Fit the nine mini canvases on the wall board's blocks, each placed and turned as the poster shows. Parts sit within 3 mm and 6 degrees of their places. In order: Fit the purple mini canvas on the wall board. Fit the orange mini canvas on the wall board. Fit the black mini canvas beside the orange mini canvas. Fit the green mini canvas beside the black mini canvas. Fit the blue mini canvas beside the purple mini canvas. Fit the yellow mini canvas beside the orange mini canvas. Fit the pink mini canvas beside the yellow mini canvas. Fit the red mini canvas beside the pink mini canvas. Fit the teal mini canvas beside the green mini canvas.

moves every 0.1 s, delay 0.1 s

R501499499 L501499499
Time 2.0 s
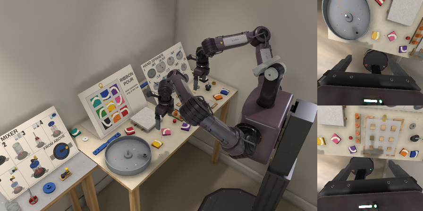C540 R563763607500600500551500586110e637688614 L509767530500600500551500586110e536685459

R501497499 L501497499
R501491499e497492500 L501491499e499492503
R501483499e497483500 L501484499e499484503
R501477499e497478499 L501477499e499479503
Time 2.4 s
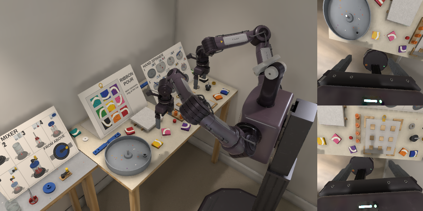C540 R563760608500600500551500586110e637686614 L509764530500600500551500586110e536684459

R501473499e497477498 L501473499e501478503
R501474499e497478498 L501474499e501478503
R501479499e497480499 L501479499e499480503
R500480499e497480500 L500480499e499481503
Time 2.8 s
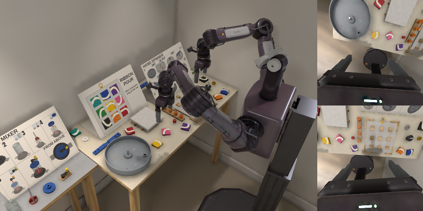C540 R563750607500600500551500586110e638676614 L509754530500600500551500586110e537674459

R500480499e497480500 L500480499e499481503
R501480499e497480500 L501480499e499481502
R501481499e497481500 L502481499e499481502
R501485499e497483502 L501485499e497483503
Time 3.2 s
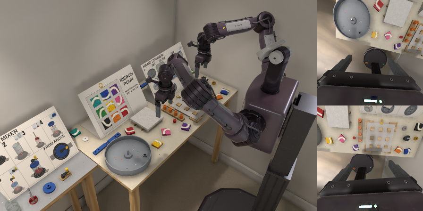C540 R563741608500600500551500586110e637667614 L509745530500600500551500586110e536665459

R501493499e497490502 Le497490503
hold
L501500499
hold
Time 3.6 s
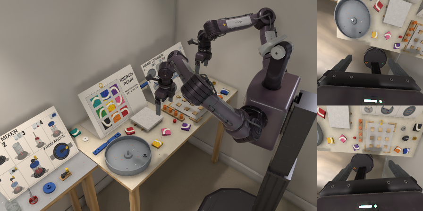C540 R563739608500600500551500586110e637663615 L509743530500600500551500586110e536660459

hold
hold
B499498504
R501499499 B499495513
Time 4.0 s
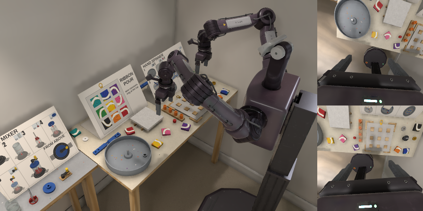C540 R563738607500600500551500586110e637663615 L509742530500600500551500586110e536660459

B498492523
B496489532
B495485540
B495482549
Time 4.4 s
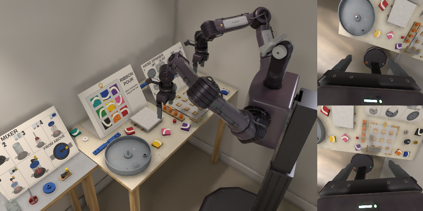C540 R557739604500600500544500590110e633663617 L510742523500600500544500590110e541660455

B495479556
B494477562
B493475568
B493473573
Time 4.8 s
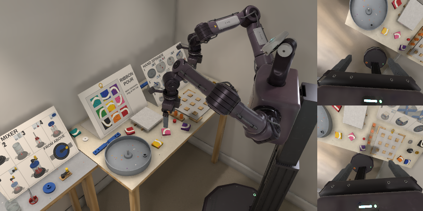C540 R547738596500600500527500596110e620663622 L515742508500600500527500596110e557660447

B493472577
B493471579
B492471579
B492471579
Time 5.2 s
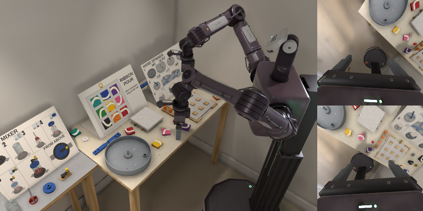C540 R536738583500600500504500600110e601663624 L526742489500600500504500600110e580660440

B493471578
B493472576
B493473572
B494475567
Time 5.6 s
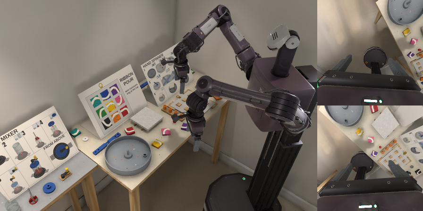C540 R528738567500600500480500598110e581663623 L541742474500600500480500598110e605660439

B494478561
B494481555
B495483547
B496486539
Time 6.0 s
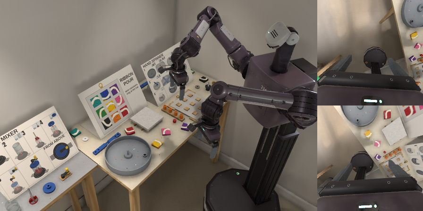C540 R525739554500600500463500593110e566663618 L554742464500600500463500593110e625660442

B497489530
B498492520
B499496510
hold
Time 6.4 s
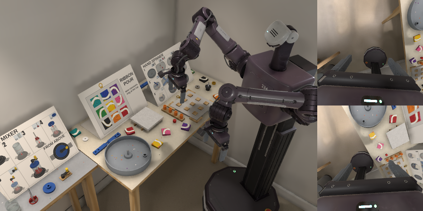C540 R524738548500600500455500589110e559663614 L560742461500600500455500589110e634660445

hold
hold
hold
hold
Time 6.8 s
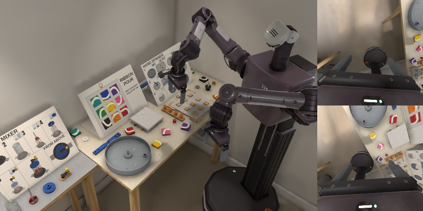C540 R524738548500600500455500589110e559663614 L561742461500600500455500589110e634660445

hold
R504507504500498500460e501499501
R507517508500496500460e503500506
R511531516500493500460
R515544522500489500500
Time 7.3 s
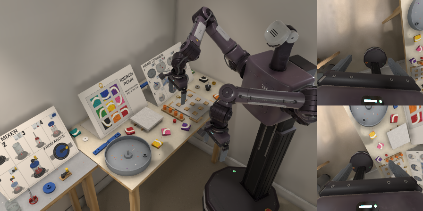C540 R525742549500600500452500588110e560663616 L561742461500600500455500589110e635660445

R517552526500486500500
R518554527500483500468
R519554527499482500500
R519554526499481501500
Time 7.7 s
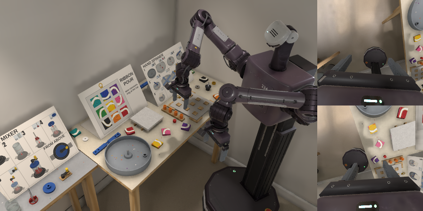C540 R532764560501600500435500576068e558671626 L561742461500600500455500589110e635660445

R519554526500481501500
R519554526500482500500
R518555525500483500500e494527511
R516555523500484501500e492526505
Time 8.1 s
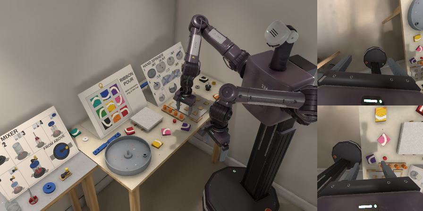C540 R540789572500600500416501555065e556682635 L561742461500600500455500589110e635660445

R512549517500487501500e490521498
R508541511500490500500
R505529505500494500500
R503517502
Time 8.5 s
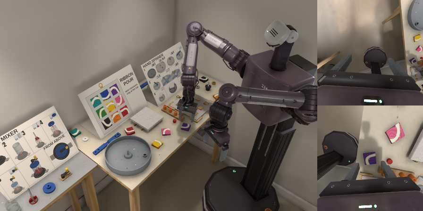C540 R545811580500600500407500537065e552692635 L561742461500600500455500589110e634660445

R501507500500499501500
hold
hold
hold
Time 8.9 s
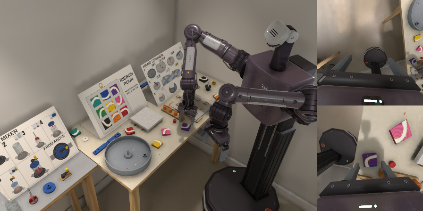C540 R545816580500600500406500534065e551694633 L561742461500600500455500589110e634660445

hold
hold
R502498500
hold
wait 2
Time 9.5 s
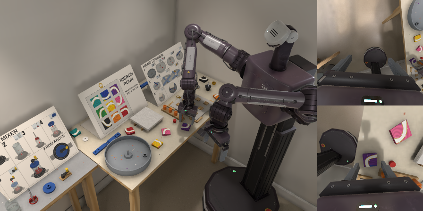C540 R545816580500600500406500534065e551694634 L561742461500600500455500589110e634660445

R501505499
R502512499e491501486
R502518500e488500481
R501520500500501500500e488504481
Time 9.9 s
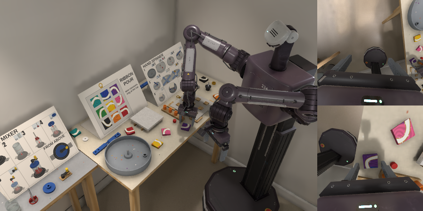C540 R545819580500600500406500534065e549694631 L561742461500600500455500589110e634660445

R502516500e490505484
R501509500500500500480e494502490
R501504500e496501493
hold
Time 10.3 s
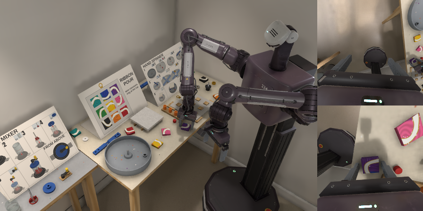C540 R545826580500600500406500535065e545695625 L561742461500600500455500589110e634660445

R501500500
hold
hold
hold
R501499500500500500495
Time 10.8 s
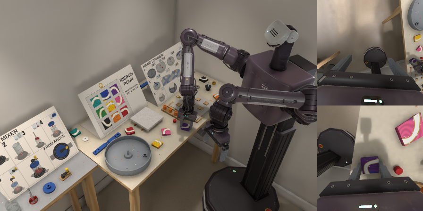C540 R545826580500600500406500535049e545695624 L561742461500600500455500589110e634660445

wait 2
R501492500
R501482500500498500500
R502467505500489500500
R504457512500478500500
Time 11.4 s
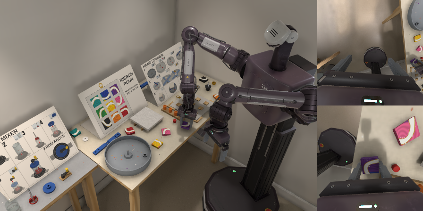C540 R545821580500600500405501531049e546693626 L560742461500600500455500589110e634660445

R505462523500471501500
R507474533501466501500e533480528
R508485538501463500500e530480520
R508493540501462500500e526477510
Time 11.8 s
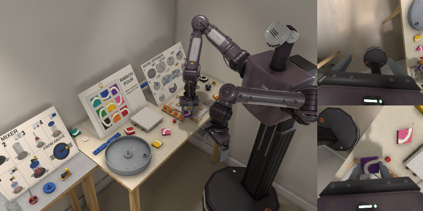C540 R547807591499600499401499485049e560683640 L561742461500600500455500589110e635660445

R508497540501461500500e521475501
R508499539501461500500e516475495
R508499537500461500500e512477492
R508499536500461500500
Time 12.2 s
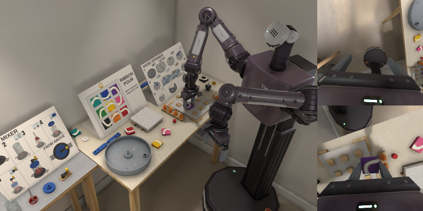C540 R550806609500600500426500433049e570672642 L561742461500600500455500589110e634660445

R508499536500461500500
R508499537500461500500
R508499537500461500500
R507499537500461501500e497492489
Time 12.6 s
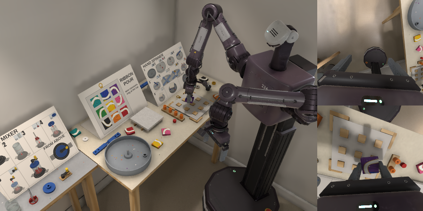C540 R553806625500600500476500403049e574665638 L561742461500600500455500589110e634660445

R508499538500461501500
R509500540501460500500
R509504541501461500500
R509508542500462500500
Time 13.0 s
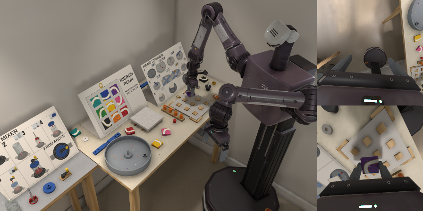C540 R556806642500600500535500406049e573662634 L561742461500600500455500589110e634660445

R508516536500466500500
R506523526500473500500
R504522514500483500500
R502515504501491501500
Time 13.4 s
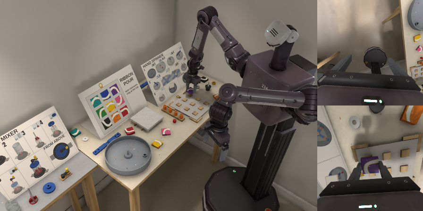C540 R558814657501600499573499432049e568670638 L561742461500600500455500589110e634660445

R501507500
hold
R501500499500500500500
hold
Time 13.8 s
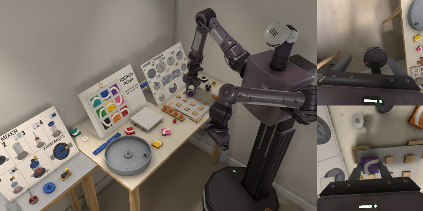C540 R558817657500600500577500436049e567674640 L561742461500600500455500589110e634660445

hold
R501502500
R500507500
R500509500500499500500
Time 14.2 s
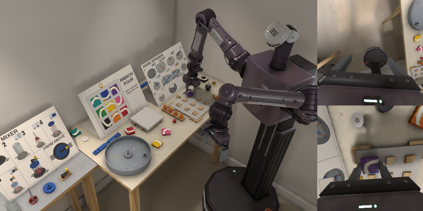C540 R558819657500600500577500436049e567674640 L561742461500600500455500589110e634660445

R500508500
R501507500
R501506499500500500510
R500506500500500501507
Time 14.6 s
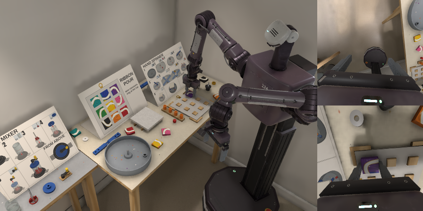C540 R558822657501600500577500436049e566678642 L561742461500600500455500589110e634660445

hold
hold
hold
hold
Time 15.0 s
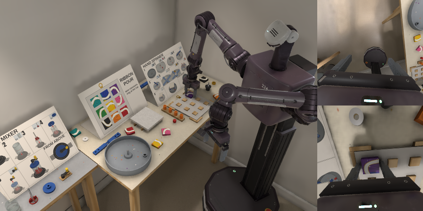C540 R557823657500600500577500436059e566679643 L561742461500600500455500589110e634660445

R502499499
hold
hold
hold
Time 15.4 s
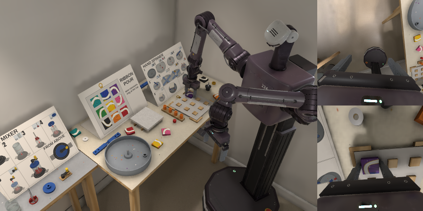C540 R558823657500600500577500436056e566679643 L561742461500600500455500589110e634660445

hold
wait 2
R501491500
R503482500500501500509
R509470499501504499500
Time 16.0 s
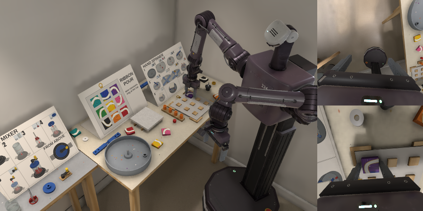C540 R557821657500600500577500436056e566678643 L560742461500600500455500589110e634660445

R519461499503507498500e504467475
R536466499504511496500
R551478498504514495500
R558490498504515495500
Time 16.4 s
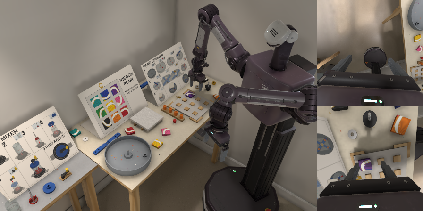C540 R569807657504600504568500427065e568665634 L561742461500600500455500589110e634660445

R560497498504516495500
R560503498503515494500
R556507497503514494500
R545513497502511495500
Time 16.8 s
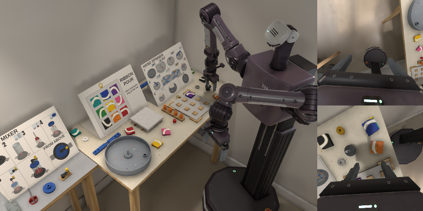C540 R595807656514599508549500413065e570665635 L561742461500600500455500589110e634660445

R532519498501508497500
R518518499501504498500
R507513499501502499500
R501506500
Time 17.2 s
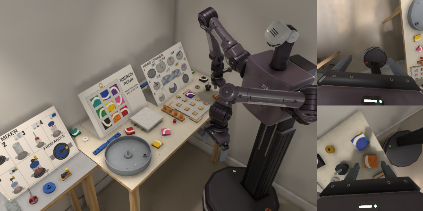C540 R606814656519598508540500408065e570674643 L561742461500600500455500589110e634660445

R501501499
hold
hold
R501505500
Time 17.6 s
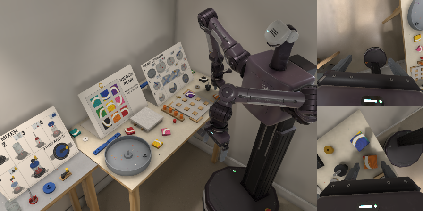C540 R606815656519598508539500408065e570675644 L561742461500600500455500589110e634660445

R500512499
R500518499
R501520499
R501516499
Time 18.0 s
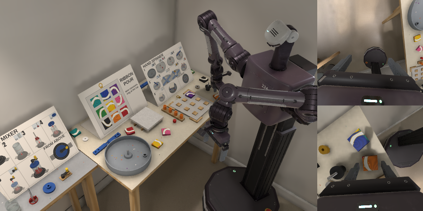C540 R606821656519598508539500408065e570680647 L561742461500600500455500589110e634660445

R501510500500499500480
R501505500
R502502499500500500500
hold
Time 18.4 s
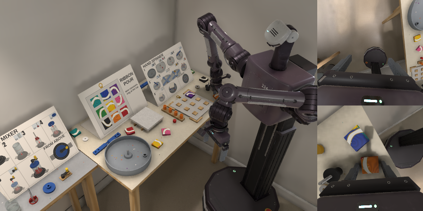C540 R606826656519598508540500408065e570685650 L561742461500600500455500589110e634660445

hold
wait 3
R501499499500500500495
hold
hold
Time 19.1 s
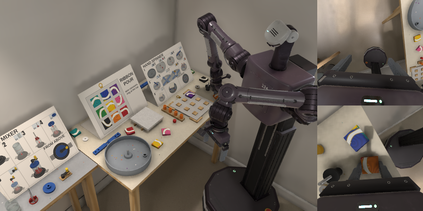C540 R606826656519598508540500408049e571685650 L561742461500600500455500589110e634660445

hold
R501491500
R500481499
R497467496500497500500
R492457490500493500500
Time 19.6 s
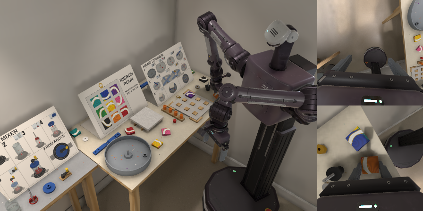C540 R605822655519598508540500408049e570681648 L561742461500600500455500589110e634660445

R479462478500490500500
R467474466500487500500e498468465
R461487460500485500500e500480477
R460497458500484500500e511492501
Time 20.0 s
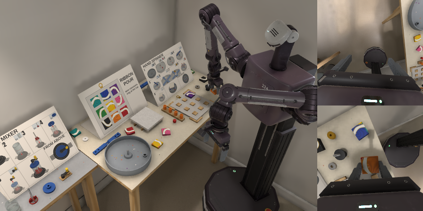C540 R596806646518598511553500415049e569664633 L561742461500600500455500589110e634660445

R458504459500484500500e508507516
R461509462500486500500
R470517471500489501500
R480524480499492501500
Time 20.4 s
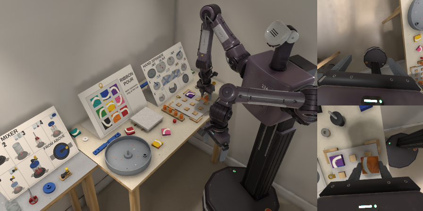C540 R578808628515598515571500430049e570666636 L561742461500600500455500589110e634660445

R490521489
R498514496500498500500
R501507499
hold
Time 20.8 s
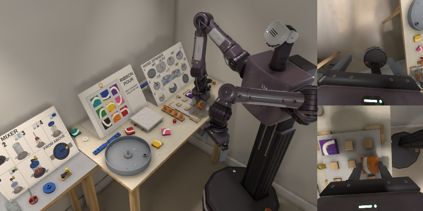C540 R572816623514598516577500436049e564679641 L560742461500600500455500589110e634660445

hold
R501499500
R501500500
R500504501
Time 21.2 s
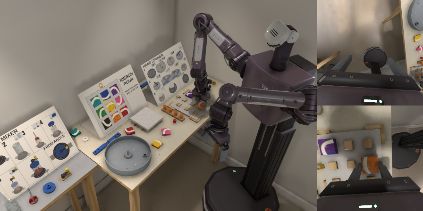C540 R573817623514598516577500436049e564680641 L561742461500600500455500589110e634660445

R500507501
R501508500
R501508500
R501507499
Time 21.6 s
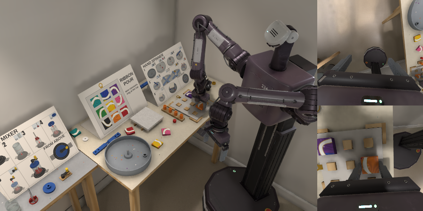C540 R572820623514598516577500436049e563683643 L561742461500600500455500589110e634660445

R501505499500500500510
R501504500500500500507
hold
hold
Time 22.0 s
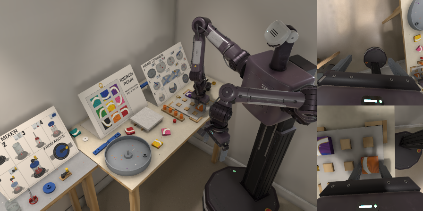C540 R572823623514598516577499436052e563687644 L561742461500600500455500589110e634660445

hold
hold
hold
hold
R501490500
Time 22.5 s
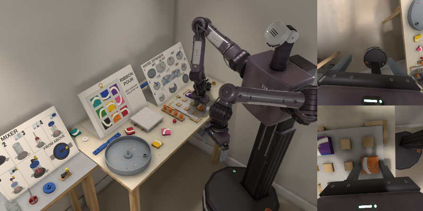C540 R572823623514598516577499436056e563687644 L561742461500600500455500589110e634660445

R502479502500500501509
R504466512499501501500
R506459525498501502500
R509469542498501502500
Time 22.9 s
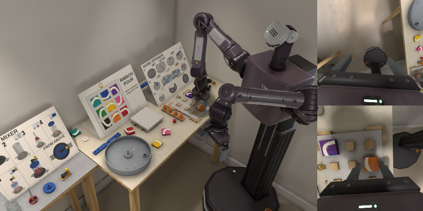C540 R573814625513598515576500436056e566675640 L560742461500600500455500589110e634660445

R512484555497502502500
R512494562496502503500e512490499
R512498564497501503500
R513500565497501503500
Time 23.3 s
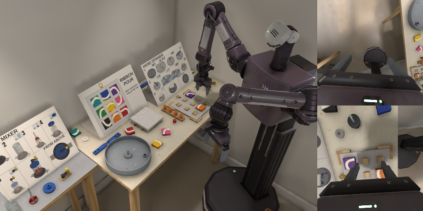C540 R576806647509599510575500434065e576661635 L561742461500600500455500589110e634660445

R513500563497502503500
R513499563497502503500
R514499562497502504500
R513501562497502504500
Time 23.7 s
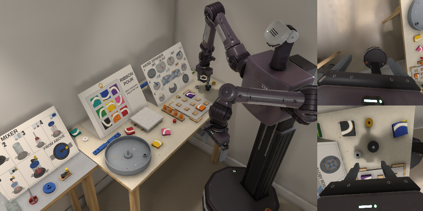C540 R581806676505600505573499432065e578666642 L561742461500600500455500589110e634660445

R512505560498502503500
R510513549499501502500
R508520536499501502500
R504520519
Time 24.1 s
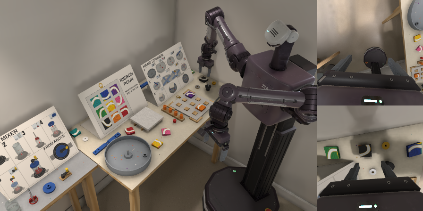C540 R585809701501600501572499430065e581678653 L561742461500600500455500589110e634660445

R502515506
R501507500
hold
hold
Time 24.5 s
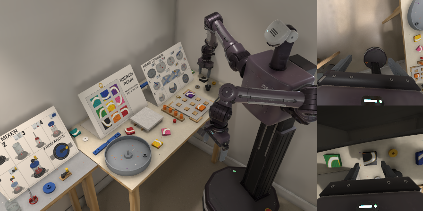C540 R586816706500600500571500430065e581687657 L561742461500600500455500589110e634660445

hold
R501506500
R501513500
R501518499
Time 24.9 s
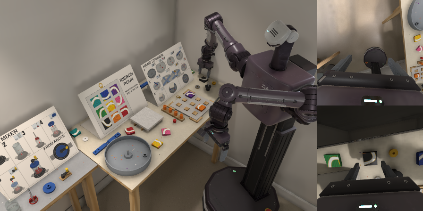C540 R586817707500600500571500430065e581687657 L561742461500600500455500589110e634660445

R501520499500501500500
R501516499
R501509500500500500480
R501504500
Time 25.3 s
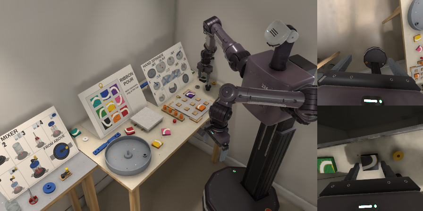C540 R586825706500600500571500429065e581694659 L561742461500600500455500589110e634660445

R501502499
hold
hold
hold
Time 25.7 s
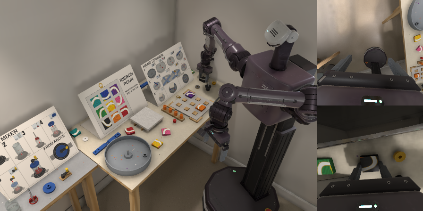C540 R586826706500600500571500430050e580696659 L561742461500600500455500589110e634660445

hold
R501499500500500501495
hold
R501499500500500500500
hold
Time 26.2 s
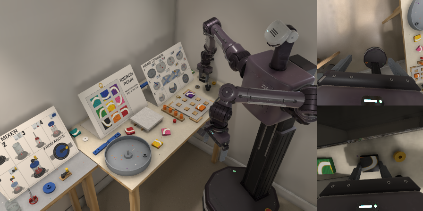C540 R586826706500600500571500430049e581696659 L561742461500600500455500589110e634660445

hold
R502491499
R501481498
R500466494
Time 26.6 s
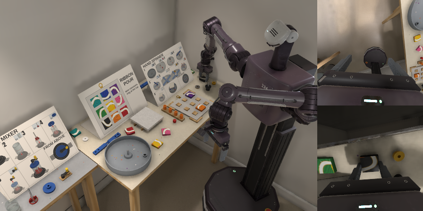C540 R586824706500600500571500430049e581694659 L561742461500600500455500589110e634660445

R498456486
R493460470500499500500e501455479
R489473454
R486486445499499500500
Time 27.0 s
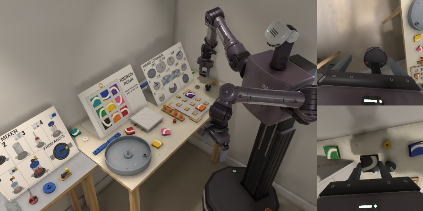C540 R583808697500600500572501430049e581678652 L561742461500600500455500589110e634660445

R486495442499498500500
R486499441
R485500441500499500500
R485499441500498500500
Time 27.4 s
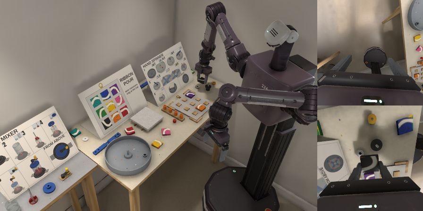C540 R577806671500600500573500432049e579666643 L560742461500600500455500589110e634660445

R486499441
R486499441500499500500
R486499441499498500500
R486500442499498500500
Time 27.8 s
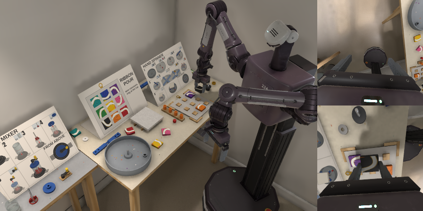C540 R570806645500600500575500434049e579661637 L561742461500600500455500589110e634660445

R485500442
R485504442500499500500
R487510445
R490518459500499501500
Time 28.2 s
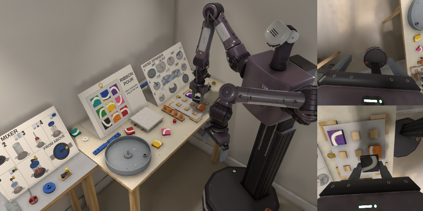C540 R564807619501600500576500435049e575663637 L561742461500600500455500589110e634660445

R493524473
R497522487
R500515496
R502507499
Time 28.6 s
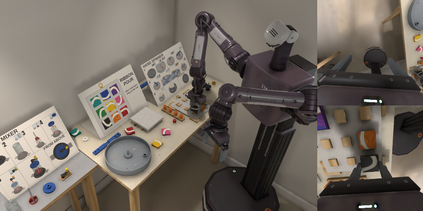C540 R561817609500600500576500436049e567679644 L560742461500600500455500589110e634660445

hold
hold
hold
R499503500
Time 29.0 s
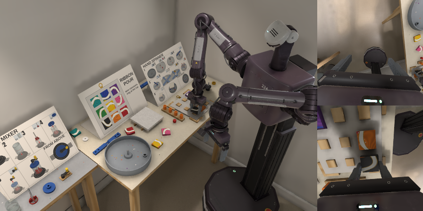C540 R562818609500600500577500436049e566682645 L561742461500600500455500589110e634660445

R498508501500499500500
R500509500
R501508500
R502506500
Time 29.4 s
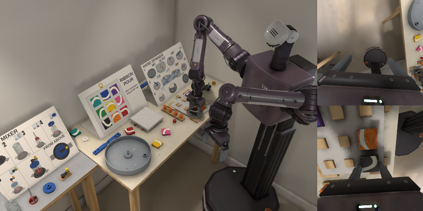C540 R561821609500600500577500436049e566685646 L560742461500600500455500589110e634660445

R502505500500500500510
R501504499500500500507
hold
hold
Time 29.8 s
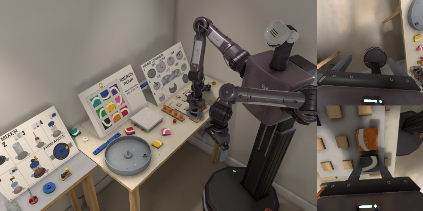C540 R561823609500600500577500436058e565688647 L561742461500600500455500589110e634660445

hold
R501499500
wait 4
R501491500
R502482501500500500540
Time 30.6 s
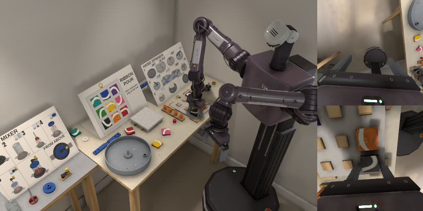C540 R561823609500600500577500436056e565689648 L561742461500600500455500589110e634660445

R504469508500500500540
R507460518500499500540
R512466533501499500540
R517479548501499499540
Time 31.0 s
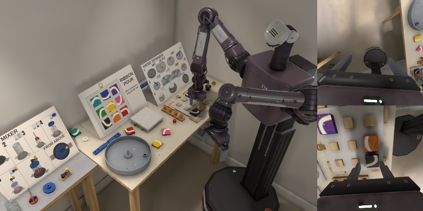C540 R562809615500600500578500437058e570672641 L560742461500600500455500589110e634660445

R518490556501499499540
R517496558501499499531e507490494
R518499558501498499500
R518500558501498499500
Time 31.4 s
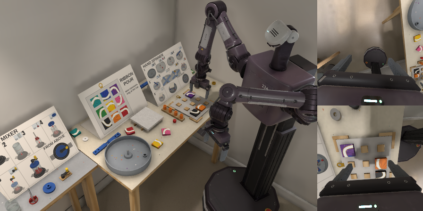C540 R569806639502600502579500438110e578661636 L561742461500600500455500589110e634660445

R519500558502499499500
R519499558502499499500
R519499557502498499500
R519499557502498499500
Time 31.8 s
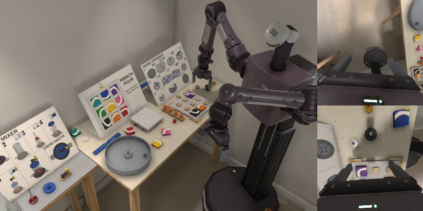C540 R577806665503600504580500440110e578663639 L561742461500600500455500589110e634660445

R518499557
R516499558501499499500
R513500558502498499500
R509500558502498499500
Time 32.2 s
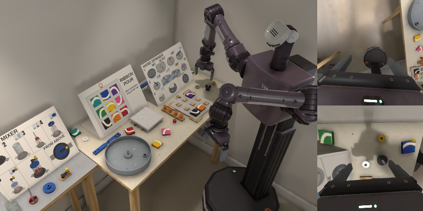C540 R583806691505600506581499442110e578670645 L561742461500600500455500589110e634660445

R499499557
R488500553502499500500
R483506542
R483511531
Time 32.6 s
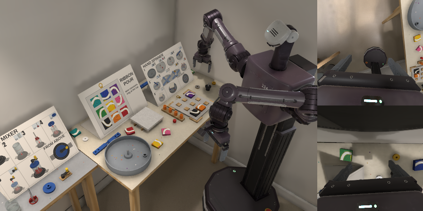C540 R581806715506600508583500444110e579681653 L561742461500600500455500589110e634660445

R489512517501500500500
R497511506
R500506500
hold
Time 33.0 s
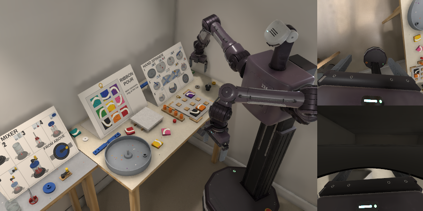C540 R576812722506600508583499444110e579690657 L560742461500600500455500589110e634660445

hold
hold
R496502506
R491505511501499501500
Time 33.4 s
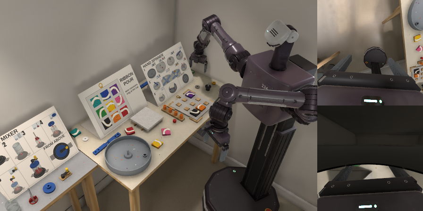C540 R576812722506599508583500444110e579690657 L561742461500600500455500589110e634660445

R488510514501499502500
R487513516502500502500
R490516512501500502500
R494516507
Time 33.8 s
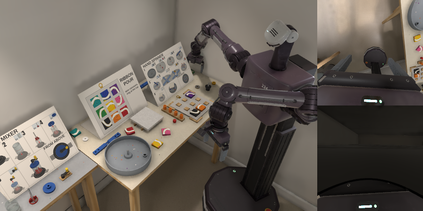C540 R570817728504599510583503444110e579698659 L561742461500600500455500589110e634660445

R498515503
R501513501501500500500
R501511499
R501508499
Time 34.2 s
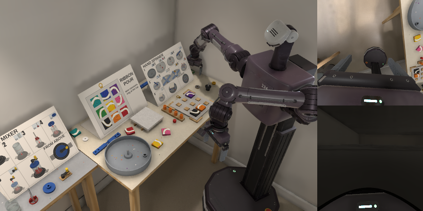C540 R569824729503599510583503445110e579706660 L561742461500600500455500589110e634660445

R502503498
R504500497500501500482
R506499495500503500500
R507499492499504499464
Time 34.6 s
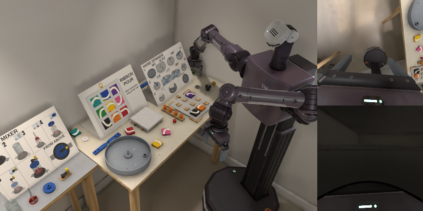C540 R570826729503599510583503444110e579707660 L561742461500600500455500589110e634660445

R508499490499504499500
R509498491499504499463
R508499492499504499500
R507500492499503499481
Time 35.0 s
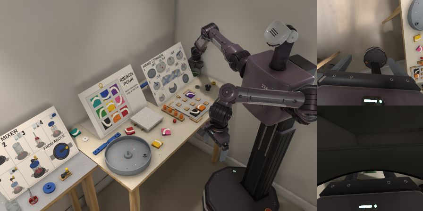C540 R573826725506599509579501438057e579705660 L561742461500600500455500589110e634660445

R505499494500502499500
R504499496500502500500
hold
R502499499500500500495
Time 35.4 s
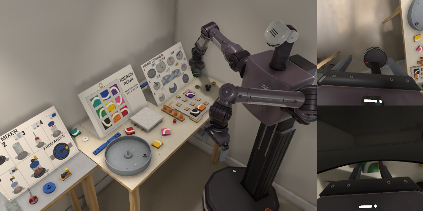C540 R574826723506599508577500436049e579703660 L561742461500600500455500589110e634660445

R502499500
hold
R501498500
R501491499
R502481499
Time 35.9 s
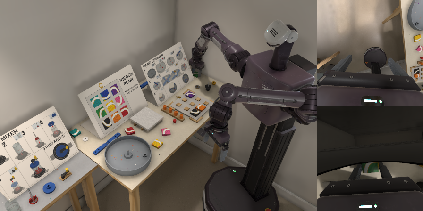C540 R575825723507599508577500436049e579703660 L561742461500600500455500589110e634660445

R504465498
R507454493
R516461478e504457487
R524476463
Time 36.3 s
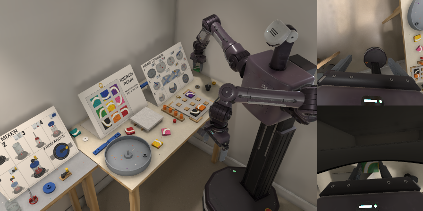C540 R577810721506599509577501436049e579690657 L561742461500600500455500589110e634660445

R514489450
R498496443
R486500441
R481500442499498500500
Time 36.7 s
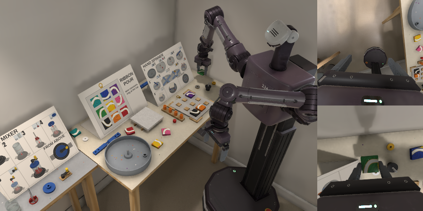C540 R580806698506599509577501436049e579674649 L561742461500600500455500589110e634660445

R479499442499487500500
R480499443500476500500
R479499443500468500500
R478499444500463500500
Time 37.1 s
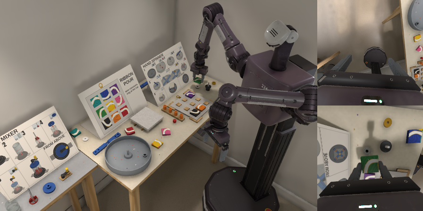C540 R571806673504599510591500458049e575666640 L561742461500600500455500589110e634660445

R479499446500462500500
R480499447499461500500
R480500448499460500500e495496490
R480500447500461500500e500499499
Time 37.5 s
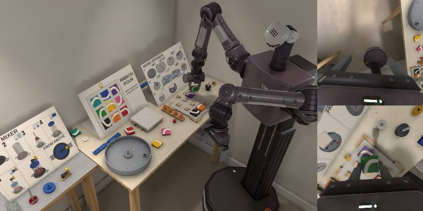C540 R561806649499599510599500516049e571662631 L560742461500600500455500589110e634660445

R479503446500463500500e501506509
R480508447500465500500e493514511
R484517458499471500500e482523508
R490523472499480500500e475527502
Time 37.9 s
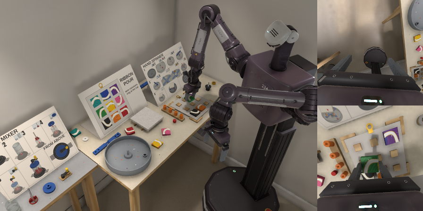C540 R552808626493599508575500566049e570664633 L561742461500600500455500589110e634660445

R495521486500489501500e479523501
R499515496500495501500e488516502
R502507499e495509502
Re499503501
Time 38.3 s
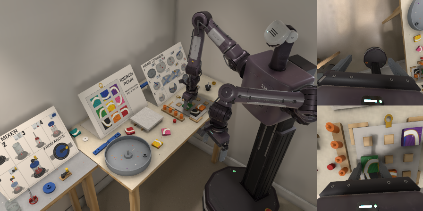C540 R550817621492599507564500577049e561674634 L560742461500600500455500589110e634660445

hold
hold
R499504500
R499508500
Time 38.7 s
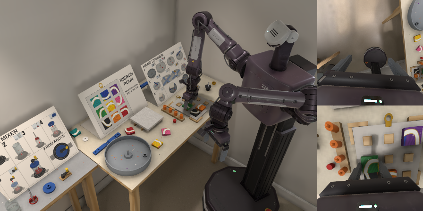C540 R550817620492599506564500577049e561674634 L561742461500600500455500589110e634660445

R500509500500499500500
R501508499
R501507499
R501505500500500500510
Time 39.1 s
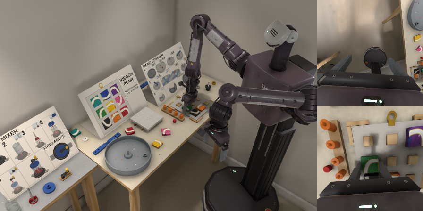C540 R550822620492599506564500577049e560679636 L561742461500600500455500589110e634660445

R501503499500500500507
R501501499
hold
hold
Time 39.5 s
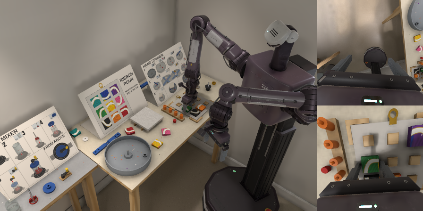C540 R550823620492599506564500577059e559681637 L561742461500600500455500589110e634660445

hold
hold
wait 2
R501491500
R502482501500501500509
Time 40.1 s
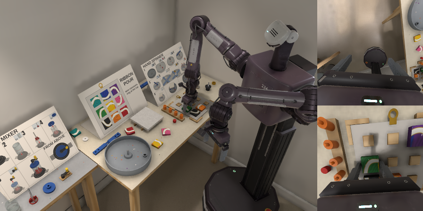C540 R550823620492599506564500577056e559681637 L561742461500600500455500589110e634660445

R509470504500506500500
R517461510499512500500
R530467520499518499500
R543479529499522499500
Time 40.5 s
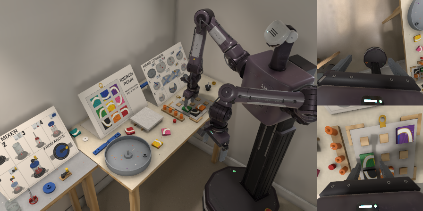C540 R553811622493600507571500571062e566668633 L560742461500600500455500589110e634660445

R549490533498525499500e518486500
R550497534498527499500
R550500534498528499500
R550500533498528499500
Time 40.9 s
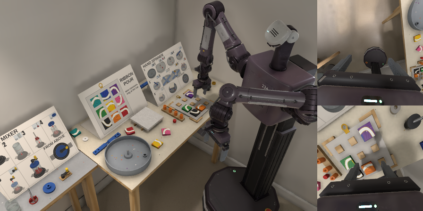C540 R572805637497600506592500540065e575660633 L561742461500600500455500589110e634660445

R550499533498528499500
R551499533498528500500
R551500533498528500500
R550500533499527500500
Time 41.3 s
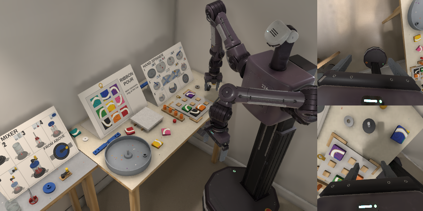C540 R593805651500600503600500498065e579663639 L561742461500600500455500589110e634660445

R549503533499525500500
R546507531499522500500
R537515524499517500500
R525520516499512501500
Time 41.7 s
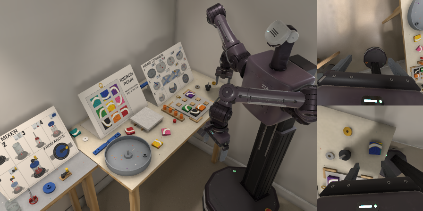C540 R614807666500600501592500460065e582672649 L561742461500600500455500589110e634660445

R513518508500507500500
R505513502501503500500
R502507499501501500500
hold
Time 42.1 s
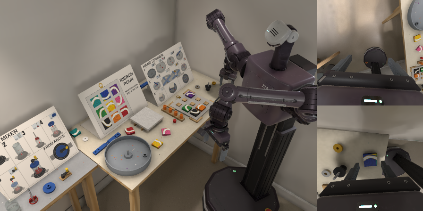C540 R621815671500600500586500449065e583683656 L561742461500600500455500589110e634660445

R501499500500500500500
hold
R501500500
R501506500
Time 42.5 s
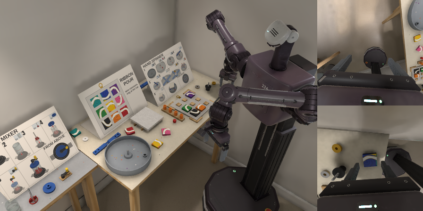C540 R621816671500600500586500449065e583683656 L561742461500600500455500589110e634660445

R501512499
R501517499500501500500
R500520499
R500516500
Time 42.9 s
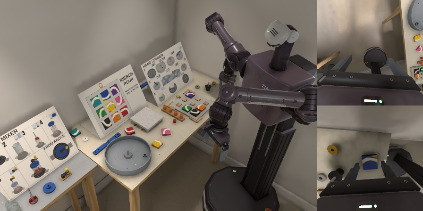C540 R621822670500600500586500448065e583688658 L561742461500600500455500589110e634660445

R501510500500500500480e496513502
R502505500
hold
hold
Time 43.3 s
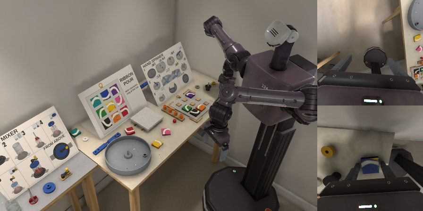C540 R621826670500600500586499448055e581694659 L561742461500600500455500589110e634660445

hold
hold
R501500500500500501495
hold
R501500499500500500500
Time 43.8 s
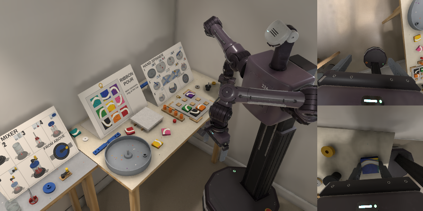C540 R621826671500600500586500448049e581694659 L561742461500600500455500589110e634660445

hold
hold
R501491500
R500480499500501500500
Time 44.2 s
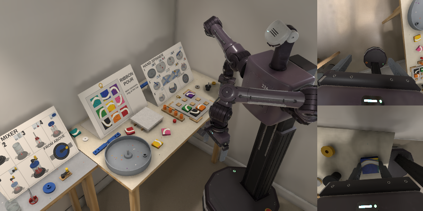C540 R620826670500600500586500448049e581694659 L561742461500600500455500589110e634660445

R495465497500508500500
R486455494500517500500
R469461489500525500500
R453475483500531500500
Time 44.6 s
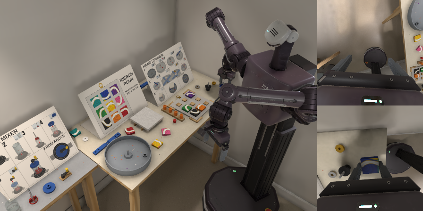C540 R616810669500600500575500434049e582678653 L561742461500600500455500589110e634660445

R445488480500535500500
R443496480500538500500
R442499480500540501500
R442499480500540501500
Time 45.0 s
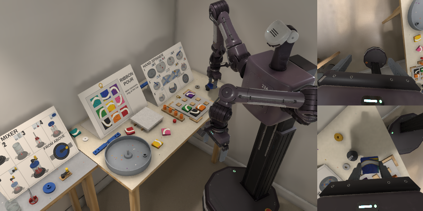C540 R591806660501600500529500404049e584663643 L560742461500600500455500589110e634660445

R443499479500540500500
R442500479500539500500
R442503479500537501500
R445508480500534501500
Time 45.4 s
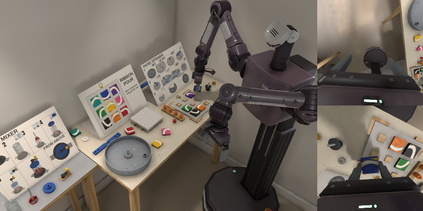C540 R565806650500600500471500404049e586662643 L561742461500600500455500589110e634660445

R457517484500527500500
R472525489500520500500
R487523495500512501500
R497515498500505501500
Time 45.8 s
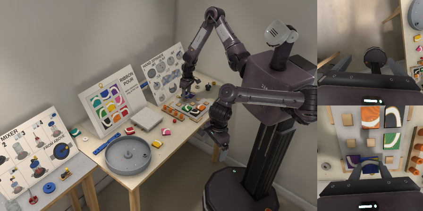C540 R548815644501600499438500422049e581675651 L560742461500600500455500589110e634660445

R501506499
R502501499
hold
hold
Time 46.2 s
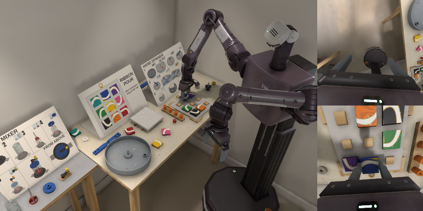C540 R548817644500600500436500423049e579679652 L561742461500600500455500589110e634660445

R500504501500501500500
R500508501
R501509501
R501508500
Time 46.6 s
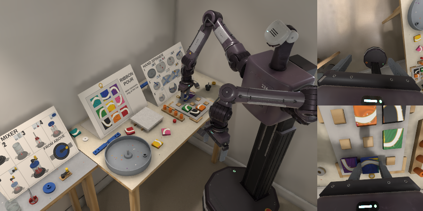C540 R547820644500600499435500424049e579681653 L561742461500600500455500589110e634660445

R501506499
R501505500501500500510
R501504500500500500507
R501501500500500500500
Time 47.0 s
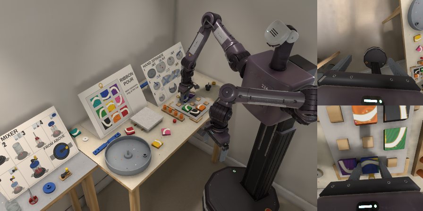C540 R547823644500600500435500424049e578684654 L561742461500600500455500589110e634660445

hold
hold
hold
hold
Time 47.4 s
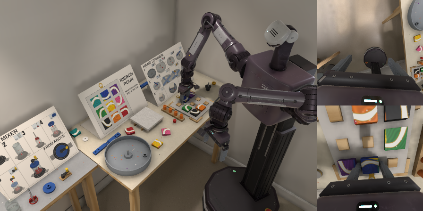C540 R547823644500600500435500424056e577685654 L561742461500600500455500589110e634660445

hold
R502490500
R501480498500501500509
R497467489500506500500
R491459478500512500500
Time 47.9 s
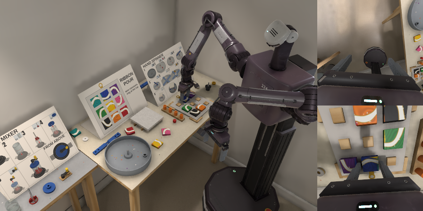C540 R547819644500600500435500424056e579681653 L560742461500600500455500589110e634660445

R484467463500516500500
R478482451500519500500
R475493445500522500500
R474498446500522500500
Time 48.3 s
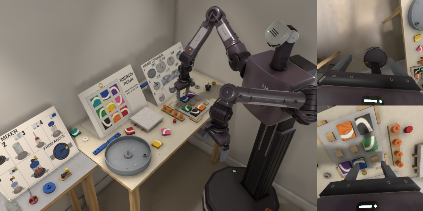C540 R540806629500600500419500441065e581677652 L561742461500600500455500589110e634660445

R481499459500517500500
R489499472500512500500
R492499478500510500500
R492499479500510500500
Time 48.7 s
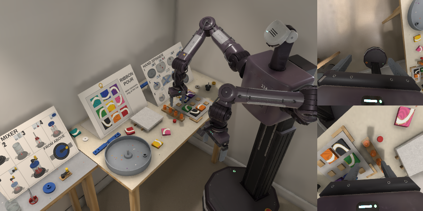C540 R531806610500600500407500464065e574695656 L560742461500600500455500589110e634660445

R492499481500510500500e500572503 Le497501501
R494500483500509500500e497557496
R494499482500506501500e490530491
R495499484500506500500e487514490
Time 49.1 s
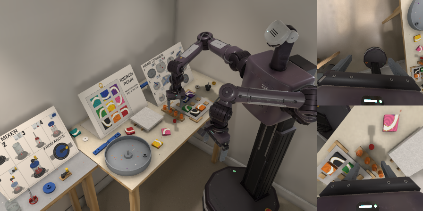C540 R527806602500600499402500479065e573720657 L561742461500600500455500589110e634660445

R495498486500506500500e486508489
R495499486500506500500e486503490
R495499486500506500500e486501490
R494499486500506501500e486501489
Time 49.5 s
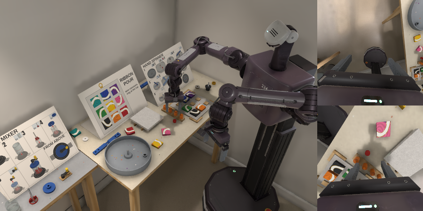C540 R525806595501600500401501488065e567723653 L561742461500600500455500589110e634660445

R494499486500507501500e486502488
R492499480500509500500e482503484
R487499468500514500500e473503474
R481498458500518500500e466501464
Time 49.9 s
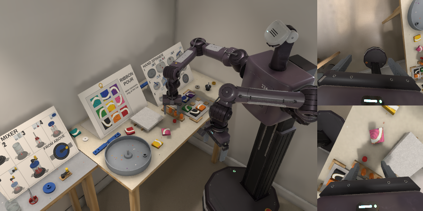C540 R521806588500600500400500499065e561723648 L561742461500600500455500589110e634660445

R477498450500521500500e464501456
R476499445500523500500e465497450
R476501444500522500500e467490444
R475503445500520501500e471484440
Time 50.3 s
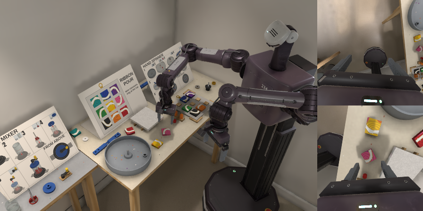C540 R512806567501600500405501530065e547723629 L560742461500600500455500589110e634660445

R479510453500517501500e480488446
R485518465500513501500e488496455
R492520481500508501500e494501470
R498516494e498507486
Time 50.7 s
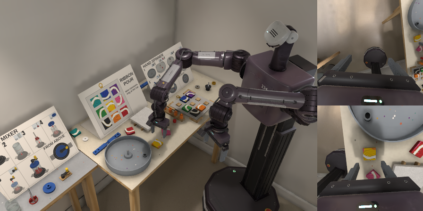C540 R502811546500600500416500554065e538718607 L561742461500600500455500589110e635660445

R502509500499501500500e500506496
R502503501
hold
hold
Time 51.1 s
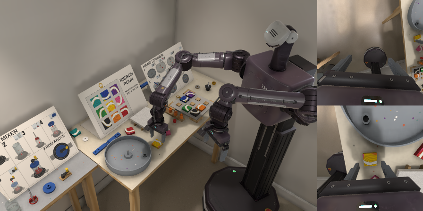C540 R501815545500600500418500557065e537719604 L561742461500600500455500589110e635660445

R501505500500499500500
R501512500
R502518500500499500500
R502520501
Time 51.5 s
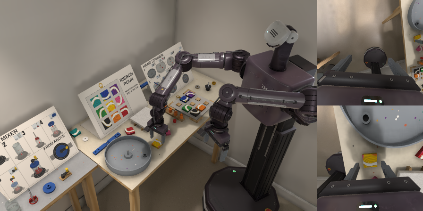C540 R501818545500600500417500556065e537721603 L561742461500600500455500589110e635660445

R501516501
R501510500500500501480
R501504500
R502501500
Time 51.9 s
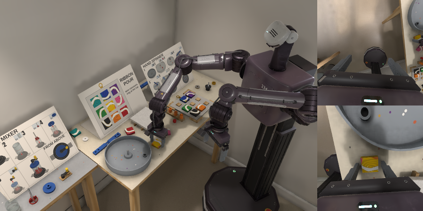C540 R501825545500600500417500556065e538724601 L561742461500600500455500589110e635660445

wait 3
R501500500500500500495
hold
hold
R501491501
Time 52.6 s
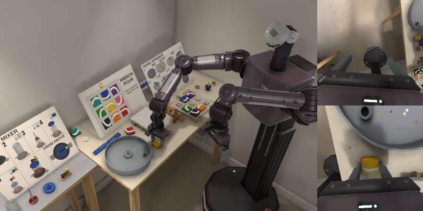C540 R501826545500600500417500556049e538725601 L561742461500600500455500589110e635660445

R502480502500499500500
R505464506500494500500
R511454513500489500500e501471520
R520460529500485500500e506469534
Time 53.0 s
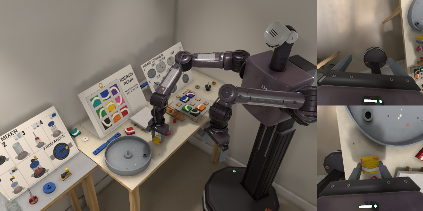C540 R502815546500600499413500550049e538721605 L560742461500600500455500589110e635660445

R530474543500482499500e515479546
R535488551501479499500
R537497553501477500500
R537500553500475500500
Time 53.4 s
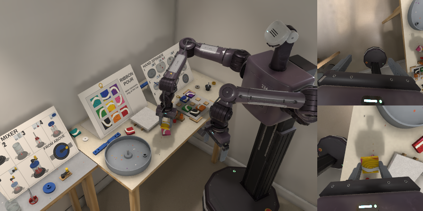C540 R515805565500600500403500523049e543711625 L561742461500600500455500589110e635660445

R537500552500474499500
R537500552501474499500
R536499551500474500500
R537499552500474500500
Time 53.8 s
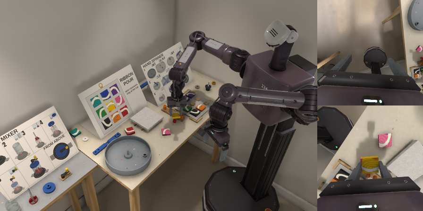C540 R530806589500600500401500484049e560712648 L561742461500600500455500589110e634660445

R537499552501474500500
R537500552500475500500
R537501551500476500500e565494521
R536503551500478500500e561482512
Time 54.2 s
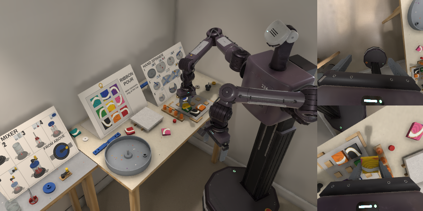C540 R546806612500600499415499448049e588714664 L561742461500600500455500589110e634660445

R534507549501480500500
R527517539501484500500
R519524526501488500500
R509522513500493500500
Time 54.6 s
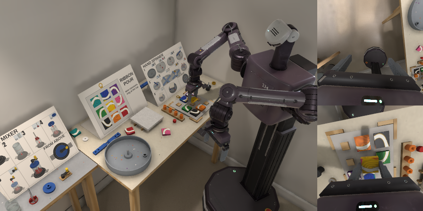C540 R559811631500600500432500427049e612707668 L561742461500600500455500589110e634660445

R503516504500497500500
R502507500
hold
R502499499
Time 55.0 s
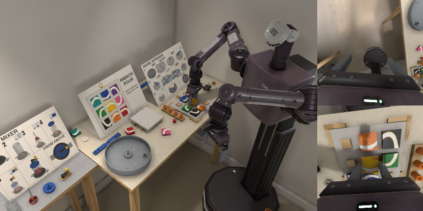C540 R560817634500600500436500424049e611706668 L560742461500600500455500589110e634660445

hold
R501500500500499500500
R500504500
R500508500
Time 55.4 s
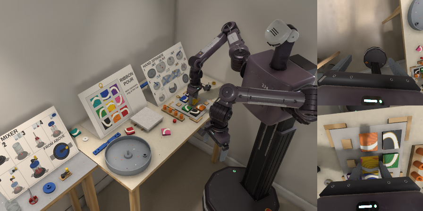C540 R560818634500600500436500423049e611706668 L561742461500600500455500589110e634660445

R501508500
R501507500
R501507500e496504500
R502506500500500501510
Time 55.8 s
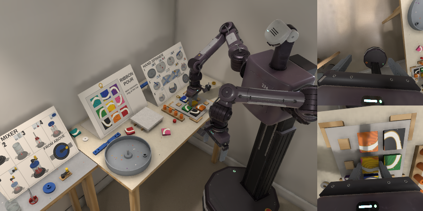C540 R560822634500600500436500423049e608707668 L561742461500600500455500589110e634660445

R501503499500500501507
hold
hold
hold
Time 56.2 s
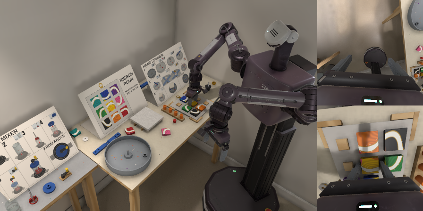C540 R560823634500600500436500423056e608708668 L561742461500600500455500589110e634660445

hold
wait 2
R502491500
R501481499500499500509
R495469492501495501500
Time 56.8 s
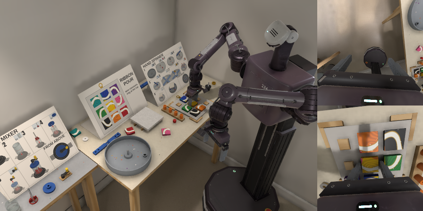C540 R560821634500600500436500423056e609707668 L560742461500600500455500589110e634660445

R489461483501491502500e501500500
R479467470502488502500e479508500
R470480458502485503500
R465491451502483504500
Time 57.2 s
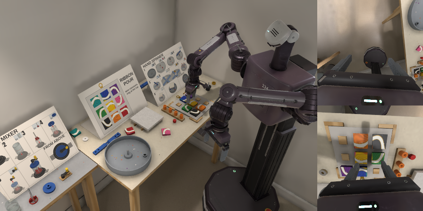C540 R553807624496600502449500414065e608707668 L561742461500600500455500589110e634660445

R464497450502482504500
R464499450502481504500
R466498449502481505500
R466498449501481506500
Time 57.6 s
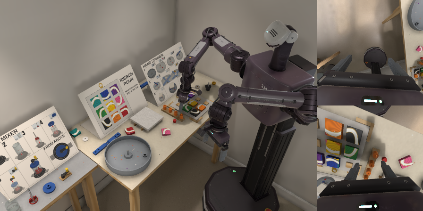C540 R537806602490599503474500403065e581712662 L560742461500600500455500589110e634660445

R466499450500481505500e452507468
R465501451500483505500e456505465
R467505453500485505500e461505464
R475513462500488503500
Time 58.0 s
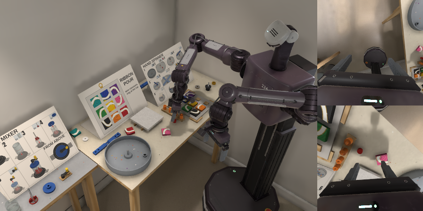C540 R521806580482598500502500400065e560715648 L561742461500600500455500589110e634660445

R482518473500491503500
R491518486499495502500
R498513496499498501500
R501506500
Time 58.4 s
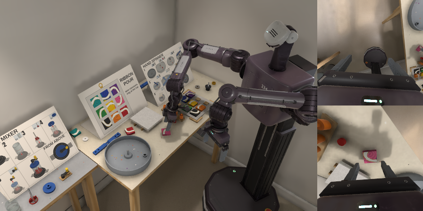C540 R514814569480598497513500401065e551719637 L560742461500600500455500589110e635660445

hold
hold
hold
R502506499
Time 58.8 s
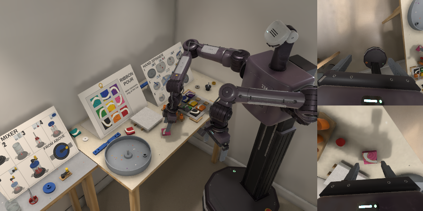C540 R514815569480598497513500401065e551719637 L561742461500600500455500589110e635660445

R502513499
R501518500
R500520500500499501500
R501516499
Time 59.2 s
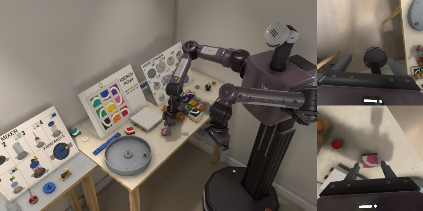C540 R514821569480598497514500401065e550721636 L561742461500600500455500589110e634660445

R501509500500500500480
R502504500
R502502500
R501500500
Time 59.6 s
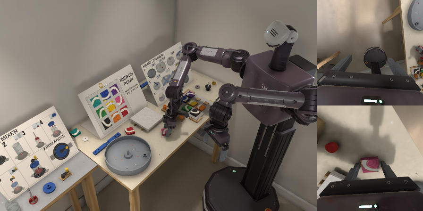C540 R514826569480598497514500401064e550723635 L561742461500600500455500589110e635660445

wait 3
R501499500500500500495
hold
hold
R501491499
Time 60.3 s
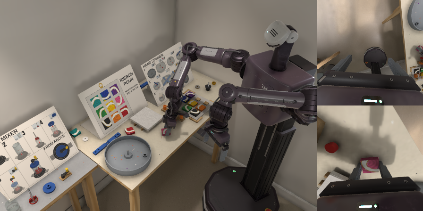C540 R514826569480598497514500401049e550723635 L561742461500600500455500589110e635660445

R502480500500501500500
R505465505500509500500
R510456513500518500500
R520462527501527500500
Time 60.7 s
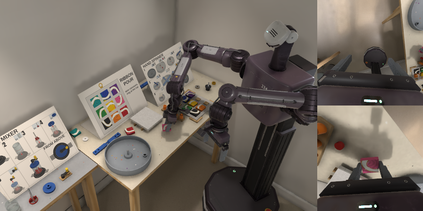C540 R515815571479598498505499400049e551721637 L560742461500600500455500589110e635660445

R530474541501534500500
R535486547500538500500
R536495547500540499500
R535500546501540499500
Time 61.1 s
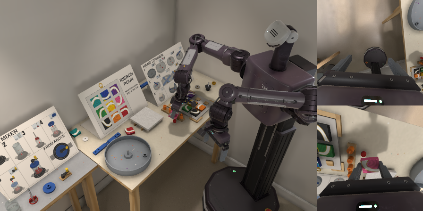C540 R528805589481598509454499411049e560716648 L561742461500600500455500589110e635660445

R533500544501540499500
R533499542500540500500
R534499542500540500500
R534500542500540499500
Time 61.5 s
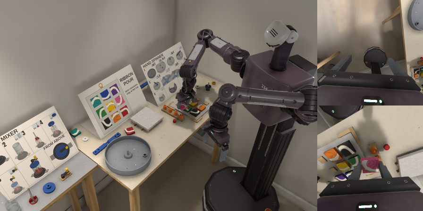C540 R541805608490598518412499453049e574714658 L560742461500600500455500589110e634660445

R534500542500539499500
R535500542500539500500
R537500543500539500500e542475508
R537503545500538499500e538466503
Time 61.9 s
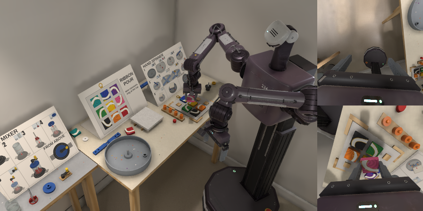C540 R556806627502598520401500513049e592708665 L561742461500600500455500589110e634660445

R535508545501535500500
R527517534501528500500
R519524522500521500500
R510521511500512500500
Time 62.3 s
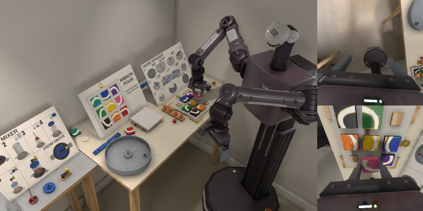C540 R569812644512598517418500557049e606696666 L561742461500600500455500589110e634660445

R504514503500505500500
R502507499
hold
hold
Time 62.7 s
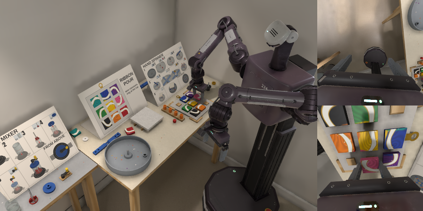C540 R571817646514598516423501564049e604697666 L560742461500600500455500589110e634660445

R501499500
R500500500
R499504500
R500508499
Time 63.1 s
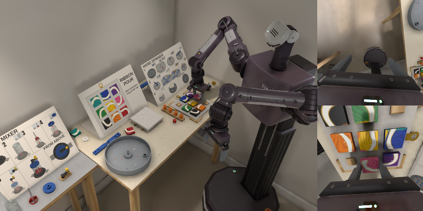C540 R571818646514598516423500564049e604697666 L561742461500600500455500589110e634660445

R501509499
R501507500500501501500
R501506500
R501506499500500500510
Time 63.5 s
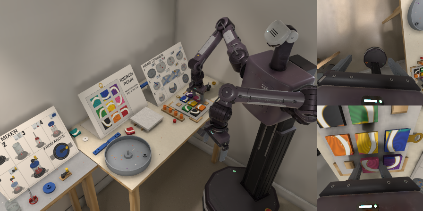C540 R570822646513598516424500565049e601699666 L560742461500600500455500589110e634660445

R501504499500500500507
hold
hold
hold
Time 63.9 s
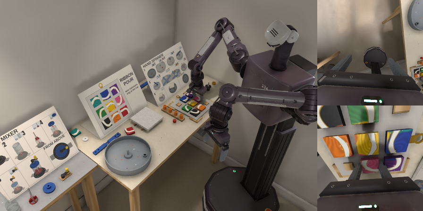C540 R570823646513598516424500564053e600699666 L561742461500600500455500589110e634660445

hold
hold
hold
R501491500
R500481499500500500509
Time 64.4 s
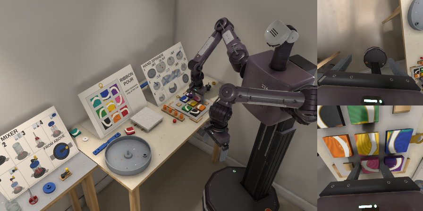C540 R570823646513598516424500564056e600699666 L561742461500600500455500589110e634660445

R493469494499501501500e517495501
R484461488498502502500e515498501
R470467478497504503500e496507501
R458480470497505503500e473516500
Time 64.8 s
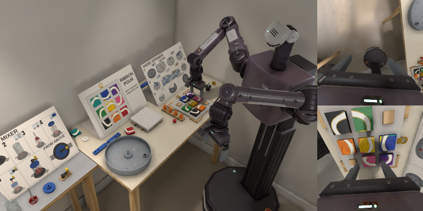C540 R565809642512598513425500566065e607697666 L561742461500600500455500589110e634660445

R450491466496505503500e460521498
R448497464496505504500e456522494
R449499464496505505500
R451499465495505505500
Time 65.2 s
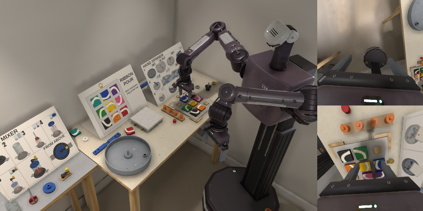C540 R543806627507600507430500572065e592705665 L560742461500600500455500589110e634660445

R450498465495506505500
R450499465496506506500
R450500465496506506500
R449499465496506506500
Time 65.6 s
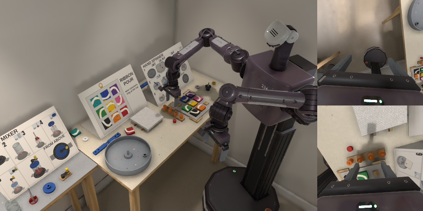C540 R521806612500600499437500578065e575712659 L561742461500600500455500589110e634660445

R449498465496506506500
R450498466496506506500e466509472
R450498466497506507500e468509469
R449498466497506507500e469510466
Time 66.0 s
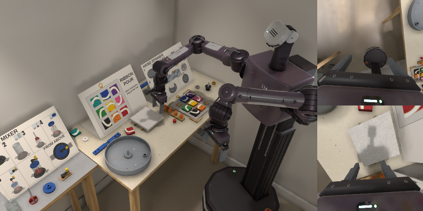C540 R498806596492599494445501583065e560718648 L560742461500600500455500589110e635660445

R451500466497506506500
R449499466497505506500
R450501466497504505500
R454504468498504505500
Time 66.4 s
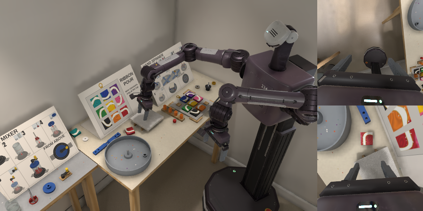C540 R475806581483598490452501588065e548722632 L560742461500600500455500589110e635660445

R463511475499504505500
R474518483499503504500
R487518491
R497513498
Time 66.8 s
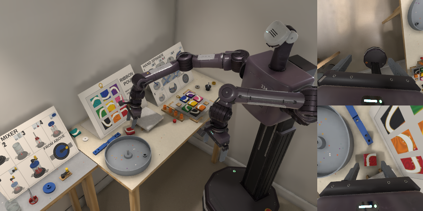C540 R460812570478597488456501590065e540726613 L560742461500600500455500589110e635660445

R501507501
R502502501500500501500
hold
hold
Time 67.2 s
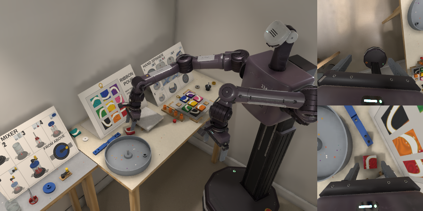C540 R459815570477597488456500590065e540728610 L561742461500600500455500589110e635660445

hold
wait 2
R503498500
hold
hold
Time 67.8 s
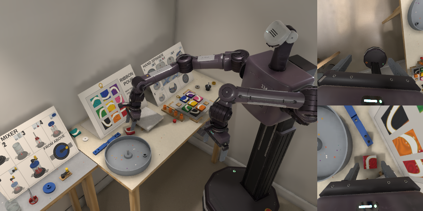C540 R459815570477597488456500590065e540728611 L561742461500600500455500589110e635660445

hold
R502505499
R501512498500501500500
R501518498
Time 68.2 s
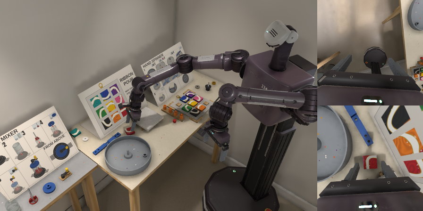C540 R459817570477597488457500590065e540729610 L561742461500600500455500589110e635660445

R502520499
R502516499
R502509500500500500480
R503504500
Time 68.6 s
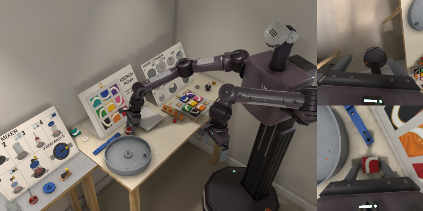C540 R459825570477597488457501590065e540732606 L560742461500600500455500589110e635660445

hold
R502499500
hold
hold
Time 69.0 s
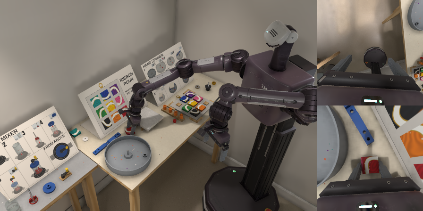C540 R459826570477597488457501590050e540733605 L561742461500600500455500589110e635660445

hold
R502499500500500501495
hold
hold
R502491500
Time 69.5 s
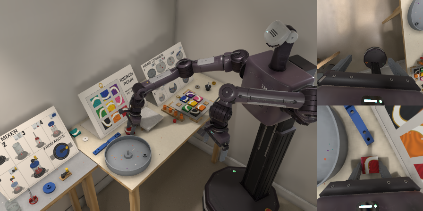C540 R459826570476596488457501590049e540733606 L561742461500600500455500589110e635660445

R503480500501499500500
R508465502500491500500e499482516
R516456505500482500500e501475527
R532461513500474500500e509479541
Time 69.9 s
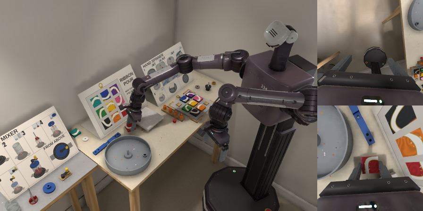C540 R461815570477596487449500586049e540729611 L560742461500600500455500589110e635660445

R547473520500468499500
R554486525500463499500
R555495525500461499500
R555500524500460499500
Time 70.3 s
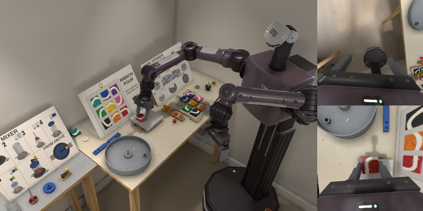C540 R480805580486597478414499550049e548721633 L561742461500600500455500589110e635660445

R552500522500460499500
R551500522500460500500
R550500522500460500500
R549499523500460499500
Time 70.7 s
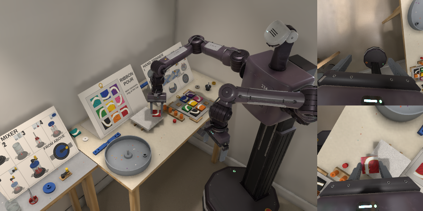C540 R502805590501597474400499493049e559718647 L561742461500600500455500589110e635660445

R547499523500460499500
R546500523500461499500
R546500522500461499500
R546499523500460500500
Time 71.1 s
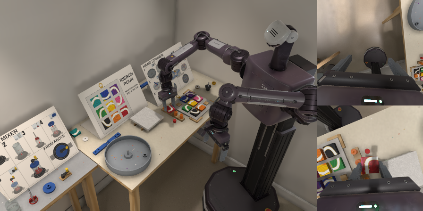C540 R522805601516597480422500437049e568715654 L561742461500600500455500589110e634660445

R546499524500460500500
R547499524500461500500
R547499524500461500500
R547499525500461500500e522495510
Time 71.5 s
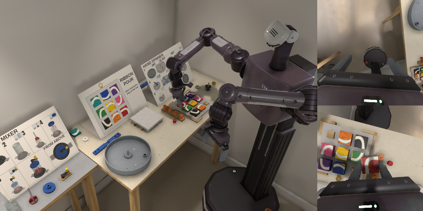C540 R542805611524597492472500404049e577712660 L561742461500600500455500589110e634660445

R548500526500460500500e527491510
R549500527500460500500e528480508
R552500528501461500500e528467505
R552503528500463500500e528463501
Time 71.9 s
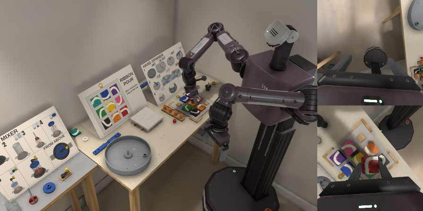C540 R563806624524597508532500405049e589706664 L561742461500600500455500589110e634660445

R549508527500466500500
R538517521500473500500
R525523513500480500500
R513521507500488500500
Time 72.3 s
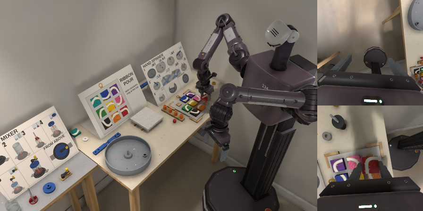C540 R582811634518597518571500430049e600692665 L561742461500600500455500589110e634660445

R505515502500494500500
R501507500
hold
hold
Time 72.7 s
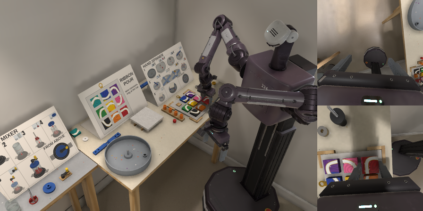C540 R583817636517597520577500436049e597694664 L560742461500600500455500589110e634660445

hold
hold
hold
hold
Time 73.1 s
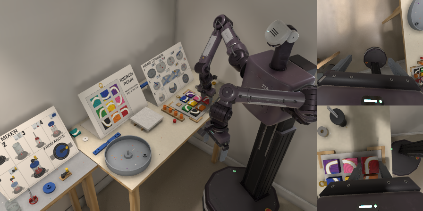C540 R583817636517597520577500436049e597694664 L561742461500600500455500589110e634660445

R500500500
hold
hold
hold
R501504499
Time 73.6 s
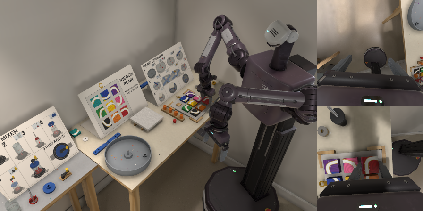C540 R583817636517597520577500436049e597694664 L561742461500600500455500589110e634660445

R501508500
R501509500
R500508500
R501507499
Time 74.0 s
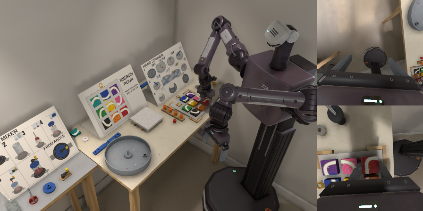C540 R583820636517597520577500436049e594696664 L561742461500600500455500589110e634660445

R501506499500500500510
R501503500500500500507
R501501500
hold
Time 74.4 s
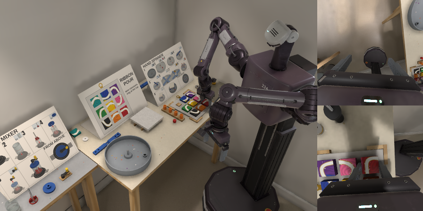C540 R583823636517597520577500436049e592697664 L561742461500600500455500589110e634660445

hold
hold
hold
hold
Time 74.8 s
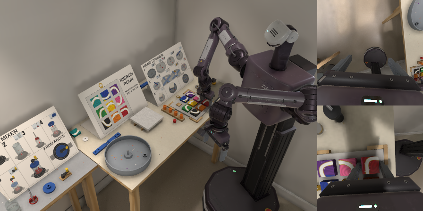C540 R583823636517597520577500436056e592698664 L561742461500600500455500589110e634660445

hold
hold
R501492500
R500482499500500501509
R496468493498500502500e524486501
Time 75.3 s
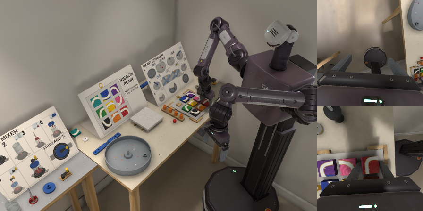C540 R583822636517597520577500436056e593697664 L560742461500600500455500589110e634660445

R489459485497500503500
R477462474496500504500
R466472464494500504500
R460482458493500505500
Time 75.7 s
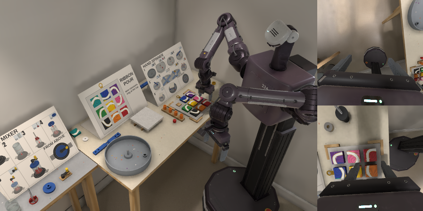C540 R577807629512598516577501436065e602692665 L561742461500600500455500589110e634660445

R458488455494500505500
R458490455494500505500
R461490456494500505500
R467491462495500504500
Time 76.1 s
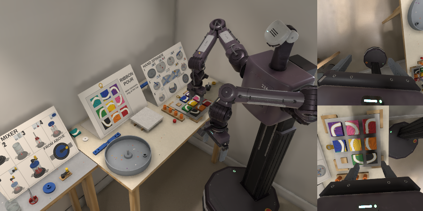C540 R559800610505600506577500436065e589701664 L560742461500600500455500589110e634660445

R473492469497500503500
R481494479498500503500
R489497488
R496499495
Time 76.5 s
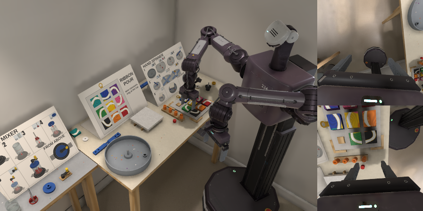C540 R546797596501600500577500436065e577710660 L560742461500600500455500589110e634660445

R500499498
hold
hold
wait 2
B501500498
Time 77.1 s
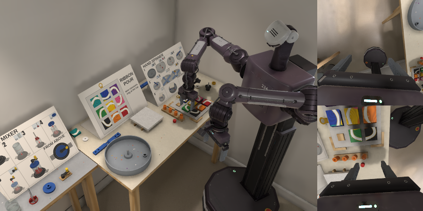C540 R545797595500600500577500436065e575711659 L561742461500600500455500589110e634660445

B502502494
B504503487
B507505480
B510507473
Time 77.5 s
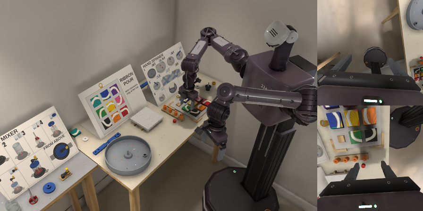C540 R546797597500600500575500434065e577711659 L558742462500600500458500591110e632660444

B512508467
B514509460
B517510454
B519512448
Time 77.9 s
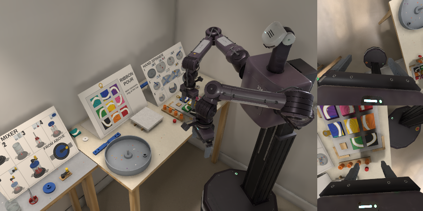C540 R548797602500600500567500426065e585711661 L545742467500600500468500595110e618660442

B520513444
B522514439
B524515434
B526516430
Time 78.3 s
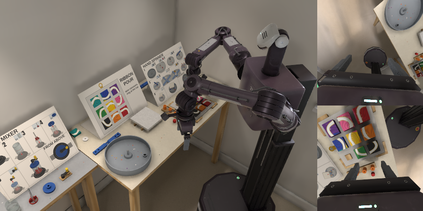C540 R553797611500600500553500415065e599711662 L526742479500600500485500599110e594660440

B527516427
B528516423
B529517421
B529518419
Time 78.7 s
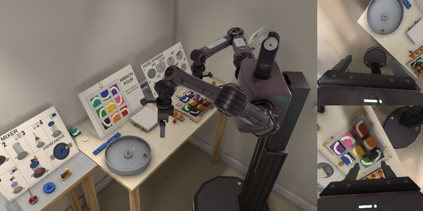C540 R561797620500600500532500405065e618711660 L504742498500600500508500600110e563660445

B530518418
B530518418
B531518417
B530518417
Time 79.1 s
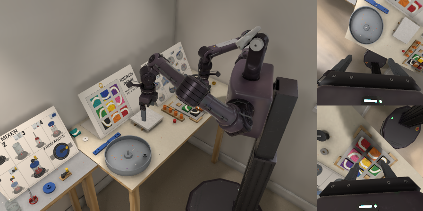C540 R573797628500600500507500400065e637711652 L487742524500600500533500594110e531660458

B530518418
B529517420
B528517422
B527516425
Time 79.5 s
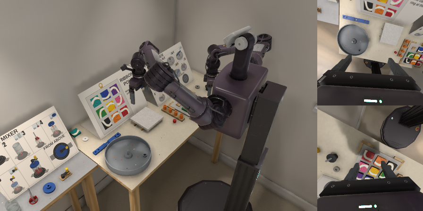C540 R586797633500600500482500402065e654711640 L477742553500600500555500583110e502660479

B526516429
B525515432
B523514436
B522514441
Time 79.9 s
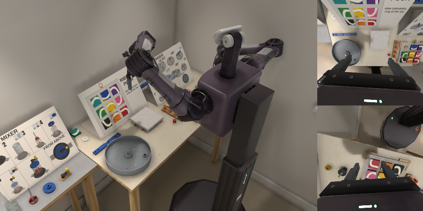C540 R598797635500600500462500408065e667711626 L474742580500600500572500569110e483660502

B519513447
B517511452
B515509457
B513508463
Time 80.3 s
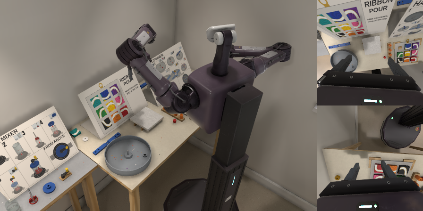C540 R606797634500600500447500415065e674711614 L476742600500600500582500557110e471660523

B511507470
B508506477
B506504484
B503502491
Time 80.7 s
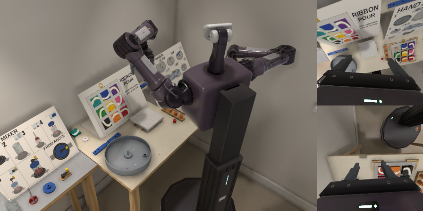C540 R611797633500600500440500420065e677711606 L478742611500600500587500550110e467660535

hold
hold
hold
hold
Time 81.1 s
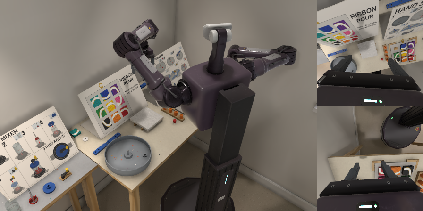C540 R612797633500600500439500420065e677711605 L479742612500600500587500549110e466660537

hold
L495505494500500500460
L489511487500500500460
L480521477500500500460
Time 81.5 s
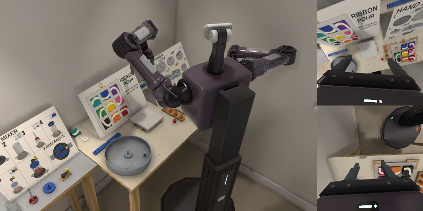C540 R612797633500600500439500420065e677711605 L477744610500600500587500549110e465661537

L472530469501499500500
L467536464502497501500
L465537463503496502463e471529465
L465537463504494502500
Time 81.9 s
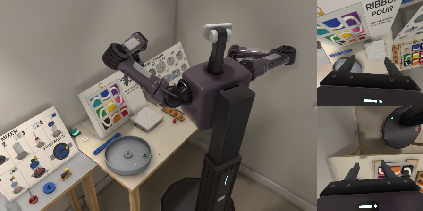C540 R612797633500600500439500420065e677711605 L465758597499600502586500551080e455668526

L465536463505493503500e475540459
L465535463505493504500e479544456
L464534461505492504500e485551452
L463532460505492504500e493555449
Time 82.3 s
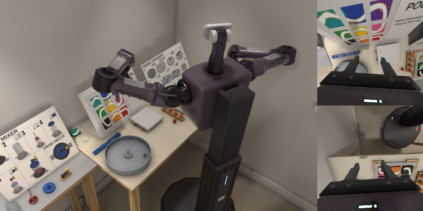C540 R612797633500600500439500420065e677711605 L450774581494599509580499560065e444685507

L462529459505492505500e501558447
L462527458505492505500e511552448
L461525456504492505500e518539450
L461523457504493504500e522527456
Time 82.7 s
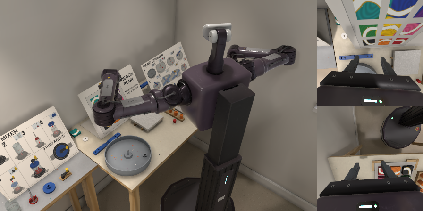C540 R612797633500600500439500420065e677711605 L433787563487598515572499569065e445710483

L459522458504494504500e524516462
L455524465502495504500e516508477
L451526477502496503500e504502495
L448527493
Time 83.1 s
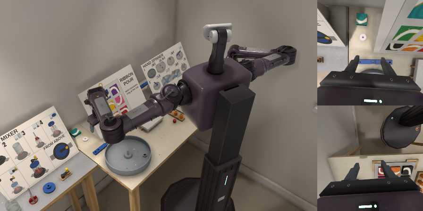C540 R612797633500600500439500420065e677711606 L414798546480596518566500575065e455719467

L447526508
L449523524
L454520533
L463516535
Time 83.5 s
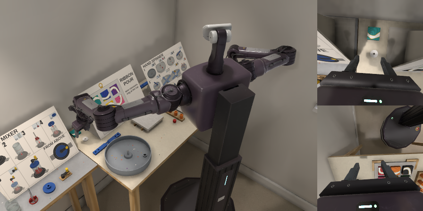C540 R611797633500600500439500420065e677711606 L391810550480596518566500576065e447714479

L471512530e486502551
L480508521
L489504513
L496500507
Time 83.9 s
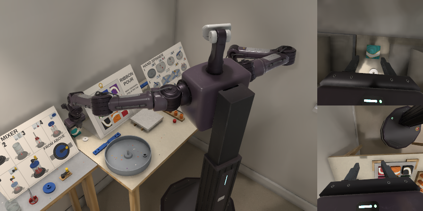C540 R611797633500600500439500420065e677712605 L379815561479596518566500576065e440713499

L500499503
hold
hold
hold
hold
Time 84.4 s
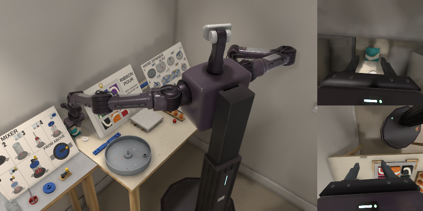C540 R612797633500600500439500420065e677712605 L378816562479596518566500576065e440713502

L502498500
hold
L502498499
hold
hold
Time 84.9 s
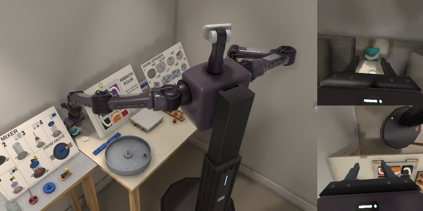C540 R612797633500600500439500420065e677712605 L378815562479596518566500576065e440713502

hold
L500504504
L498510508
L498516507
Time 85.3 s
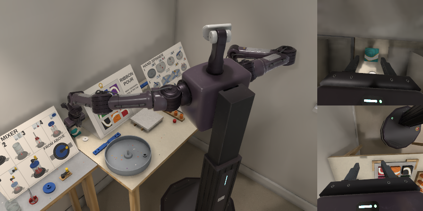C540 R612797633500600500439500420065e677712605 L378817563479596518566500575065e440714503

L499520504
L500516502
L501510500500500500480
L502505499
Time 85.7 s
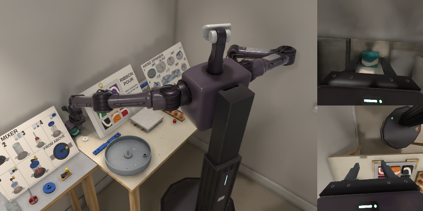C540 R611797633500600500439500420065e677712605 L377824565479596518566500576065e439717509

L501501499
hold
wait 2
L501499499500500500495
hold
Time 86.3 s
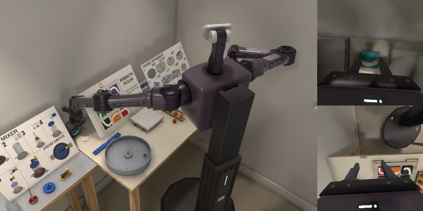C540 R612797633500600500439500420065e677711605 L377825565480596518566500575049e439718510

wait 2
L501492498
L502484496
L506478491
L513477484
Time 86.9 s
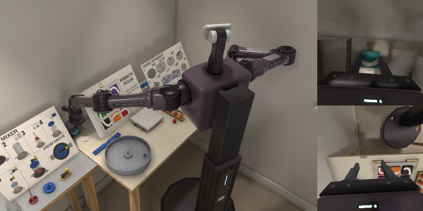C540 R611797633500600500439500420065e677711605 L377822565480596518566500575049e439717507

L527479473
L540483464
L546486460
L548487460500501500500
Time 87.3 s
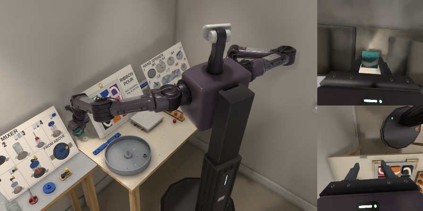C540 R611797633500600500439500420065e677711605 L388814554479596518565500576049e443714487

L550488461500504500500
L552488466500509499500e536509451
L557490480500516499500
L562492497500523500500
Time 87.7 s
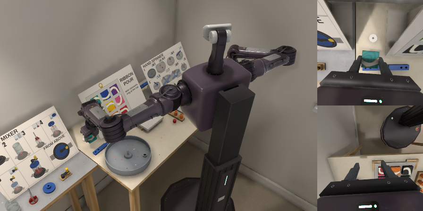C540 R612797633500600500439500420065e677711606 L410808537480596520570500571049e458717462

L561495514499528500500
L558497529500531499500e494499506
L555499538500533499500e482499518
L552499541500535500500e474496528
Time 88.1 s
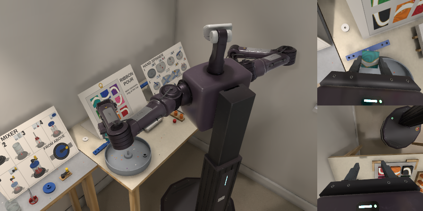C540 R612797633500600500439500420065e677711606 L436806543489596526593500538049e463717457

L551499541500537500500e469493537
L551499541500538499500e468494545
L552499540500539499500
L551499540500539500500
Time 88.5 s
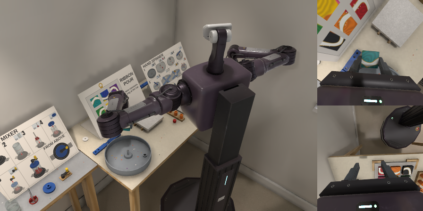C540 R612797633500600500439500420065e677711606 L458805562505596527598500483049e450715473

L551499540501540500500
L551499539501540499500e485491575
L551499539500540499500e493490582
L550499538500540500500
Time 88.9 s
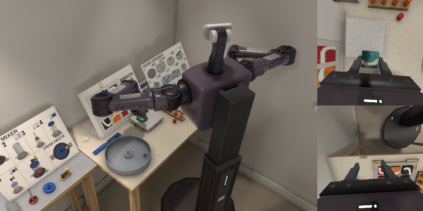C540 R612797633500600500439500420065e677711606 L481805580520596519570500429049e440711503

L549499538500539500500
L549498538501538500500
L549499538501537500500e532494576
L549499538501536500500e541493572
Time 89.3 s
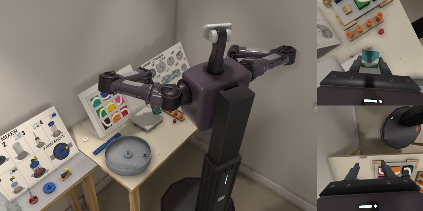C540 R612797633500600500439500420065e677711605 L502806597527596504517500401049e444709538

L548499538501534500500e548496565
L548499538500532500500e554498559
L546502538500529500500e563498553
L542508537501526500500e567501544
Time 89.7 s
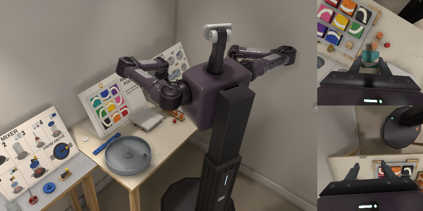C540 R612797633500600500439500420065e677711605 L523805615526596490465499406049e464707568

L530517532501520500500
L517524524501514500500
L505522513501507500500
L498515505501502500500
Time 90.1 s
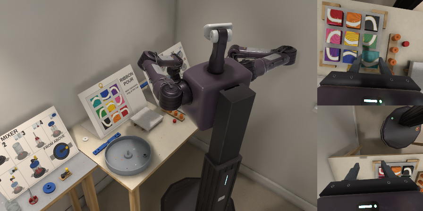C540 R612797633500600500439500420065e677711605 L537813630521596482437499422049e489710583

L496507501
hold
hold
hold
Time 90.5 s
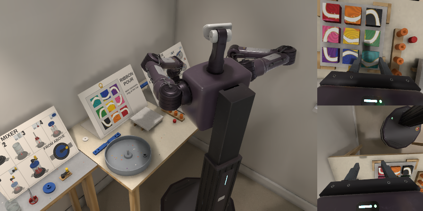C540 R612797633500600500439500420065e677711606 L537817632521596482436500423049e492713584

hold
L499499498
L498500497
L498500497
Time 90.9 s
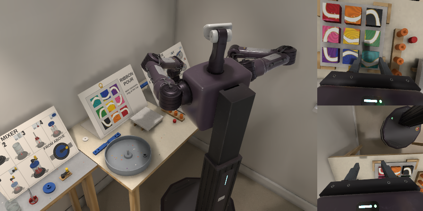C540 R612797633500600500439500420065e677711605 L537817632521596482436500423049e492713584

hold
hold
L500503498
L501508498
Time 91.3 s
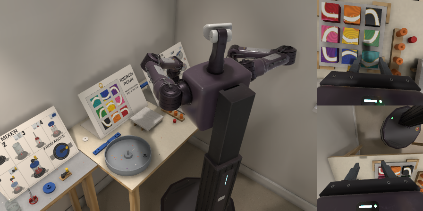C540 R612797633500600500439500420065e677711605 L536817631521596482436500423049e491713584

L501509498
L501508498
L500506498
L500506498
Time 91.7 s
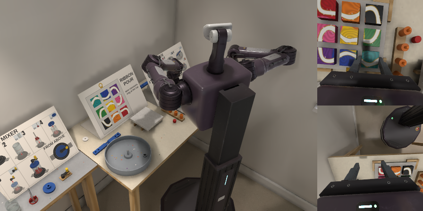C540 R612797633500600500439500420065e677711605 L537821631521596482436500423049e493715584

hold
L500502498
hold
hold
L500501498501500500510
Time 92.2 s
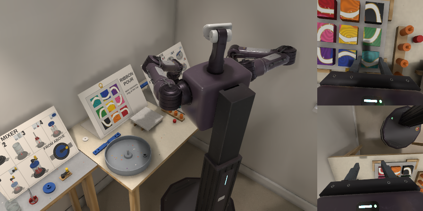C540 R612797633500600500439500420065e677711605 L537822631521596482436500423049e493716584

L500501498500500500507
L500501498500500500500
hold
hold
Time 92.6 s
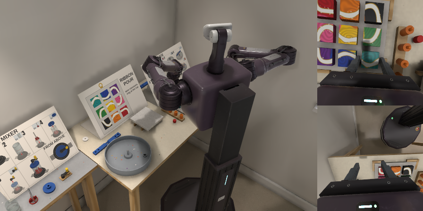C540 R612797633500600500439500420065e677711605 L537823631521596482436500423059e493717584

hold
L499493498
L499485498
L499472500503500503534
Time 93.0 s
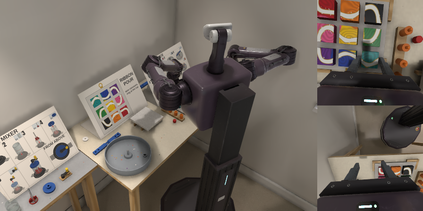C540 R612797633500600500439500420065e677711605 L537821631521596482436500423056e493716584

L498458501508500509500
L496452501510500512500
L497456500510500512500
L498465500508500509500e505472497
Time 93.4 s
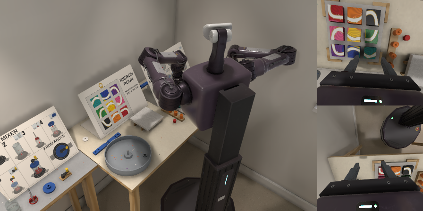C540 R612797633500600500439500420065e677711605 L536803632508599494436500423074e489704582

L498476500505500506500
L498487500
L499495499
L499498499500500500500
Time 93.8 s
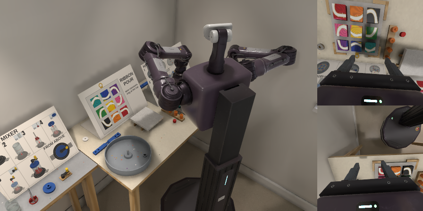C540 R612797633500600500439500420065e677711606 L535795632500600500436500423090e490695581

L500499498
hold
hold
hold
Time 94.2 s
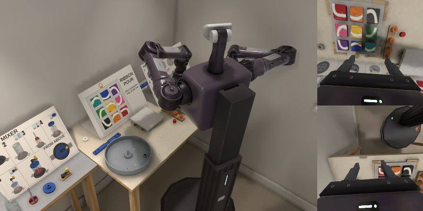C540 R612797633500600500439500420065e677711606 L535794632500600500436500423090e490694581

L499500499
hold
hold
hold
hold
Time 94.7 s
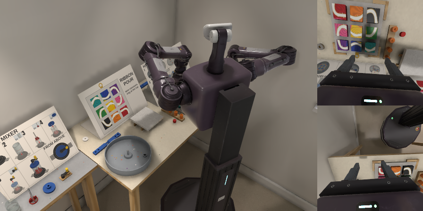C540 R612797633500600500439500420065e677711606 L535795632500600500436500423090e490694581

hold
hold
hold
hold
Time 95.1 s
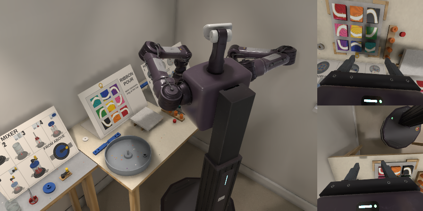C540 R612797633500600500439500420065e677711606 L535795632500600500436500423090e490694581

hold
hold
hold
hold
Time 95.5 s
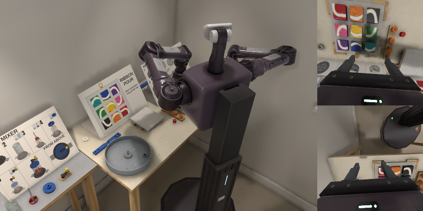C540 R612797633500600500439500420065e677711606 L535795632500600500436500423090e490694581

done
